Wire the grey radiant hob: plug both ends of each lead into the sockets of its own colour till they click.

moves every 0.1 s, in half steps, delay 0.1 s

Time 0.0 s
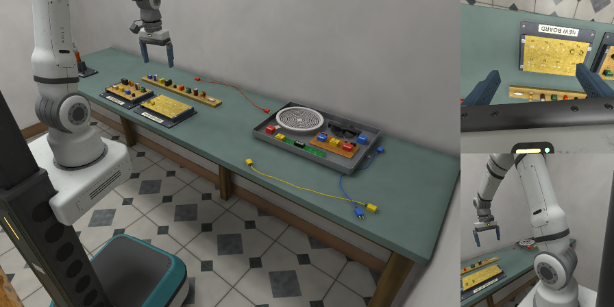C537 R428615542499600499411500545110e391514469

hold
R500494500
R500482500e500484500
R500466500e500466500
R500454500e500454500
R500444500e499454496
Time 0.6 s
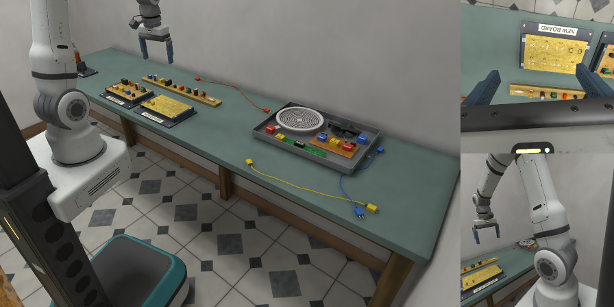C537 R428609542499600499411500545110e391508469

R500448500e499456496
R500456500e500458500
R500462500e501458502
R500458500e500456500
R499456498e500456500
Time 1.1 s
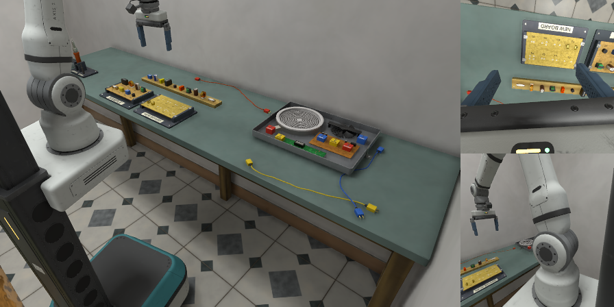C537 R428597542499600499411500545110e390497468

R499458498e500456500
R500466500e501458504
R500482500e503470505
hold
R500500500
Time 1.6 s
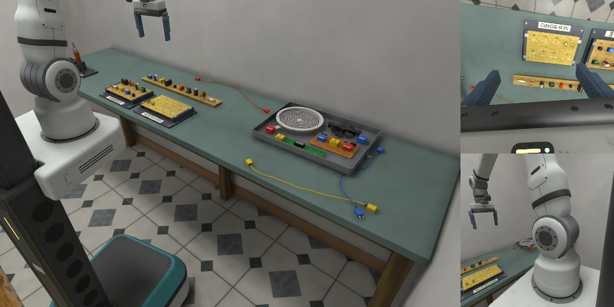C537 R428591542499600499411500545110e391489469

hold
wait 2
B500500498
B500500493
B501500485
B501500475
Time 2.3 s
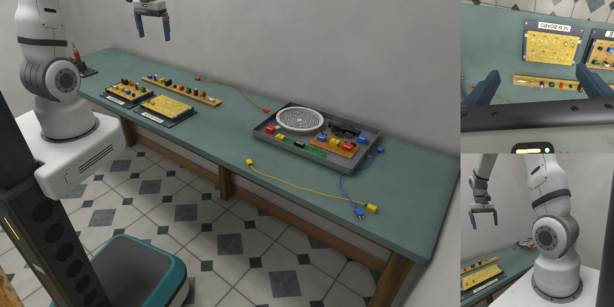C537 R428590542499600499411500545110e391489469

B501500466
B501499457
R502500499 B501499448
R502500499 B502499439
B502498431
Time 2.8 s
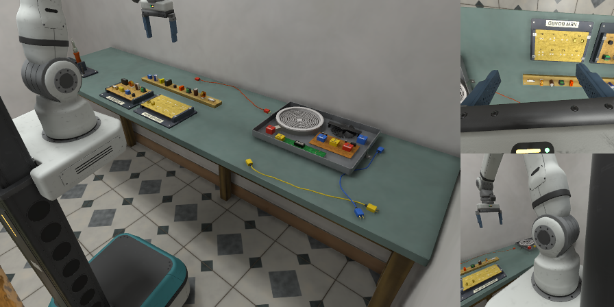C537 R438590537499600499415500553110e395489468

B502498422
R502500499 B502497415
B503496408
B504495403
R502500499 B503495396
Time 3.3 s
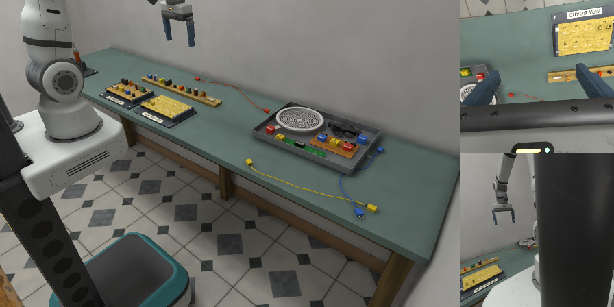C537 R459590523499600499428500569110e402489464

R498498499 B503494391
R499500498500502500500 B504491389
R506502498 B503491385
B502491380
B504487381
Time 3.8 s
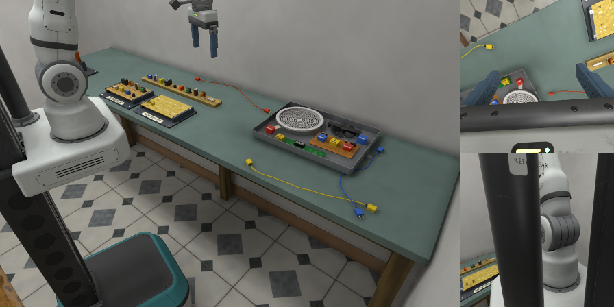C537 R481591497499600500452500588110e410489457

B506484383
B504486380
B505485378
B510479392
B509480403
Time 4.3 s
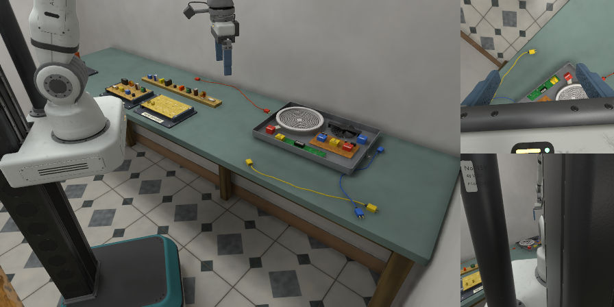C537 R496589457500600499486500599110e417489443

B504486408
B505480411
B506475422
B502478418
B503477412
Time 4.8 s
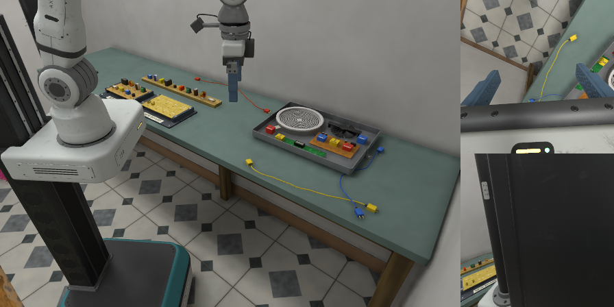C537 R502591420498600501516499599110e420489434

B505471429
B503472436
R499500504 B500474434
B502470441
B501468452
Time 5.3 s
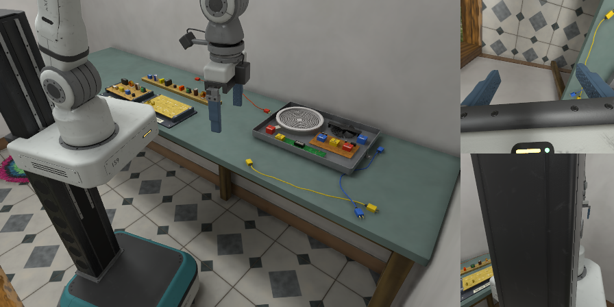C537 R495590392499600500541500591110e421489423

B499469452
B499468454
R501498502500498500500 B499465467
R502504493 B497466474
B496465475
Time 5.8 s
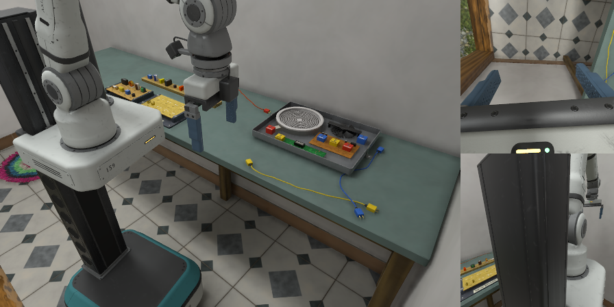C537 R491591375499600501552500585110e421489418

B496464482
hold
R500500500 B498464492
B504463494
B513463501
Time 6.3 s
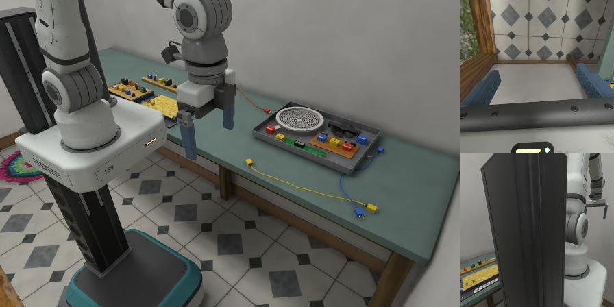C537 R488590370499600501557500582110e421489416

B522465513
R505502503 B529466517
B535466518
B541467518
B545468518
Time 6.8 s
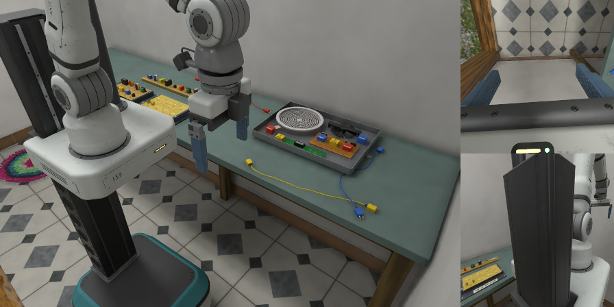C537 R499590359499600501558500581110e435489405

B548468519
B550469519
R500498500 B550470519
B548470519
B545471519
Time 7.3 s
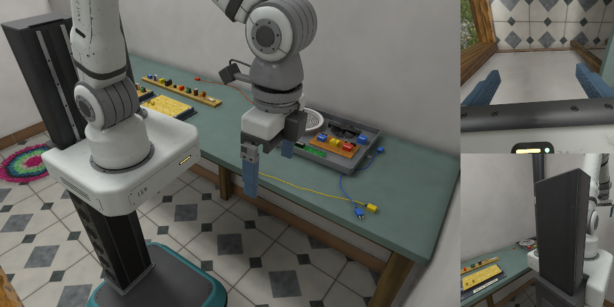C537 R520590344499600501558500581110e456489390

B541471519
B536472519
B530472519
B522472519
B513472519
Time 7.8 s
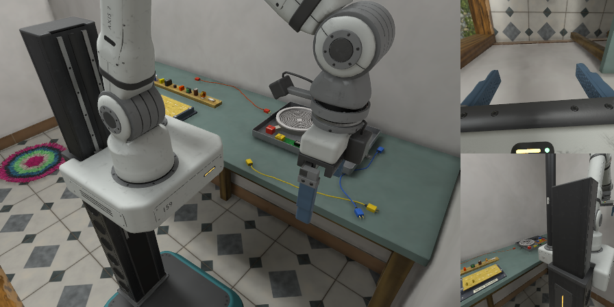C537 R536591333499600501558500581110e470489380

B505472520
B502473525
B503473529
B507474538
R504502499 B511474555
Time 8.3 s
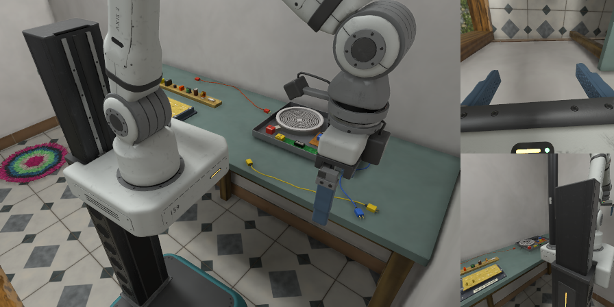C537 R540590333499600501557500582110e473489379

B514475574
B517476592
R501500502 B520478607
R502500501 B523479620
R503500503500498500500 B525481630
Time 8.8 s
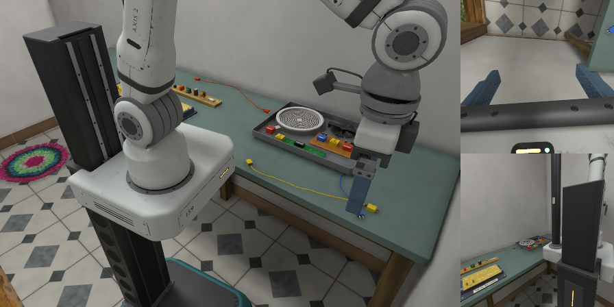C537 R555590342499600501546500589110e484489379

B526483638
B527486645
B527489648
B527492650
R498500501 B527494651
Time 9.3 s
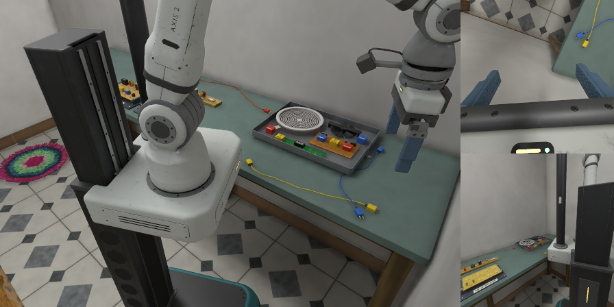C537 R579591368499600501519500598110e499489385

B528499644
B527501636
B523501630
B522505614
B521510589
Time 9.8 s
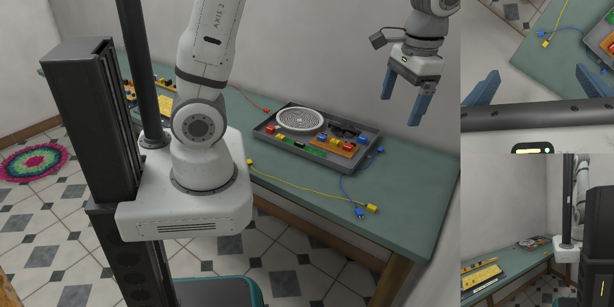C537 R591590405499600500486500599110e512489396

R506504509 B517509573
R498498492 B513509559
B510512535
R503502503500502500500 B506514516
R502502501
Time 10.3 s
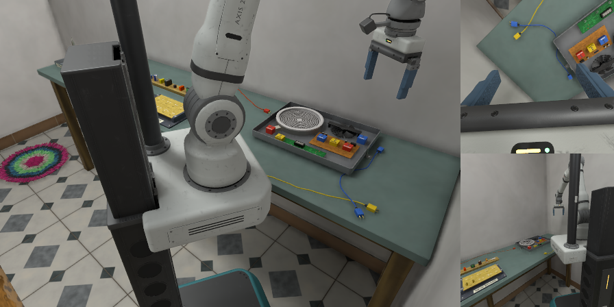C537 R595590429499600500467500595110e517489403

R498498492
R497498497
hold
R502500499
hold
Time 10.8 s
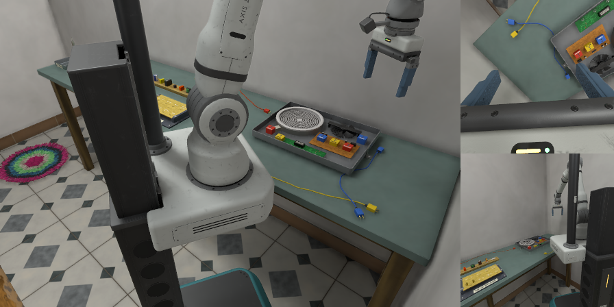C537 R595591430499600500468500595110e518489403

hold
hold
hold
hold
R498514492508508498460 B500500500
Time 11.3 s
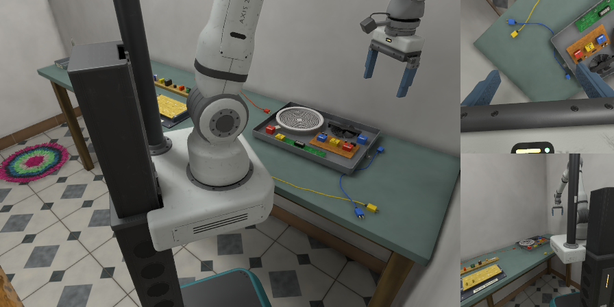C537 R595590430499600500468500595110e518489403

R498530484515518496460
R497552480525528493460
R495566481530536490460
R495578481531546486460
R499586482527554485460
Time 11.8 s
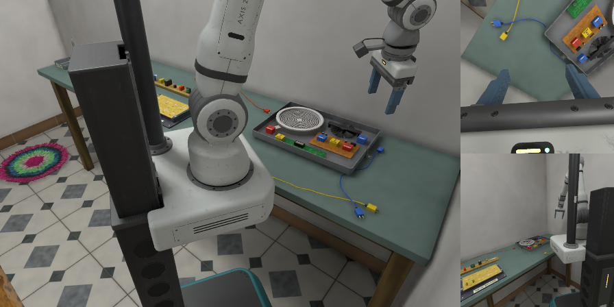C537 R594604426509598520493480598071e518489400

R499592480519558485460
R497590480510558485464
R495578481503552487500
R497566480496546491500
R497560482492542494500
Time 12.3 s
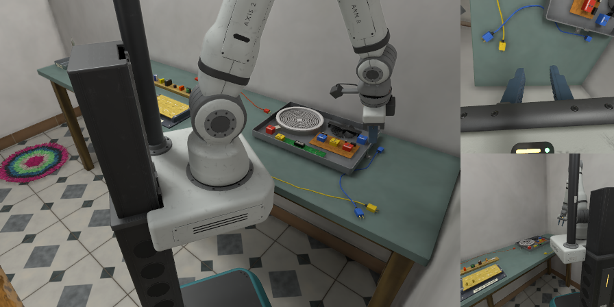C537 R593625420530594518535471589027e527492401

R497568480486548495500
R494578477481554497500
R494582477475556498500
R493580475471556499500
R493576475471558499500
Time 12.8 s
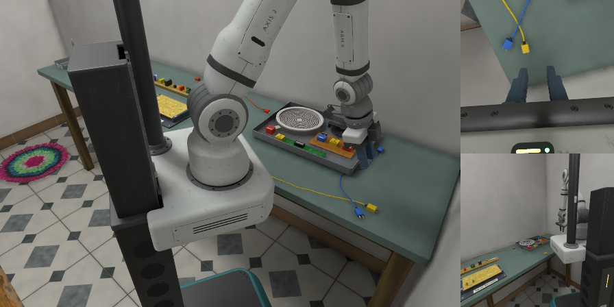C537 R592644415534593486571485568026e544502413

R491572475469558500500
R492568477469556502500
R491564480471556501500
R492558479475552500500
R495550481479544499500
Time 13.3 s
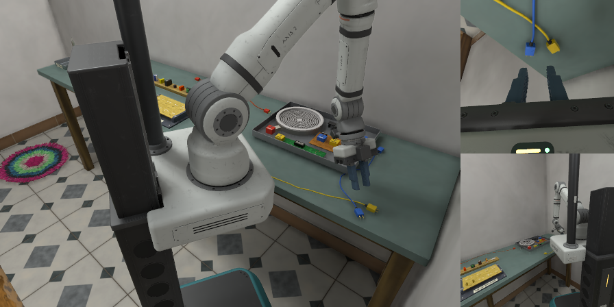C537 R590661409517585449596498528026e561521429

R496540485485534500500
R499528488490526501500
R500516494
R501506498498504501500
hold
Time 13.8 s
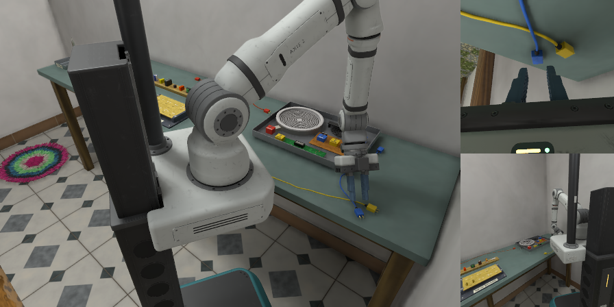C537 R590668406506580440600500510026e567531432

hold
R501508496
R502518491
R501526489499498498500
R504526491
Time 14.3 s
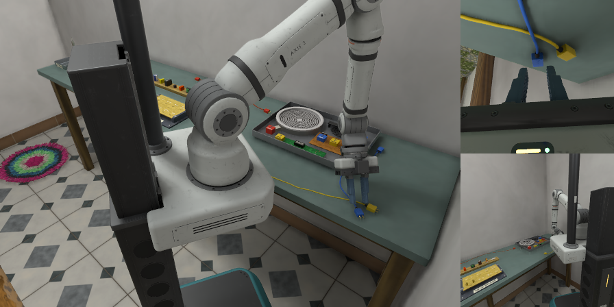C537 R590671405506580440599500510026e569533432

R500524494
R501518496
R501514498498500501500
R501508498
hold
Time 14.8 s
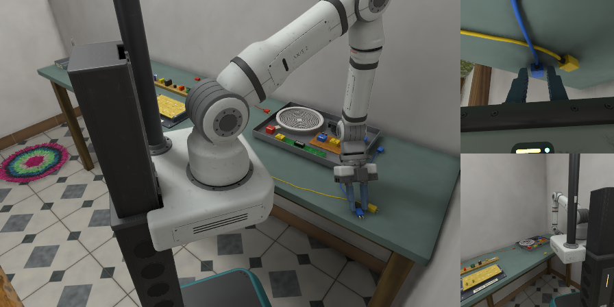C537 R591676404507579439599500510026e572538432

hold
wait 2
R499502498
R499506498500500500474
hold
hold
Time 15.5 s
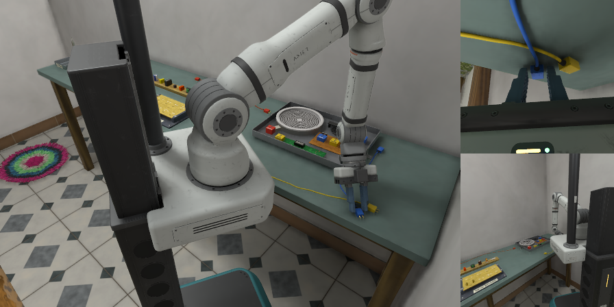C537 R591676403507579439599500511023e572538432

hold
hold
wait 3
R499488496
R500474492
R503458481
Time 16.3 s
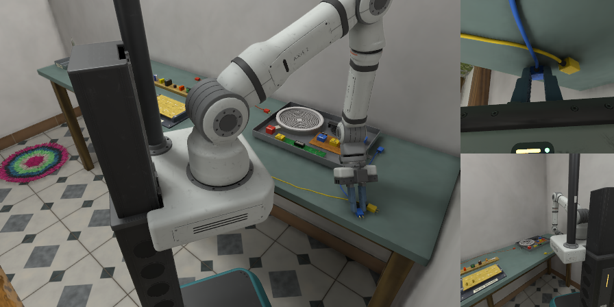C537 R591675403507579439599500511017e572536431

R508448467
R513442449
R516444434
R517450423
R519456416
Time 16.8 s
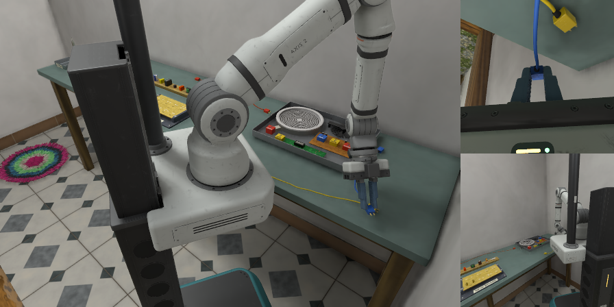C537 R593662391506579440599500511017e568524418

R518464419
R516470426
R514478443
R511486462
R506494482
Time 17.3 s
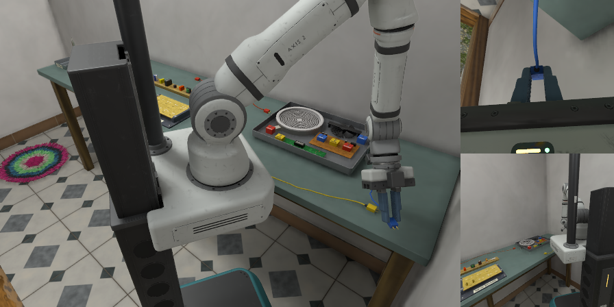C537 R597654373506579440599500511017e566519405

hold
hold
hold
R493486506502508493500
R483472515504518484500
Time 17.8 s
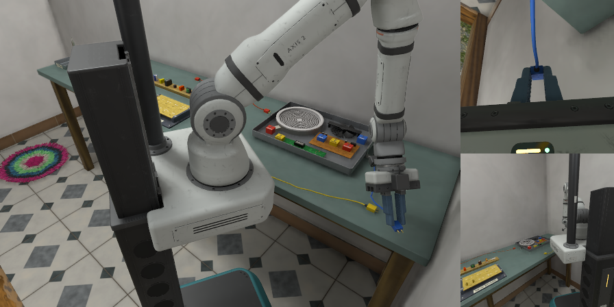C537 R597653372507579440600498509017e566518404

R462466535507530480500
R440472555508538477500
R426482571508542475500
R416490580506542478500
R410498584507538480500
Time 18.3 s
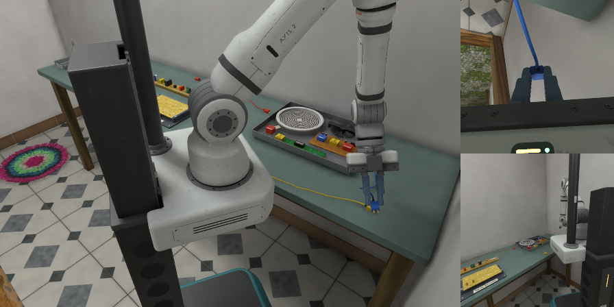C537 R582647387505582442595478477017e555510413

R411502586505536480500
R411504586505532480500
R411504588503530481500
R413504587503528479500
R415504587504526476500
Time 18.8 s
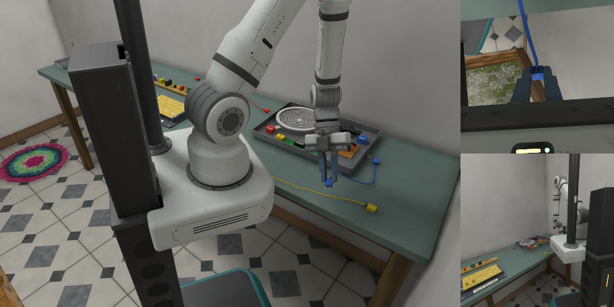C537 R560648408504582443579463452017e544508432

R418504588505524472500
R421504591506522469500
R424504597508522469500
R430504601512524466500
R443504606516528460500
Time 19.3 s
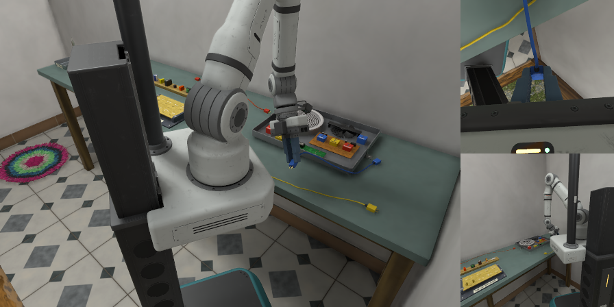C537 R541648432516583446555447435017e524508450

R457504613520532458500
R483504614524534457500
R505506612524538457500
R534506605524540457500
R555504599522540457500
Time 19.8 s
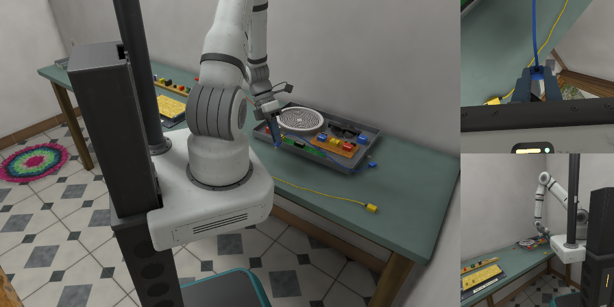C537 R539649459533582453510448415017e512512461

R575504590522540457500
R588504582522538457500
R597504576520536459500
R601504570520534459500
R605506567518532458500
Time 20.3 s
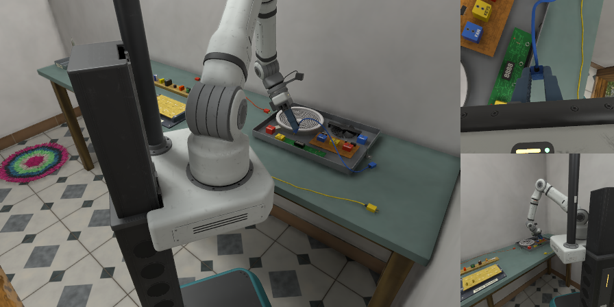C537 R561651480546576454464469412017e519523468

R605510561518530458500
R595514554516526459500
R579518541513520462500
R555520527508514469500
R533520516504508476500
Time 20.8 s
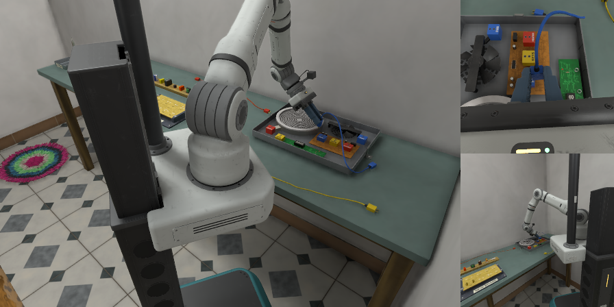C537 R582655493560564451440496420017e527538476

R514512507503504487500
hold
hold
R499500498
hold
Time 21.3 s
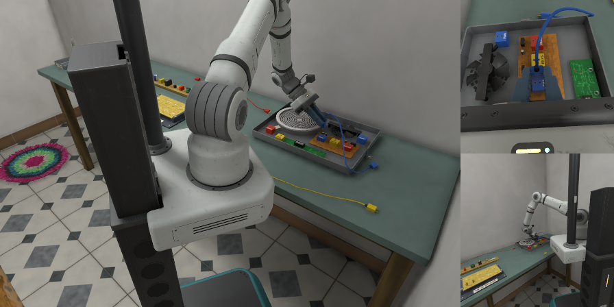C537 R584656494562561451438500421017e528541477

hold
hold
hold
hold
hold
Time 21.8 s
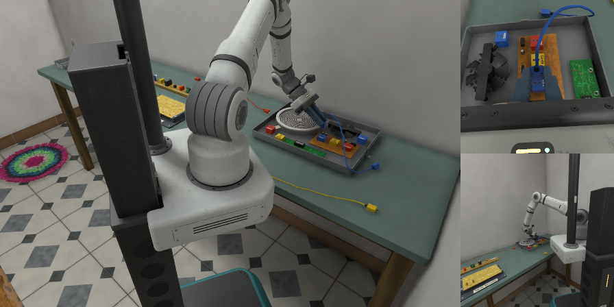C537 R584656494562561451438500421017e528541477

hold
hold
hold
R501512502498500499500
R503522503497502497500
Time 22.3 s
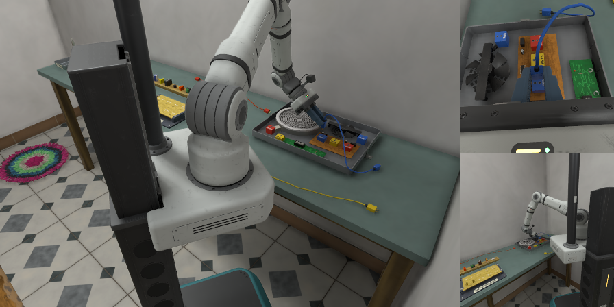C537 R584657494562561451438500421017e528542478

R503528503
R501526504
R502522499500500500500
R503518497
R505514497
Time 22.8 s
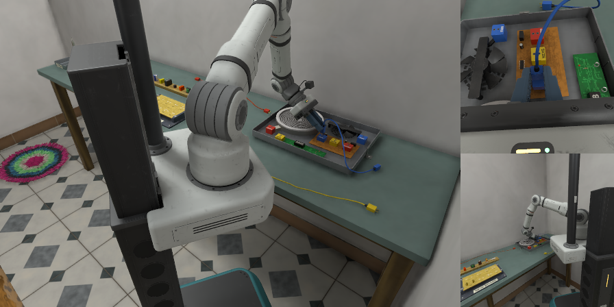C537 R585663494563559449437499422017e529548480

R503512497
R501514498
R501518498
R503524497
R503524497
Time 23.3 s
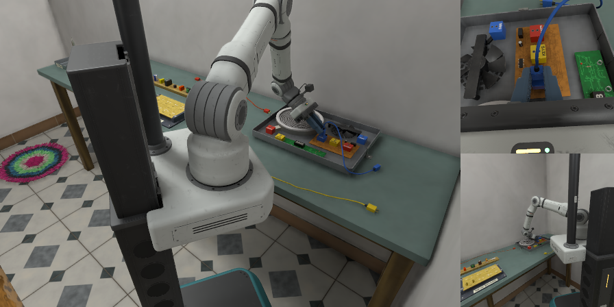C537 R585666494563559449437500422017e530551481

hold
hold
R503520497
R503522497
R503512497
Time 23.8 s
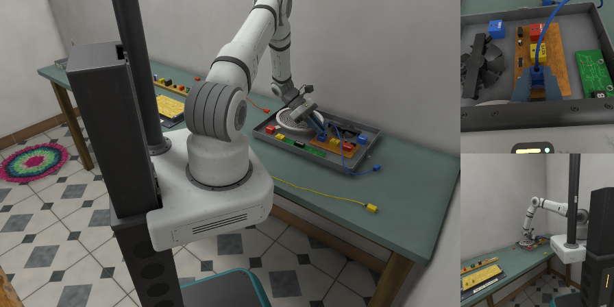C537 R585666494563558449437500422017e530552481

R503502497
R503500497
R501498498
hold
hold
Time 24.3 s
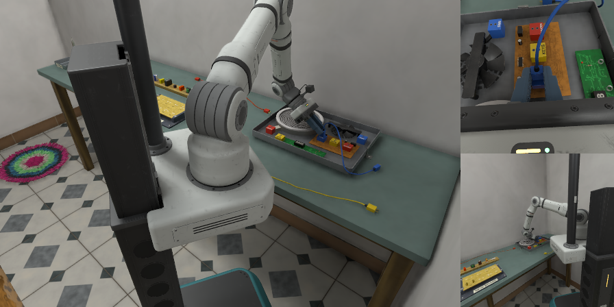C537 R585666494562560450437500422017e530550481

R501498498498500499510
hold
hold
hold
hold
hold
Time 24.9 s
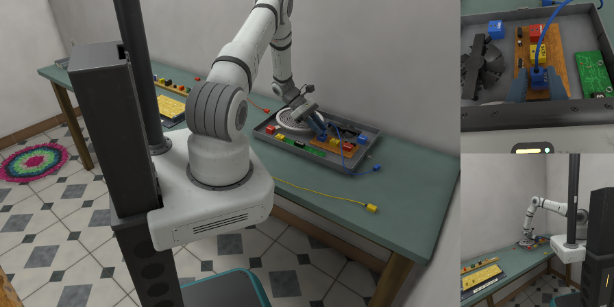C537 R585666494563559449437499422027e530551481

R495490503500496500500
R485472512496488501500
R477450514488478503500
R478432510478466504500
R489424499469456506509
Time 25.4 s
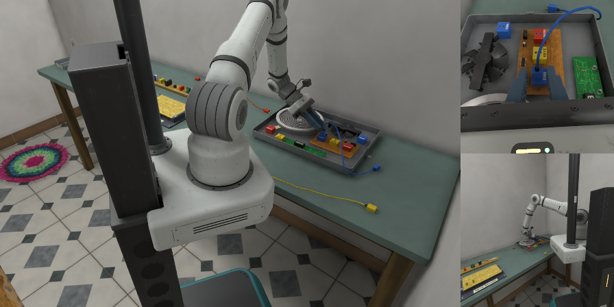C537 R582657496569556454450492414027e525543479

R504430484461452508500
R518442475456454507500
R525454471452454506500
R529462470452456506500
R529468470453456508500
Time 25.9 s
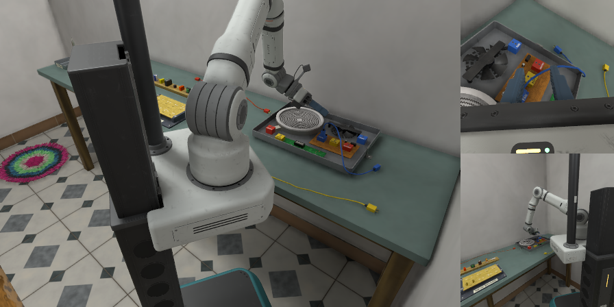C537 R586643490582547466489455411036e523531473

R531474469453456508500
R531480469451456509500
R532486471451456509500
R532490471451456509500
R531492469451456509500
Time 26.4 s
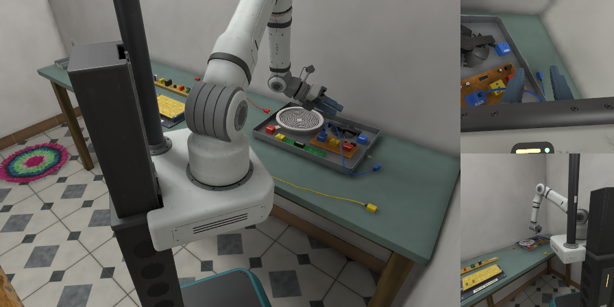C537 R594638482588543481525423441036e528525466

R531494469451456509500
R531498469453458508500
R531500467453458508500
R531504467451456509500
R530508465451456509500
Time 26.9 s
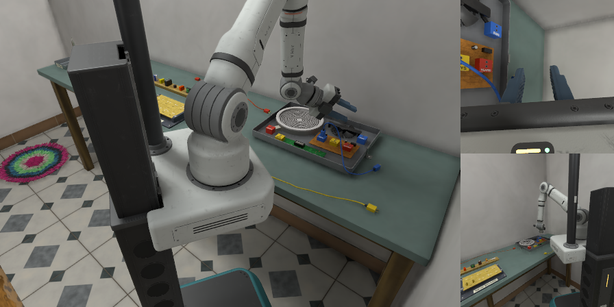C537 R602638474589545497545411493036e536521458

R528510466453456508500
R528514466453454508500
R526516466453454508500
R524520465455454508500
R524522465456454505500
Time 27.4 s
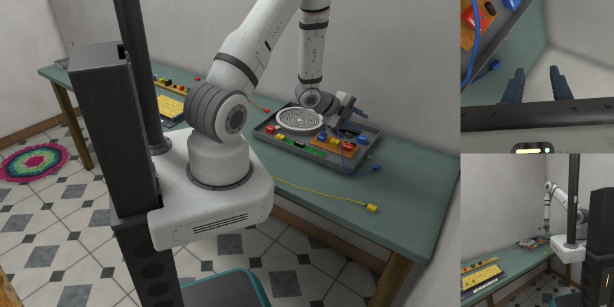C537 R608642466583554512543423547036e546519446

R522526465456452505500
R520530466456450505500
R518532468456450505500
R517536469458450505500
R515538471458450505500
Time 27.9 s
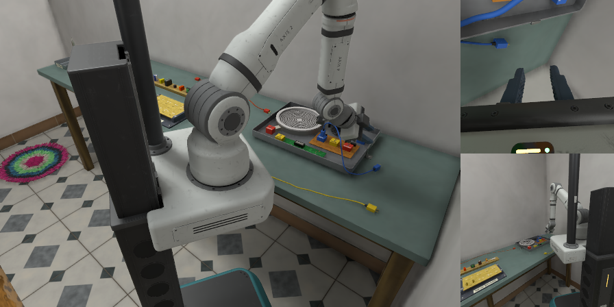C537 R613649457573565524516451586036e557520435

R513540472459448502500
R514540474461446500500
R512542476463446500500
R511544480465444499500
R510542485467448499500
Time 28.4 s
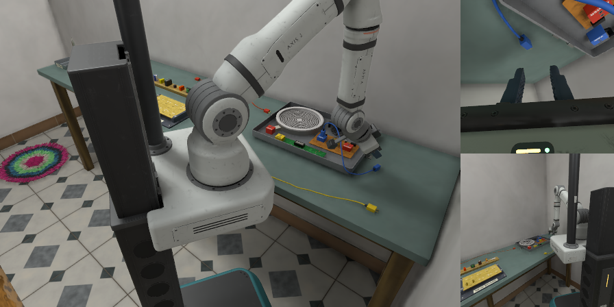C537 R616660451559575531471483594036e566525426

R510536489472454497500
R509528496479464497500
R506522500483472498500
R505514503489482499500
hold
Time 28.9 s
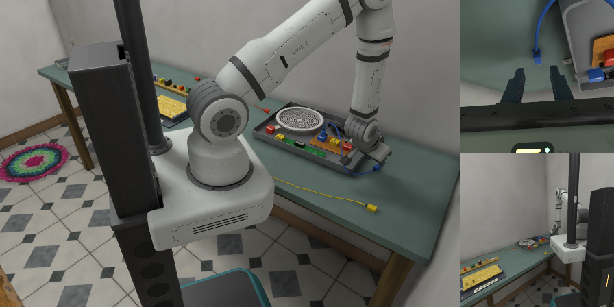C537 R619667450550580534444500583036e571530423

hold
hold
R503510503
R508522506
R510530508500502500500
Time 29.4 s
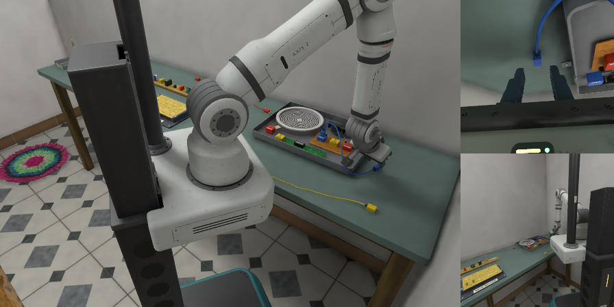C537 R619670451550580534443500582036e572532424

R508530508
R505526505
R505520503502502499500
R502514501
R501508502
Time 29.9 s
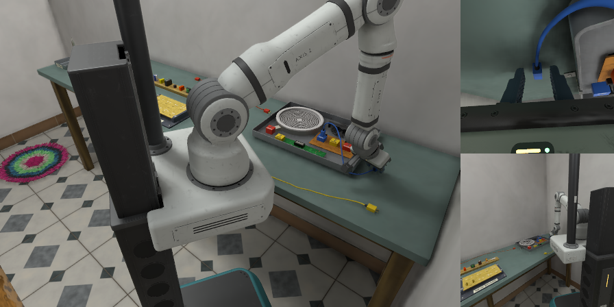C537 R621676452550579534445500583036e575538426

hold
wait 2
R502502501
R505506503500498500464
hold
hold
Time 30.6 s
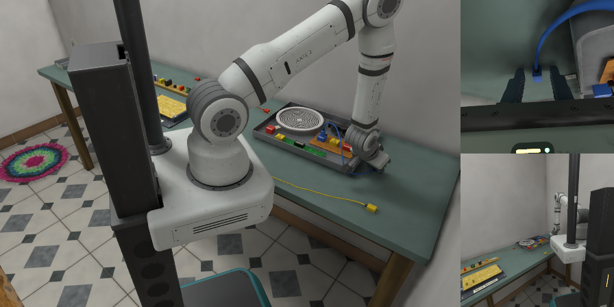C537 R622677452550579534444500583033e575539426

hold
hold
hold
hold
hold
R501478502500506500500
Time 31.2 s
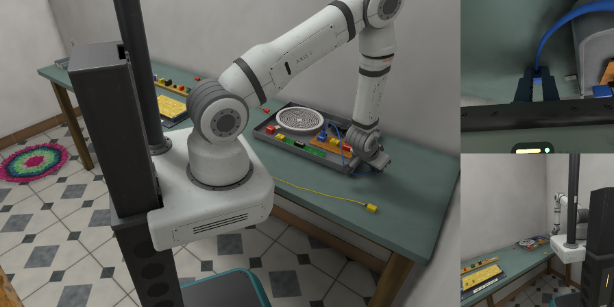C537 R622677452550579534444500583012e575539426

R503452505501514502500
R506428513503528503500
R508418521506540509500
R508426531512550513500
R509440535517556518500
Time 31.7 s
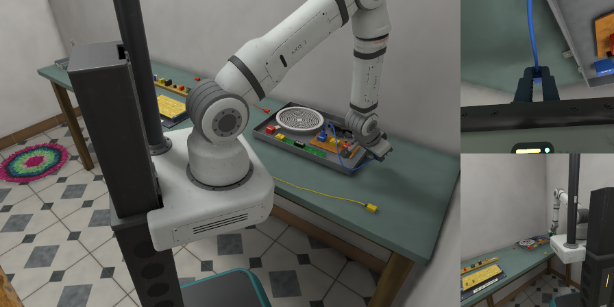C537 R623662455553581525464495593012e565525429

R507458535520556522500
R505470536525554524500
R501482537528552526500
R501488535529552525500
R500492533532550527500
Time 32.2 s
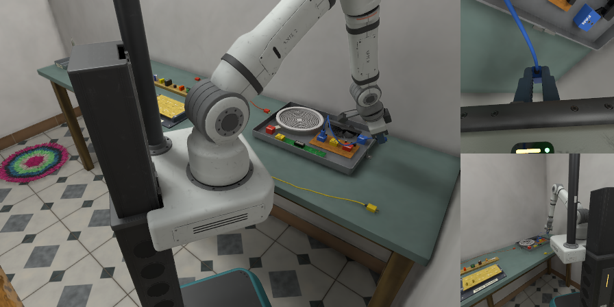C537 R624654465546587517514473595012e559521433

R500492533532548527500
R500494531534548528500
R498494532536546528500
R500494533538546527500
R500494533540544525500
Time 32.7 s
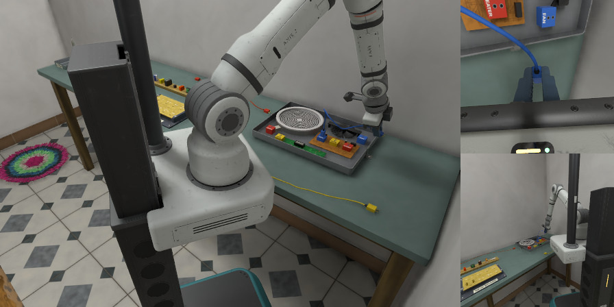C537 R624653473534590526559458569012e560522432

R500496531540546525500
R499496529538546525500
R499498527540544525500
R499498529540544525500
R499498529542544524500
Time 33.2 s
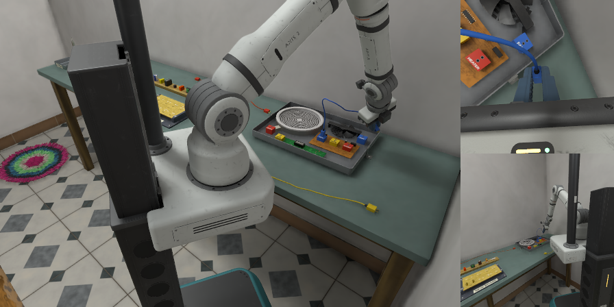C537 R624652481529585545588458523012e563524431

R499498529542546524500
R499500529541546522500
R499502529539546521500
R499504529539546521500
R499508527538548519500
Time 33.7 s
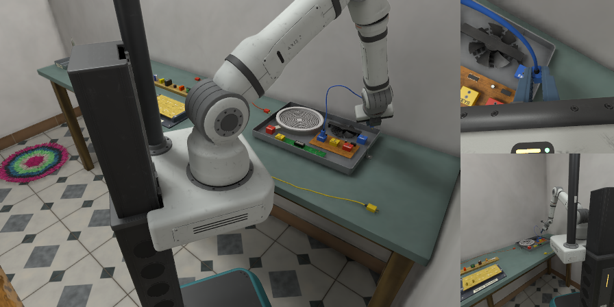C537 R624652488534572560594477474012e565528433

R499514521533544516500
R500516515526538512500
R501516510519530508500
R500516506514522505500
R499510502507514502500
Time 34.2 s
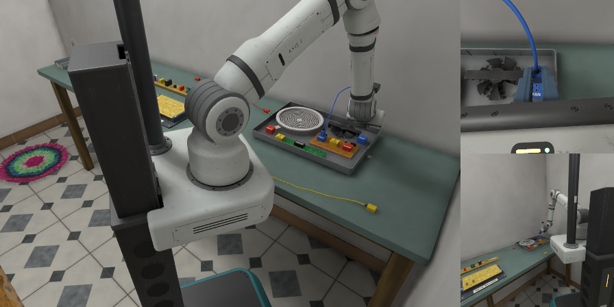C537 R624655493548562562580498441012e566534439

R499504498502506501500
hold
R500500500
hold
hold
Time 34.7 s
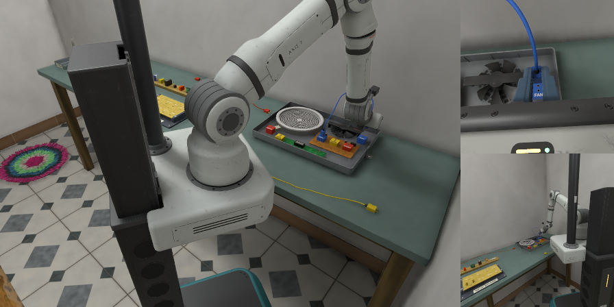C537 R624657493550561561578500437012e566534439

R495510495
R490520492502498499500
R489526490
R494524493
R498520499
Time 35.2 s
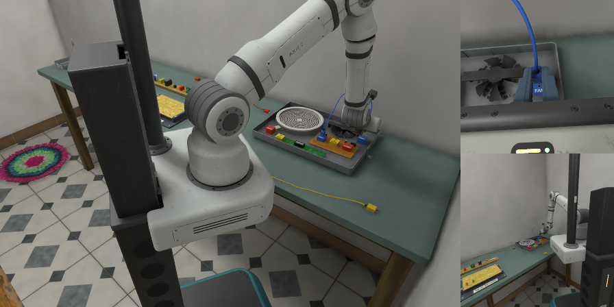C537 R623661491549561562578500438012e568538440

R501516504
R503514503
R503514503
R502514501
R501518502
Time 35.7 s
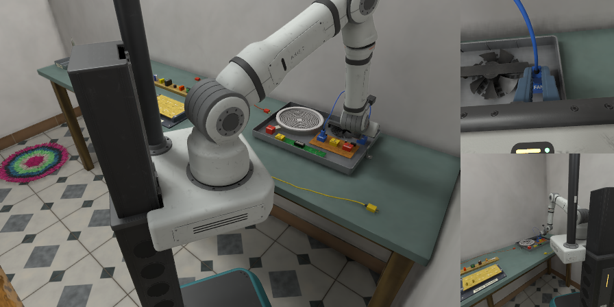C537 R623664492550560563578500438012e569541441

R500522500501500502500
R501526502
R501522502
hold
hold
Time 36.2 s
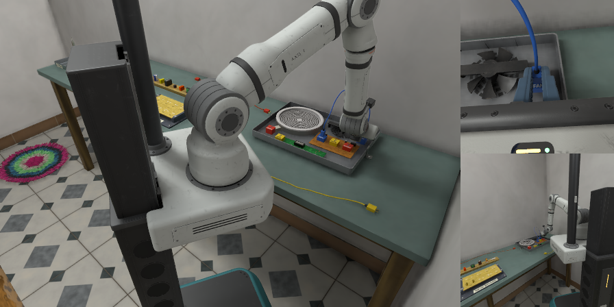C537 R623666492550559563578501438012e570543441

hold
hold
hold
hold
hold
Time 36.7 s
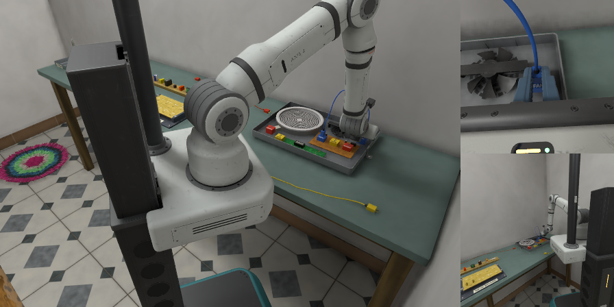C537 R623666492550559563578501438012e570543441

hold
hold
hold
R501518502
R501520502
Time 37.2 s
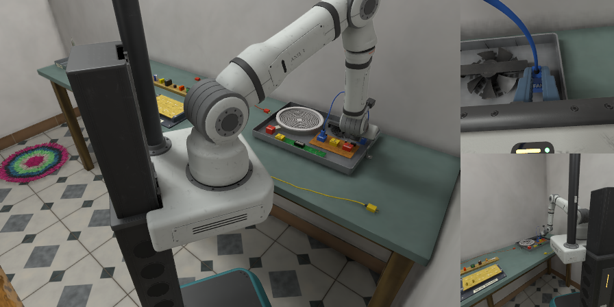C537 R623666492550559563578501438012e570543441

R501512502
R499502502
R499498502
hold
hold
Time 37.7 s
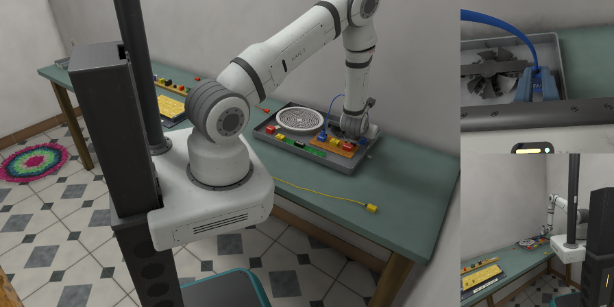C537 R623666492549560562578501438012e570542441

R499496502500500500510
hold
hold
hold
R499498496
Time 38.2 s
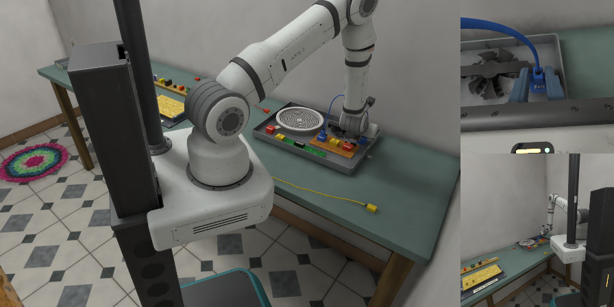C537 R623666492549561562578500438022e569542441

R490486486501502504500
R477468475503504510500
R457452462504508522500
R440446452507510533521
R422452448508516545500
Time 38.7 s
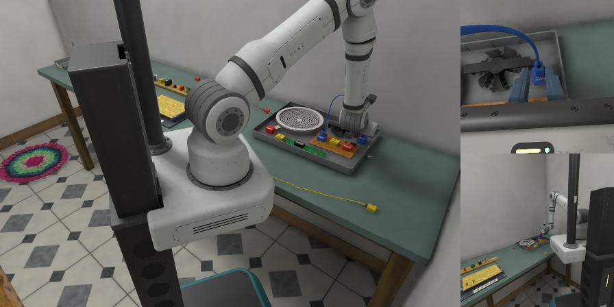C537 R617659487545564562575510435022e565530435

R409464452508518556500
R398478459506520561500
R391488463504522561500
R384498469499522560500
R379504472499522560500
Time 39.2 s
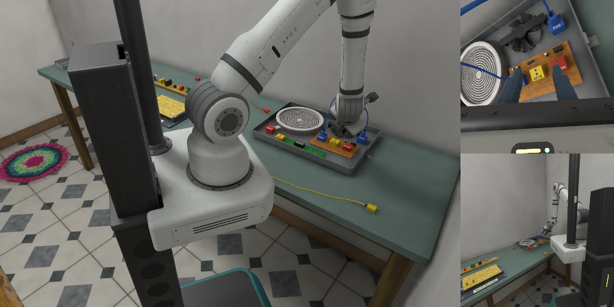C537 R592651475522577560549545425043e556516428

R377510474498524563500
R375516475496524563500
R377520479494524562500
R379524480492524562500
R383524479489526561500
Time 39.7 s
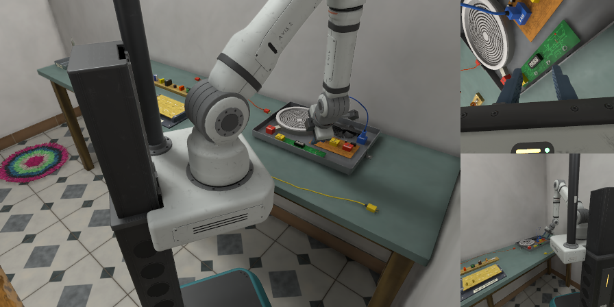C537 R561655469491582556504557418043e554515430

R385522479487528559500
R389522478484530558500
R393520479482532557500
R399520479479534553500
R404522482478532551500
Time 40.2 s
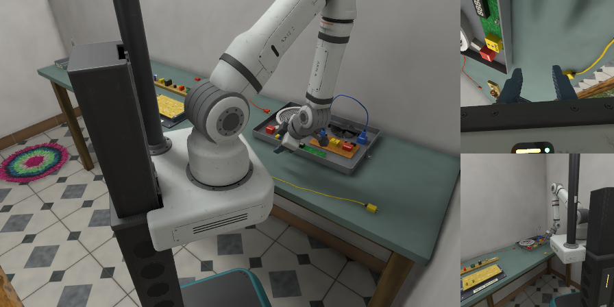C537 R533660464464578552456535417043e558523437

R420524486481530544500
R438526492481526538500
R460526498485520529500
R476524502489514520500
R490514501494508510500
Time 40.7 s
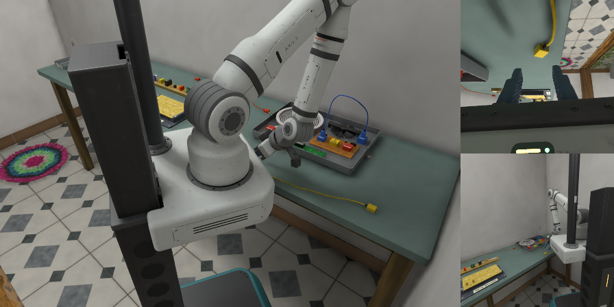C537 R516666462451571550431503427043e562535445

R496504501
hold
R500500500
R500502500
R495510503501500502500
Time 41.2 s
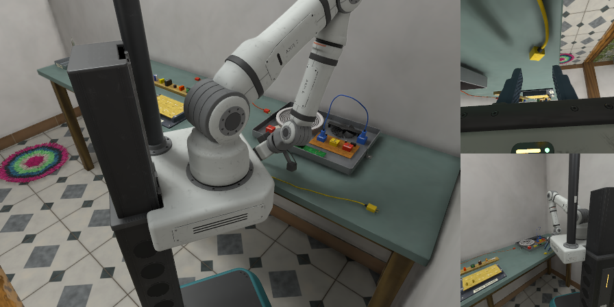C537 R516667462450571550430500429043e563536445

R489518507
R488526509502500501500
R490528509
R494526508
R495522505
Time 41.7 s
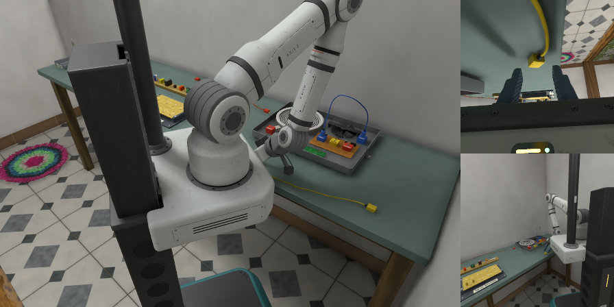C537 R513673464449570551430500429043e564544451

R496516501
R498510501
hold
hold
R499498498501500502500
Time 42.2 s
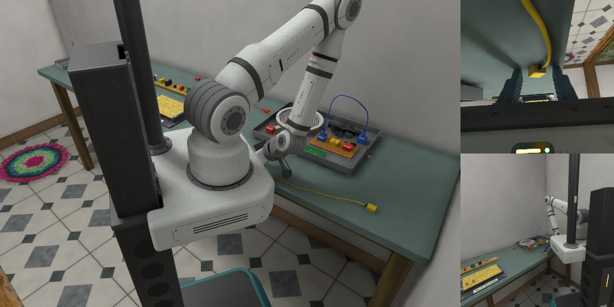C537 R513676464449570551429500429043e565546452

hold
R502500499
hold
R500500500500502500460
R500500500500502500460
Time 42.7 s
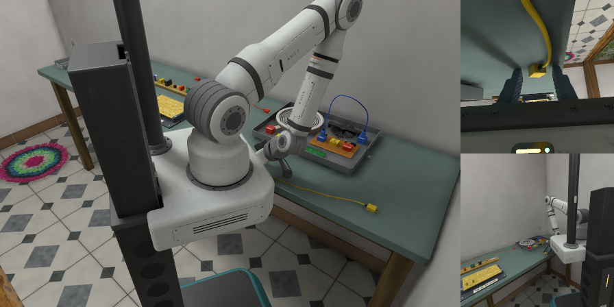C537 R513676464449569551429500429043e565547451

R500500500500500500460
R500500500500498500463
hold
hold
hold
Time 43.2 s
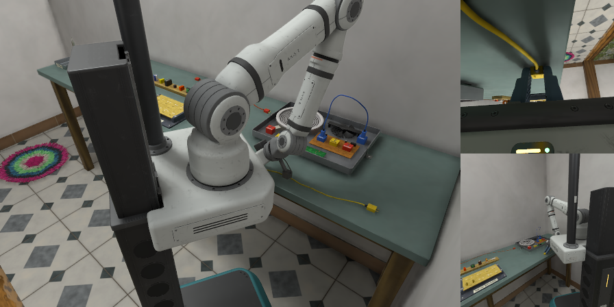C537 R513676464449569551430500429017e565547451

hold
R501480502499500496500
R506458507498496492500
R520442520494490485500
R534438534488486476500
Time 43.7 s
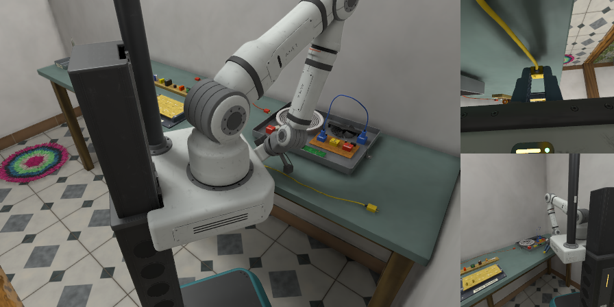C537 R515669466451573548432502427017e559536451

R544446542478488462500
R546456542473492453500
R543466538472496449500
R542472534472500447500
R540476533472502447500
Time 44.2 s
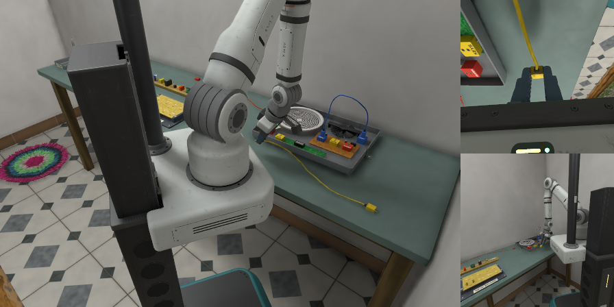C537 R526659475481595526439510421017e530511450

R538476533472504447500
R532482529476504457500
R525486524479502468500
R522488521481502474500
R523488523480502472500
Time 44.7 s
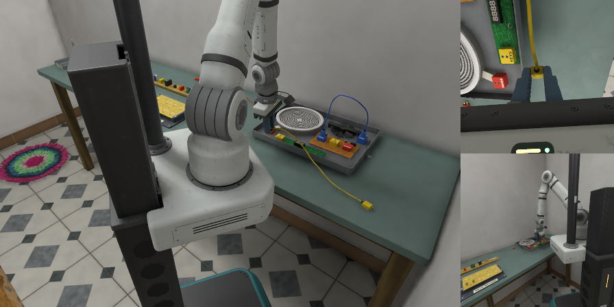C537 R534655482516599506442514420017e515508454

R531486531474502463500
R537486540466504457500
R538490542460508457500
R535496538458510459500
R527504530460510467500
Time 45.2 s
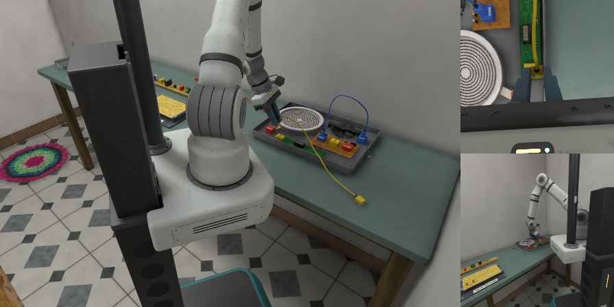C537 R542652491547585476442509419017e507518467

R518512522465510476500
R511518511473508484500
R505516505480506489500
R502510501
hold
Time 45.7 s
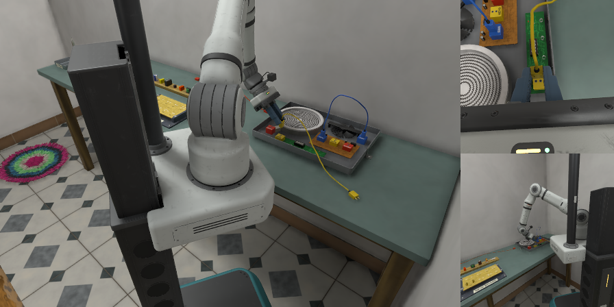C537 R545655495556570456438500422017e506532478

hold
hold
hold
R499510502
R497520505
R495526505498500499500
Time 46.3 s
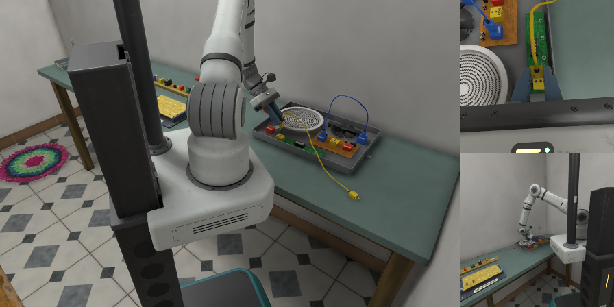C537 R545657495556571456438500422017e506533479

R497526503
R500520500
R502516499
R502514499
R501514498
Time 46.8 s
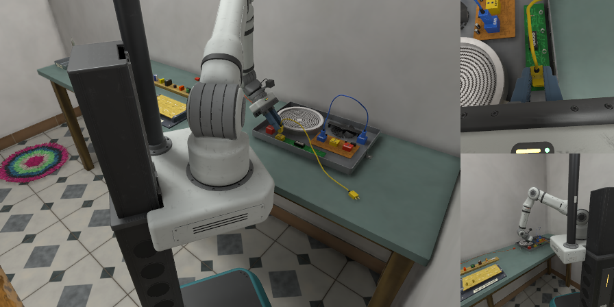C537 R545662495556570455438500422017e506538482

R501516498
R502516499
R500518500
R500518500
R499516498
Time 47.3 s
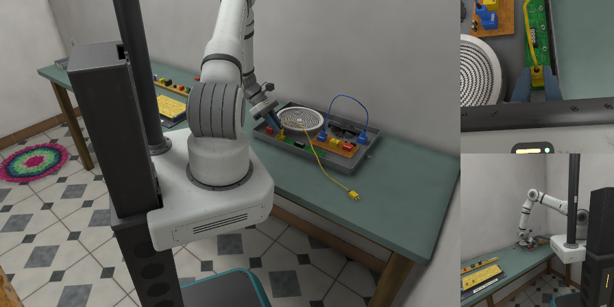C537 R545665495557569455438500422017e506541483

hold
hold
R500514500
hold
R500508500
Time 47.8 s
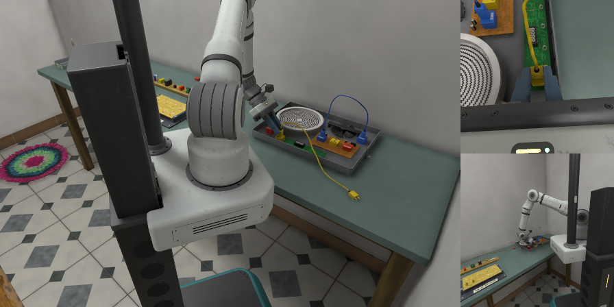C537 R545666495557569455438501422017e506541484

R500502500
R500498500
hold
hold
hold
hold
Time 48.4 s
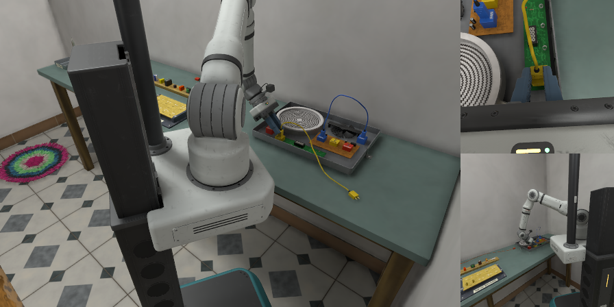C537 R545666495556570455438500422017e506540483

R500498500500500500510
hold
hold
hold
R495488503501496502500
R486470510501490504500
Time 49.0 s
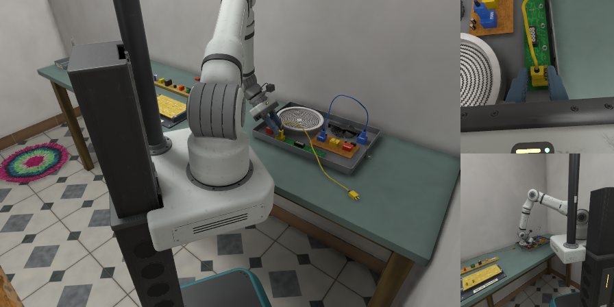C537 R545665495556570455438500422027e506540483

R480448511498480509500
R483430507492470517500
R496426493486460524509
R516434473479454530500
R530452457471452532500
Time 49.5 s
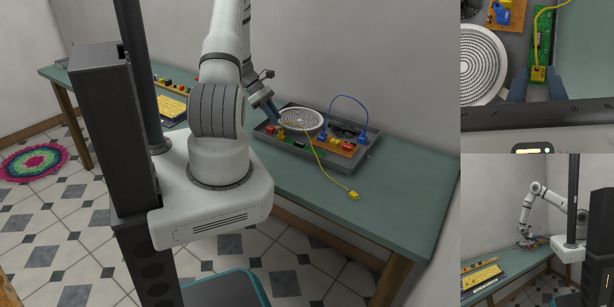C537 R542651496556575465460487409035e504523472

R538466447469452531500
R540480440467454531500
R543488435467454531500
R544496432467452531500
R546502430467452531500
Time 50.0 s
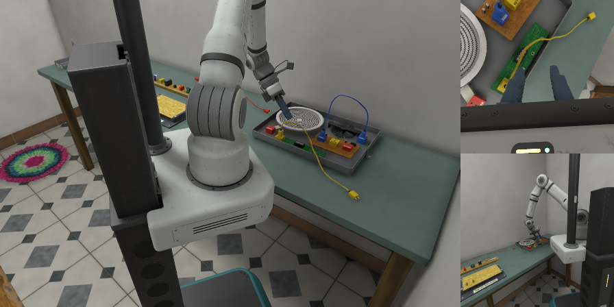C537 R552644481548581465507457410036e513513461

R547508428467454531500
R549514427467454531500
R551518427467452531500
R549522427469454531500
R549524427469454533500
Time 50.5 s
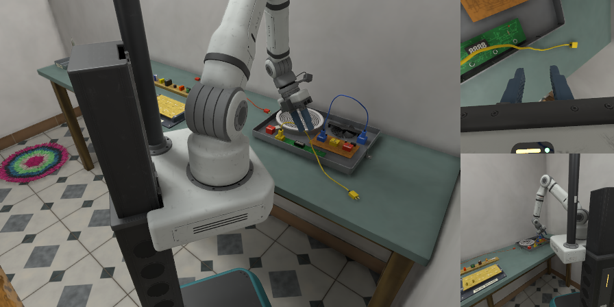C537 R564647463540582460554444438036e526513455

R551526428469454533500
R551528428470454535500
R551528428470454535500
R551530428470454537500
R550530431472452536500
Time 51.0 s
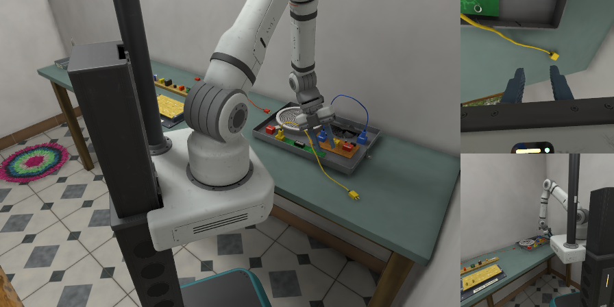C537 R577654444532582453587455481036e542518450

R549534433475452538500
R545536436475454538500
R539536442476456535500
R531534454481460530500
R520530468486468524500
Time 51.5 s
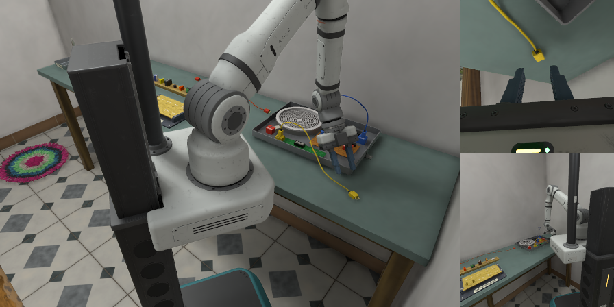C537 R589663428525581447596487526036e556527445

R511524480488476518500
R506516490493486512500
R501508498497494505500
hold
hold
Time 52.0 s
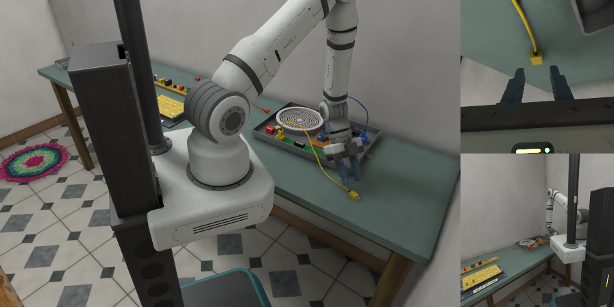C537 R591668425524580445592500540036e560531444

R500498500
R501504496500498500500
R504514491500496500500
R505524486498496499500
R507528486498494499500
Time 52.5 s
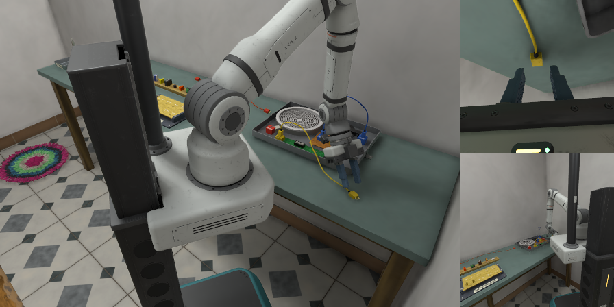C537 R591670423525580445591500542036e561533444

R505528488
R504524491500496500500
R503518495
R499510498
R500504500
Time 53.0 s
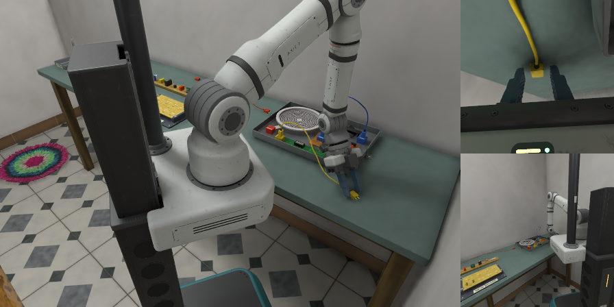C537 R592676421527579445590500545036e565538445

hold
hold
hold
R500500500500500500464
hold
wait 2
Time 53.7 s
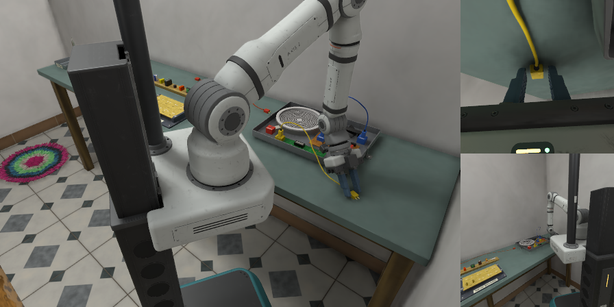C537 R592676421527579445589500545022e565538445

hold
hold
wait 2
R499478502506498498500
R498456509512496497500
R499432521526490497500
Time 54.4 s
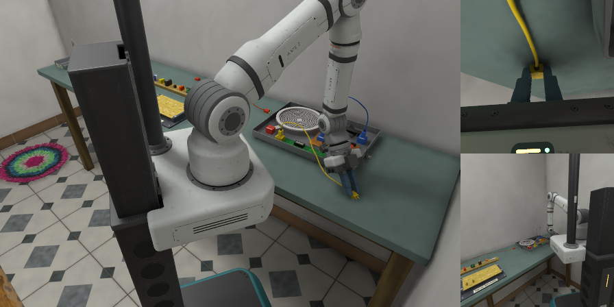C537 R592674422528580448589499545017e563533443

R499422533539484500500
R500424548550480503500
R499436560556480508500
R499454568557482514500
R502468572557484520500
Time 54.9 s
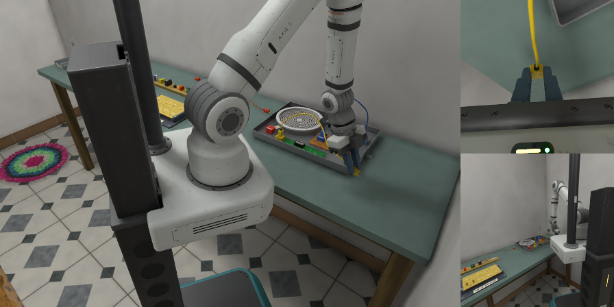C537 R592656433531594486582481554017e551511427

R502480572555484527500
R506486577554484531500
R505492583551484536500
R506496585548482539500
R509500591544480542500
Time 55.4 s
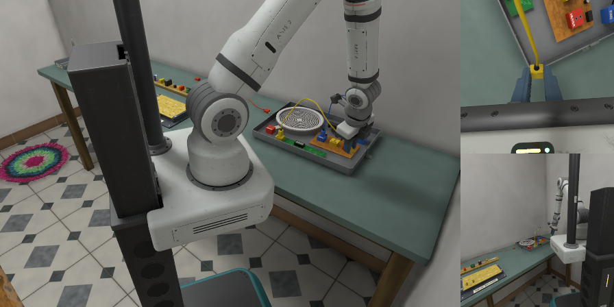C537 R593652453505594533581477554017e557513419

R511502596541476545500
R511504603535472547500
R509504605529468546500
R506510594519466542500
R505518575514468536500
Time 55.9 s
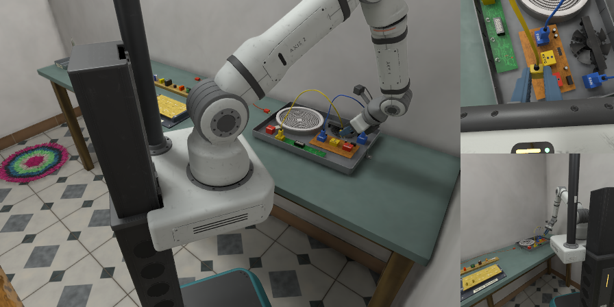C537 R595652477460573555573490568017e572534427

R503524549508476529500
R501524527504484522500
R501516510501492512500
hold
hold
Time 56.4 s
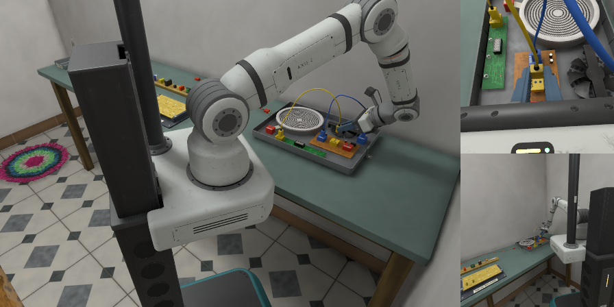C537 R596657486438561549562500578017e578550433

hold
hold
hold
R499510498
R499520498
R501526498
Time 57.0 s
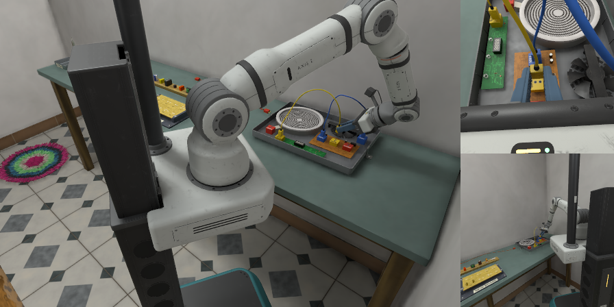C537 R596658486438561549562500578017e578551433

R501524498502500499500
R498520499
R494516502
R495514503
R497514503
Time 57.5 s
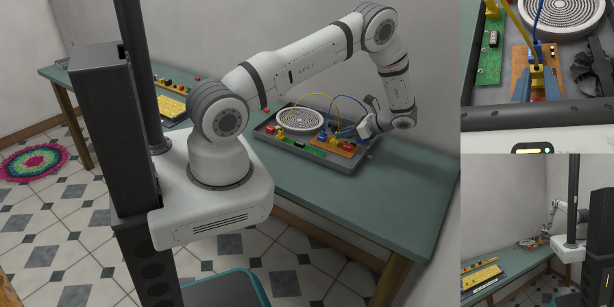C537 R595663486438561550562499578017e579555433

R499514502
R498516501
R498522501
R499522502
R499518502
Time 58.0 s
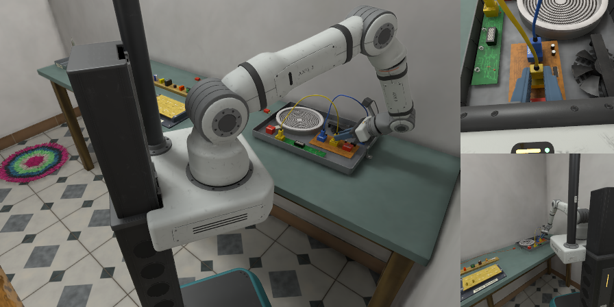C537 R595666486438560550562499578017e580558434

hold
hold
R499518502
R499520502
R499512502
R499502502
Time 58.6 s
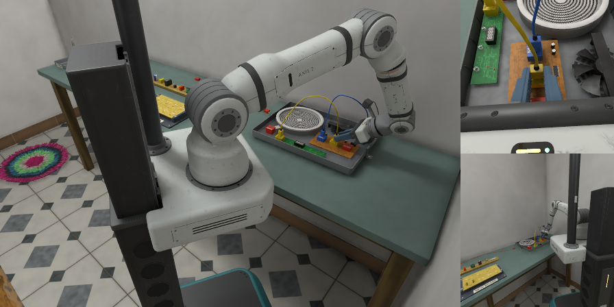C537 R595666486437559550562499578017e580558434

R499498502
hold
hold
R499498502500500500510
hold
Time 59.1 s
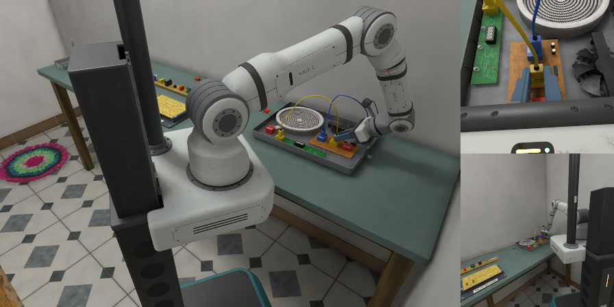C537 R595666486438561550562499578017e580557434

hold
hold
R505490495500502500500
R513474486498504499500
R517448477495508497500
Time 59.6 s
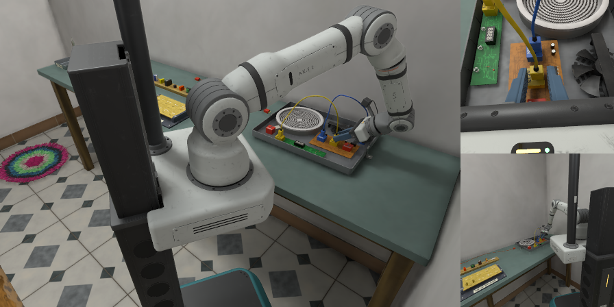C537 R596665486438561550563500578027e580555433

R513426470489510499500
R498408469483508498509
R479398477477506498500
R461394492472502497500
R448398506470498496500
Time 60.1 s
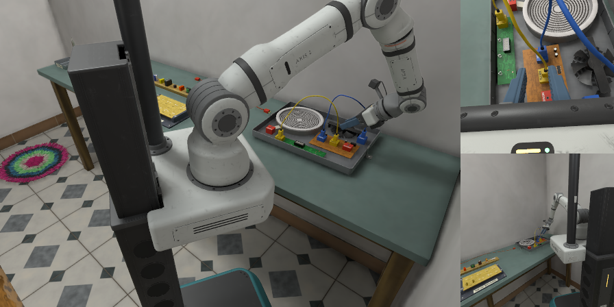C537 R595644479443569545568509573036e570531429

R440410524467494492500
R437424544464488489500
R433444561463484487500
R433464576463482485500
R436484585465482484500
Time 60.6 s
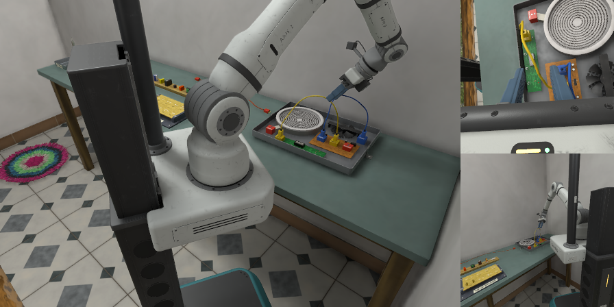C537 R579625489448584517563525573036e550517439

R439502591468482482500
R441518590470482481500
R443530590470484479500
R447536589474486478500
R447544589475486476500
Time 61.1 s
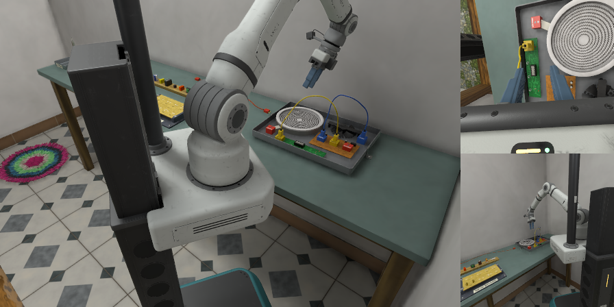C537 R565627512463591484557536574036e538525460

R448548586479488475500
R448552584480488472500
R447554582484490469500
R447556582486490469500
R447558580489490466500
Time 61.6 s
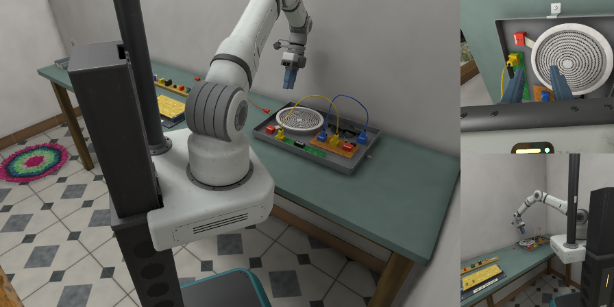C537 R552640533489593464558536573036e525545480

R448562578491492465500
R450564577496494462500
R452568577499496459500
R456568568503498458500
R465566555506500459500
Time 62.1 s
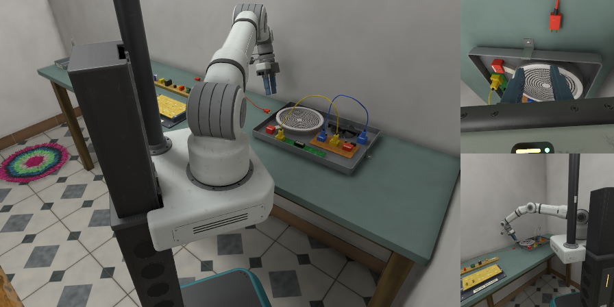C537 R539656553521589459563520575036e509574493

R479556537507502465500
R491544519505504472500
R498528507503504481500
hold
hold
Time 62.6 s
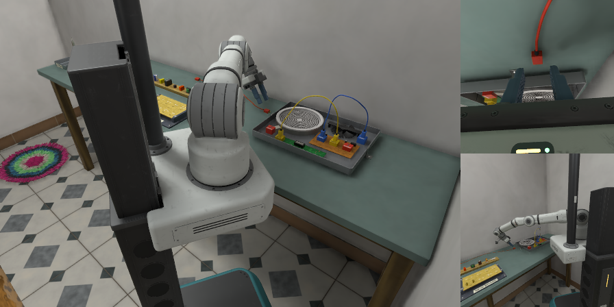C537 R535668560542582461568500574036e502593494

hold
hold
R505510497
R510520491
R513528488498500499500
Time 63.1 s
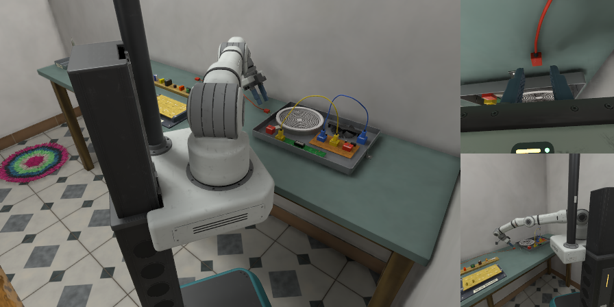C537 R536669560542582461568500574036e502593494

R510528491
R506528492
R505520497
R503514497
R501510498
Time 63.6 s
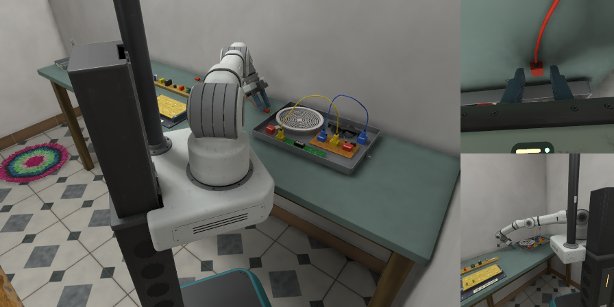C537 R538675558543581461568500574036e503597494

hold
hold
hold
R502502499499498498500
R503504497497498497464
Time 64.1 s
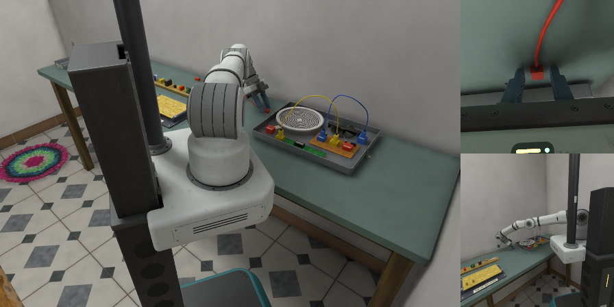C537 R538676557543581460567500574036e503597494

R503502497497498497500
hold
R500500500
hold
hold
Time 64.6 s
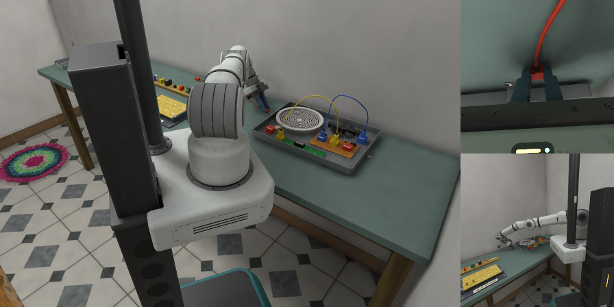C537 R538677557545580460567500575017e503599494

hold
hold
R501480496497500505500
R504454491494500508500
R511424480491500515500
R518412468489500521500
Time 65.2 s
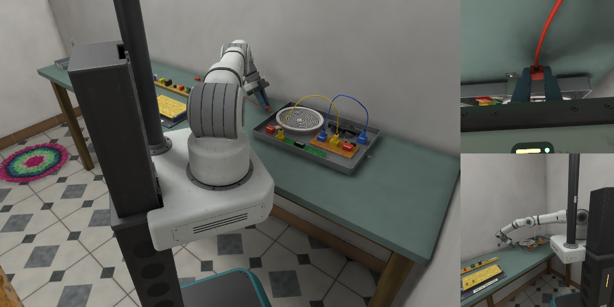C537 R539669555541581457566506575017e504588494

R528400455486502526500
R531398446487502528500
R536400439490502532500
R538402434492502533500
R543408429497504534500
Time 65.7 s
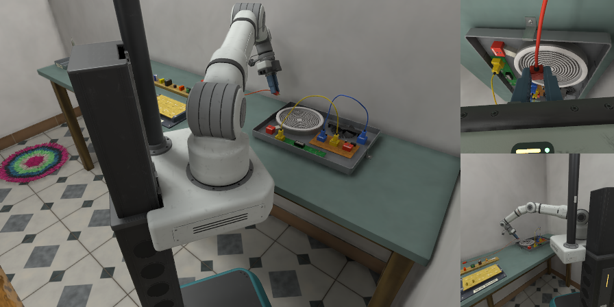C537 R547644541519584449562530573017e515558488

R545416428499506535500
R546422424505506534500
R549426421507506533500
R551428418513508532500
R553434418514510531500
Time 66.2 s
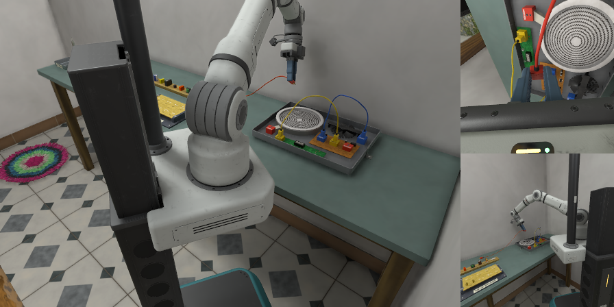C537 R559624522490588454555543571017e529534472

R555440417518510530500
R556444415522510527500
R560448414526512526500
R561454411527512524500
R563466411531514523500
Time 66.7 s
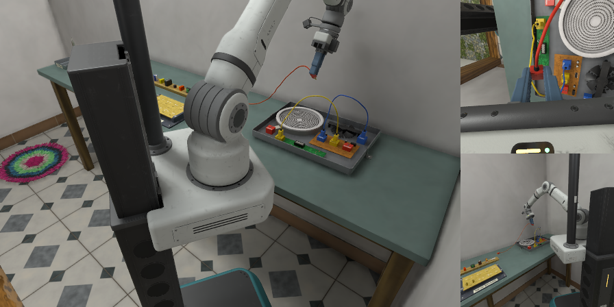C537 R573610500465590475552541575017e540517451

R566480414535514524500
R572504419538514525500
R574528429540514525500
R569560447539514523500
R563582463539512521500
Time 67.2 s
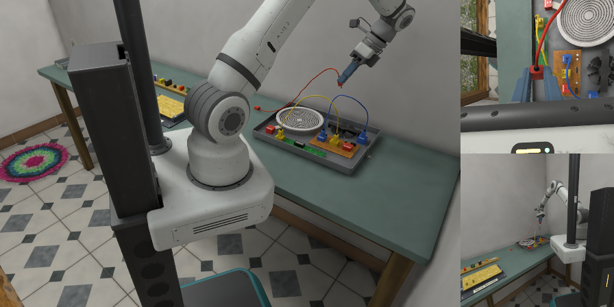C537 R591614481445583511555526580017e555518433

R554600477536510519500
R549606489533510516500
R540612496533510514500
R535610499532510510500
R525602502527508507500
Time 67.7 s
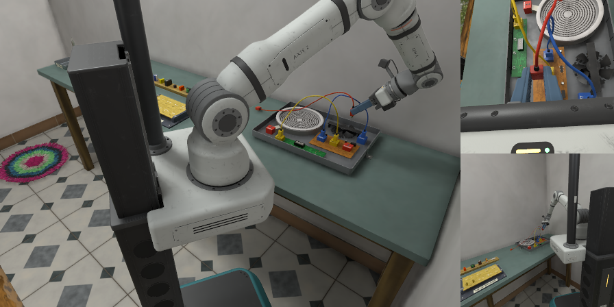C537 R603641478436566539559510580017e575541429

R519586503522508505500
R509566502518506504500
R504546501513504503500
R501524502
R500508500502502499500
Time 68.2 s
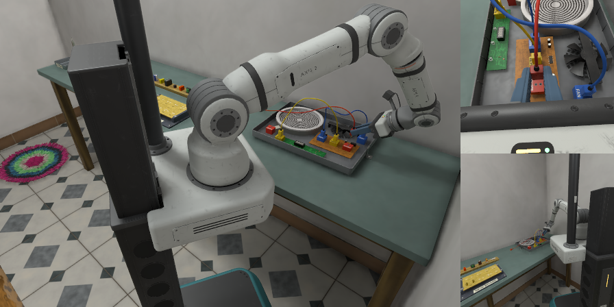C537 R606656479436558551562501578017e582555427

hold
hold
hold
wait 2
R499510498
R499522496
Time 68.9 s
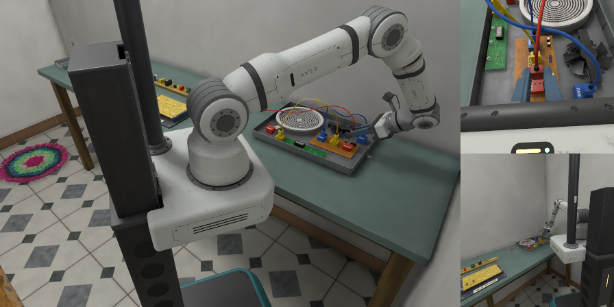C537 R606656478437558551563500578017e582556427

R499528496502498501500
R499526498
R498520501500500500500
R494516502
R495514503
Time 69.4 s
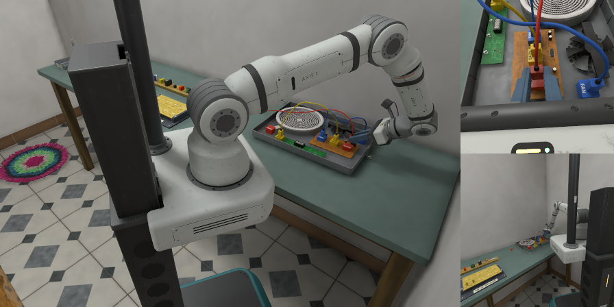C537 R605662478436557551562500578017e584560427

R495514503
R499514502
R498516501
R498520501
R498524501
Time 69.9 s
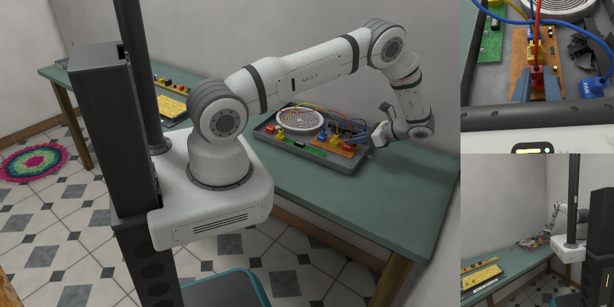C537 R605665478436557551562500578017e584563427

hold
hold
hold
R498516501
R498518501
R498510501
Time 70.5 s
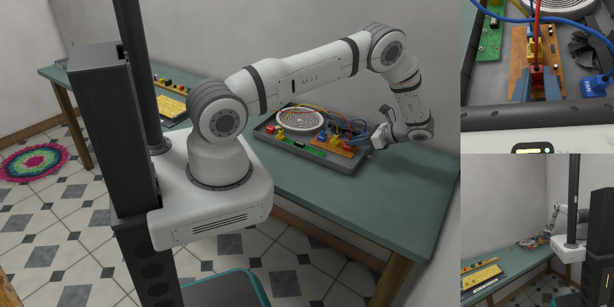C537 R605666478436556552562500578017e585564427

R496502501
R496500501
R498498501
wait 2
R498498501501500502510
hold
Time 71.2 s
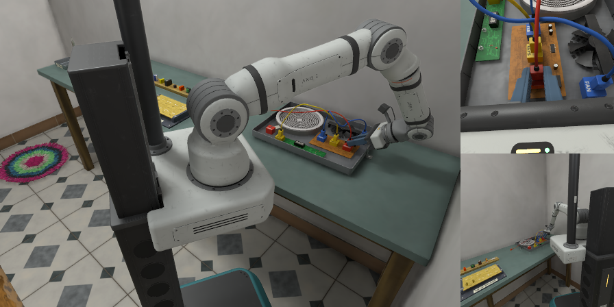C537 R605666478436558551562500578017e584563428

hold
hold
hold
hold
R505490495501500498500
R515474488504500493500
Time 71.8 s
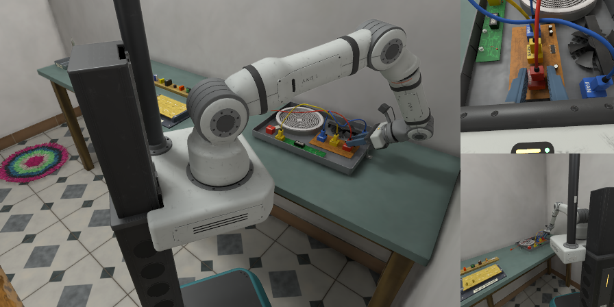C537 R605666478436557551562500578027e584562427

R526450481509496485500
R529426476513490480500
R524406481520482472509
R516392490524472465500
R503392503525466460500
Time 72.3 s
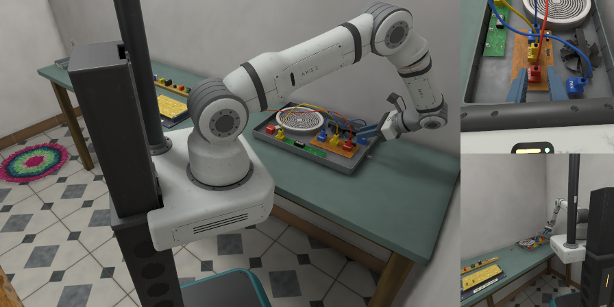C537 R611649474442562553554480582031e580546422

R492400517526462458500
R479414530527460460500
R468428544527458462500
R457444555527456462500
R447460566528456464500
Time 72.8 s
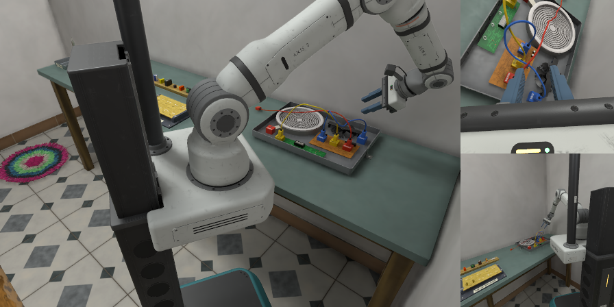C537 R606627481448569550511448585036e568527426

R438476572528456466500
R432494580526454466500
R427508583526452466500
R423520584527452468500
R423528583527454470500
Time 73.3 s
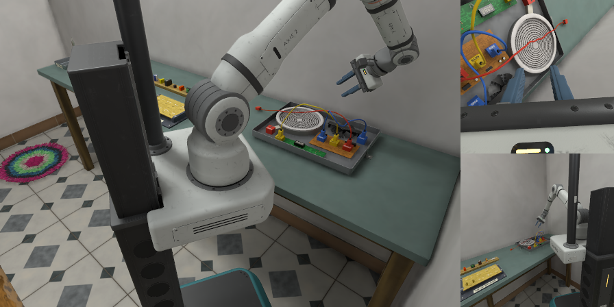C537 R589624500451574546461434564036e557522437

R422536581525454471500
R422542581523454471500
R422546581523454471500
R423548578523454471500
R423550576523456471500
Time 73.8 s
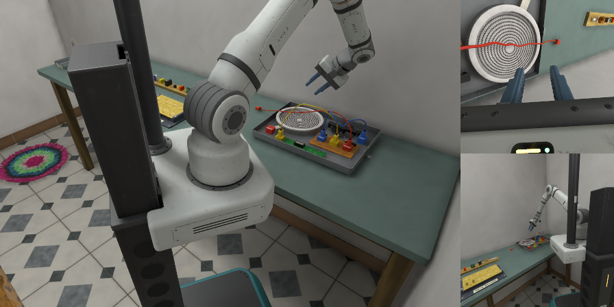C537 R570634521452577542425439525036e549525451

R423554576523456471500
R425556576523456471500
R426556573523456471500
R426556573525454469500
R426560573525454469500
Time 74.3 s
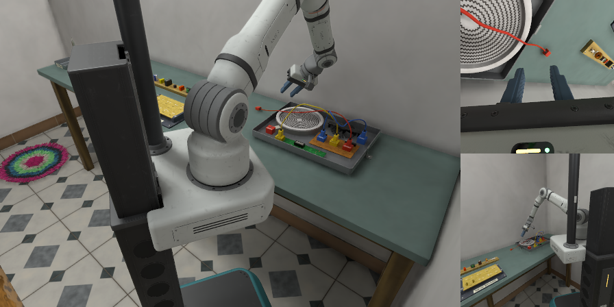C537 R551649540456580540410460481036e540534466

R428564573525454469500
R436562564525458469500
R448554553521462472500
R461544539516470475500
R476534525514478482500
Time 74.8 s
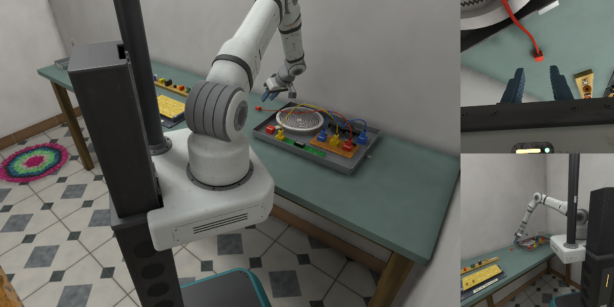C537 R534664557462583541418491443036e530545478

R487522514509488487500
hold
hold
hold
hold
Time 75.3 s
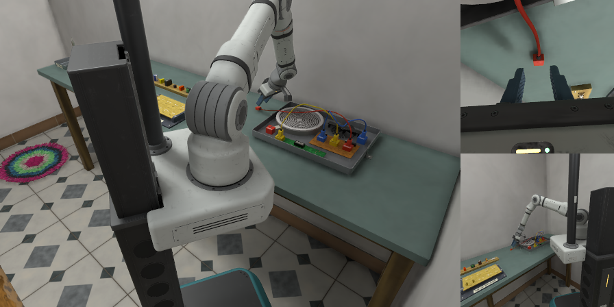C537 R532668559466584542423500437036e529547480

R495506505495502497500
R490512509490506492500
R487520512484508488500
R487524512484510488500
R489524511485510490500
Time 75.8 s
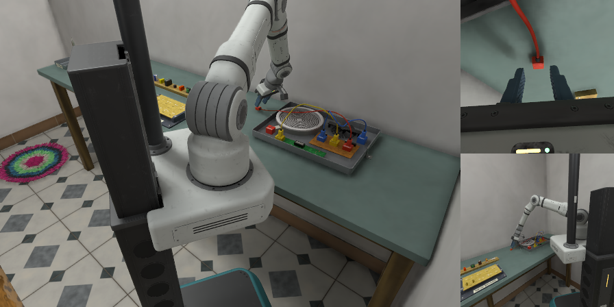C537 R530671561473590536420500441036e524549482

R490524509487508491500
R493520504490504492500
R494516502493504496500
R500510500
R500508500
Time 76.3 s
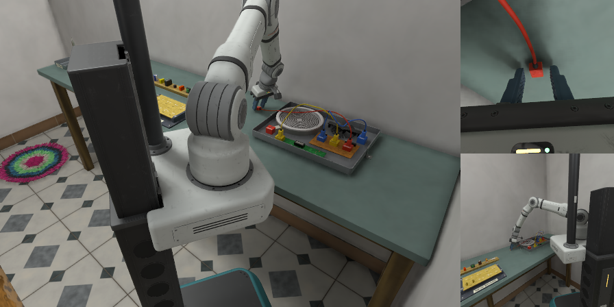C537 R528676562480594529417499444036e521553485

hold
hold
hold
R505496495499496498500
R508492490499492496464
hold
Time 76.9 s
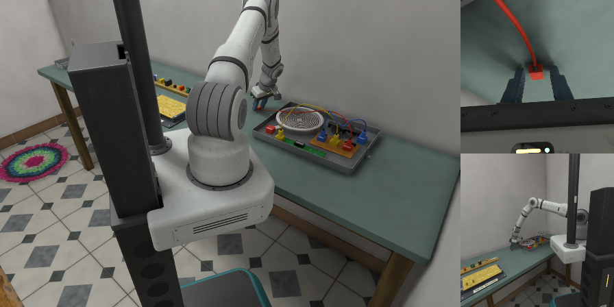C537 R529676562480594529418500443036e521553485

hold
hold
hold
hold
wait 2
R501478496498498499500
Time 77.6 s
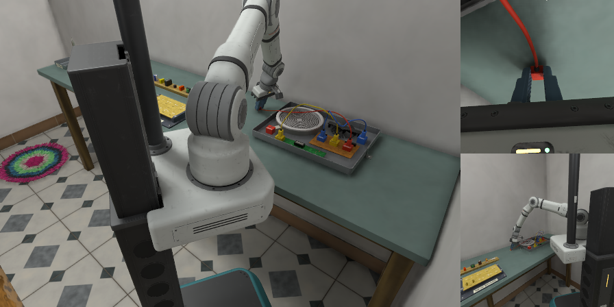C537 R529676561480594528419500442017e521552485

R501454489493496496500
R503430472483490490500
R503426450471486485500
R506432430458486476500
R509444415452486467500
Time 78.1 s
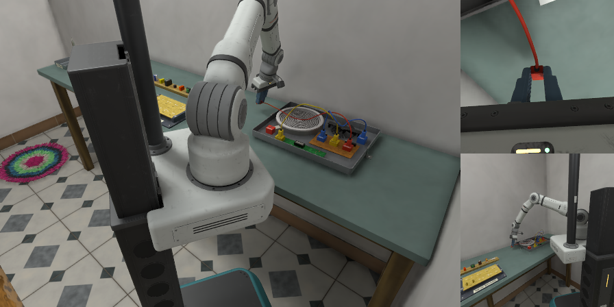C537 R530662554486598513423498436017e517540480

R511460408450486459500
R513470408451488455500
R515478409452490453500
R517482409454490452500
R517488409456488450500
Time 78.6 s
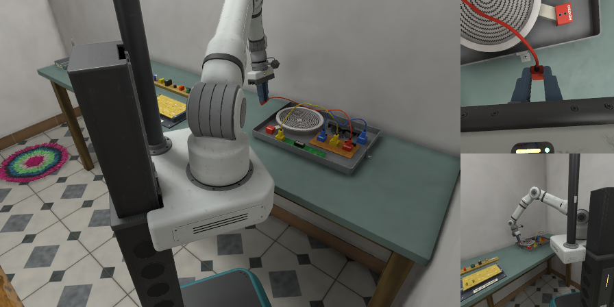C537 R533653531522594473429496429017e507535480

R518496412458488449500
R516506426463488454500
R513514441469490461500
R507522463478492471500
R503524479484494479500
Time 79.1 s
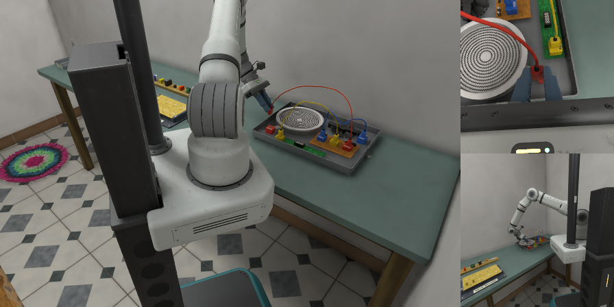C537 R538654513558565451436499423017e499543485

R502516491493496487500
R501508498
hold
hold
hold
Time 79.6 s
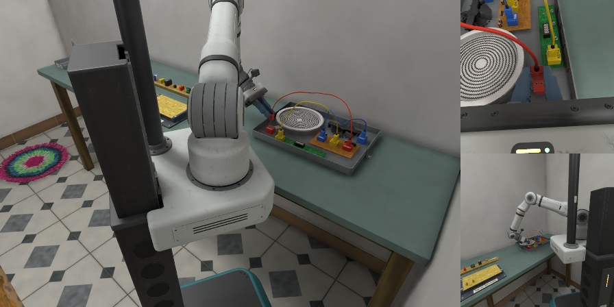C537 R538657511564558449438500422017e497547487

hold
hold
hold
hold
hold
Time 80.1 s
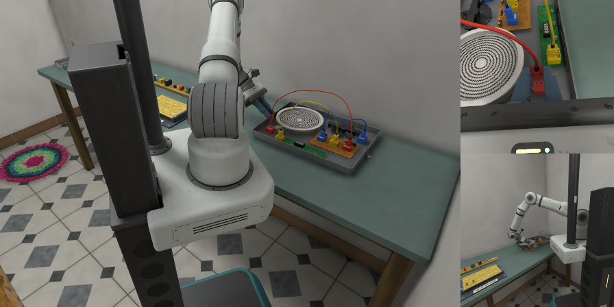C537 R538657511563558449438500422017e497547487

hold
hold
R500510500499500502500
R500520500
R500526500
R500524500
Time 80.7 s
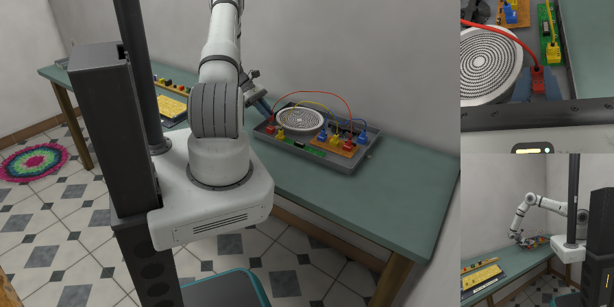C537 R538659511563559449438499422017e498549488

R502520499
R503516497
R505514497
R503514497
R503516497
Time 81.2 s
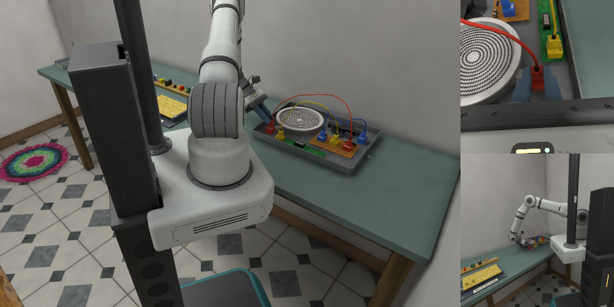C537 R538664511563559449438499422017e498552489

R503522497
R503526497
R503528497
R503524497501500504500
hold
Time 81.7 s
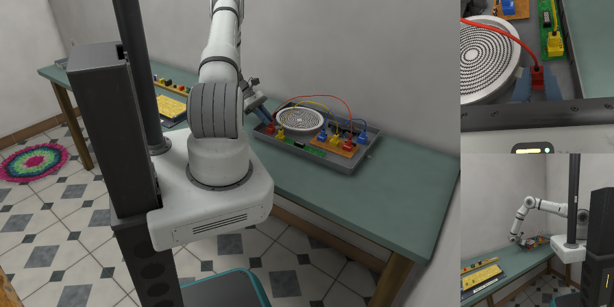C537 R538665511564557449438500422017e498555490

hold
R503524495
hold
R503514495
R503502497
R503498497
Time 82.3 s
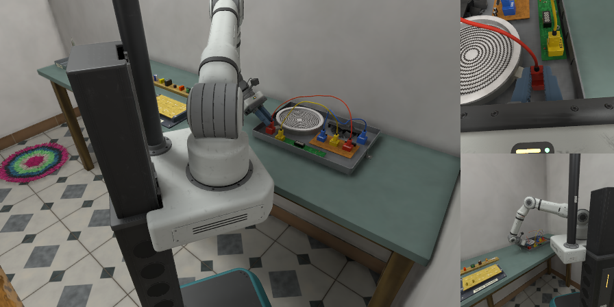C537 R538665511564558449438500422017e498554490

hold
R503498497
hold
hold
R500500500500500500500
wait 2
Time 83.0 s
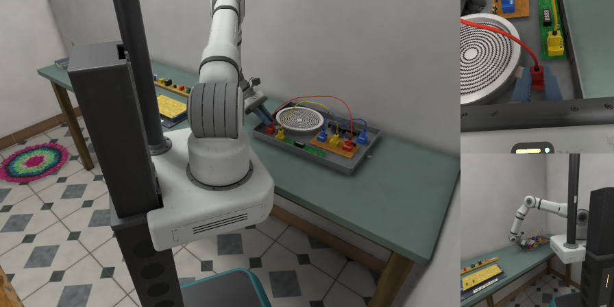C537 R538665511563559450438499422017e498553489

hold
R500500500500500500510
hold
hold
hold
R498496501
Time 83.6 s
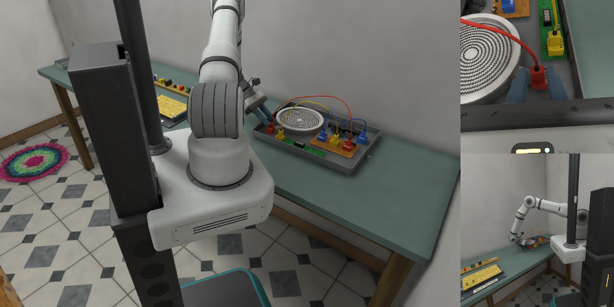C537 R538665511563559450438499422027e498553489

R493486504498500501500
R485472512
R476458519
R473446522500500500523
R474436519
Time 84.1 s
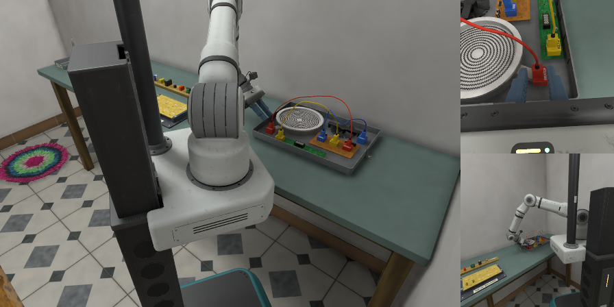C537 R534657514563559449438498422027e495549488

R479432516
R485434512
R490438509
R493446506
R497458503
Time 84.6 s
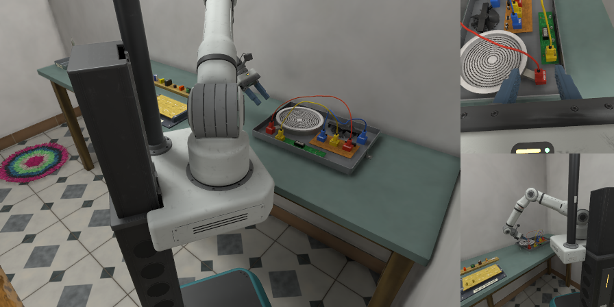C537 R530641517563559449438498422050e493539484

R498470501
R500480500
hold
hold
hold
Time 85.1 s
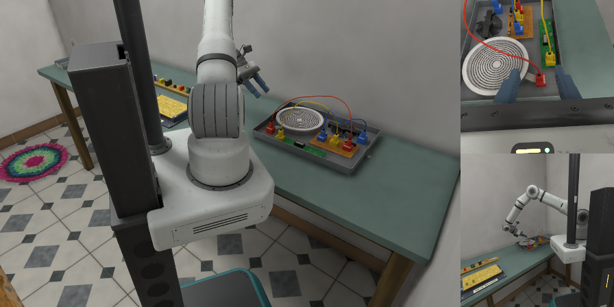C537 R530637518563559449438498422050e493536482

hold
hold
hold
hold
hold
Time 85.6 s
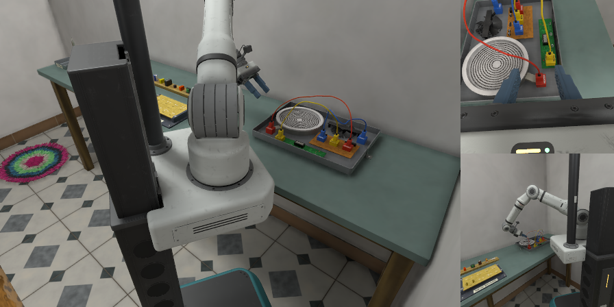C537 R530637518563559449438498422050e493536482

hold
hold
hold
hold
hold
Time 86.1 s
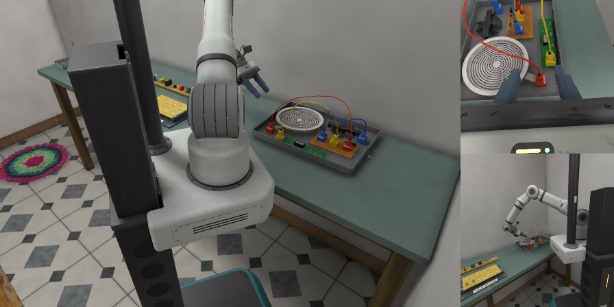C537 R530637518563559449438498422050e493536482

done
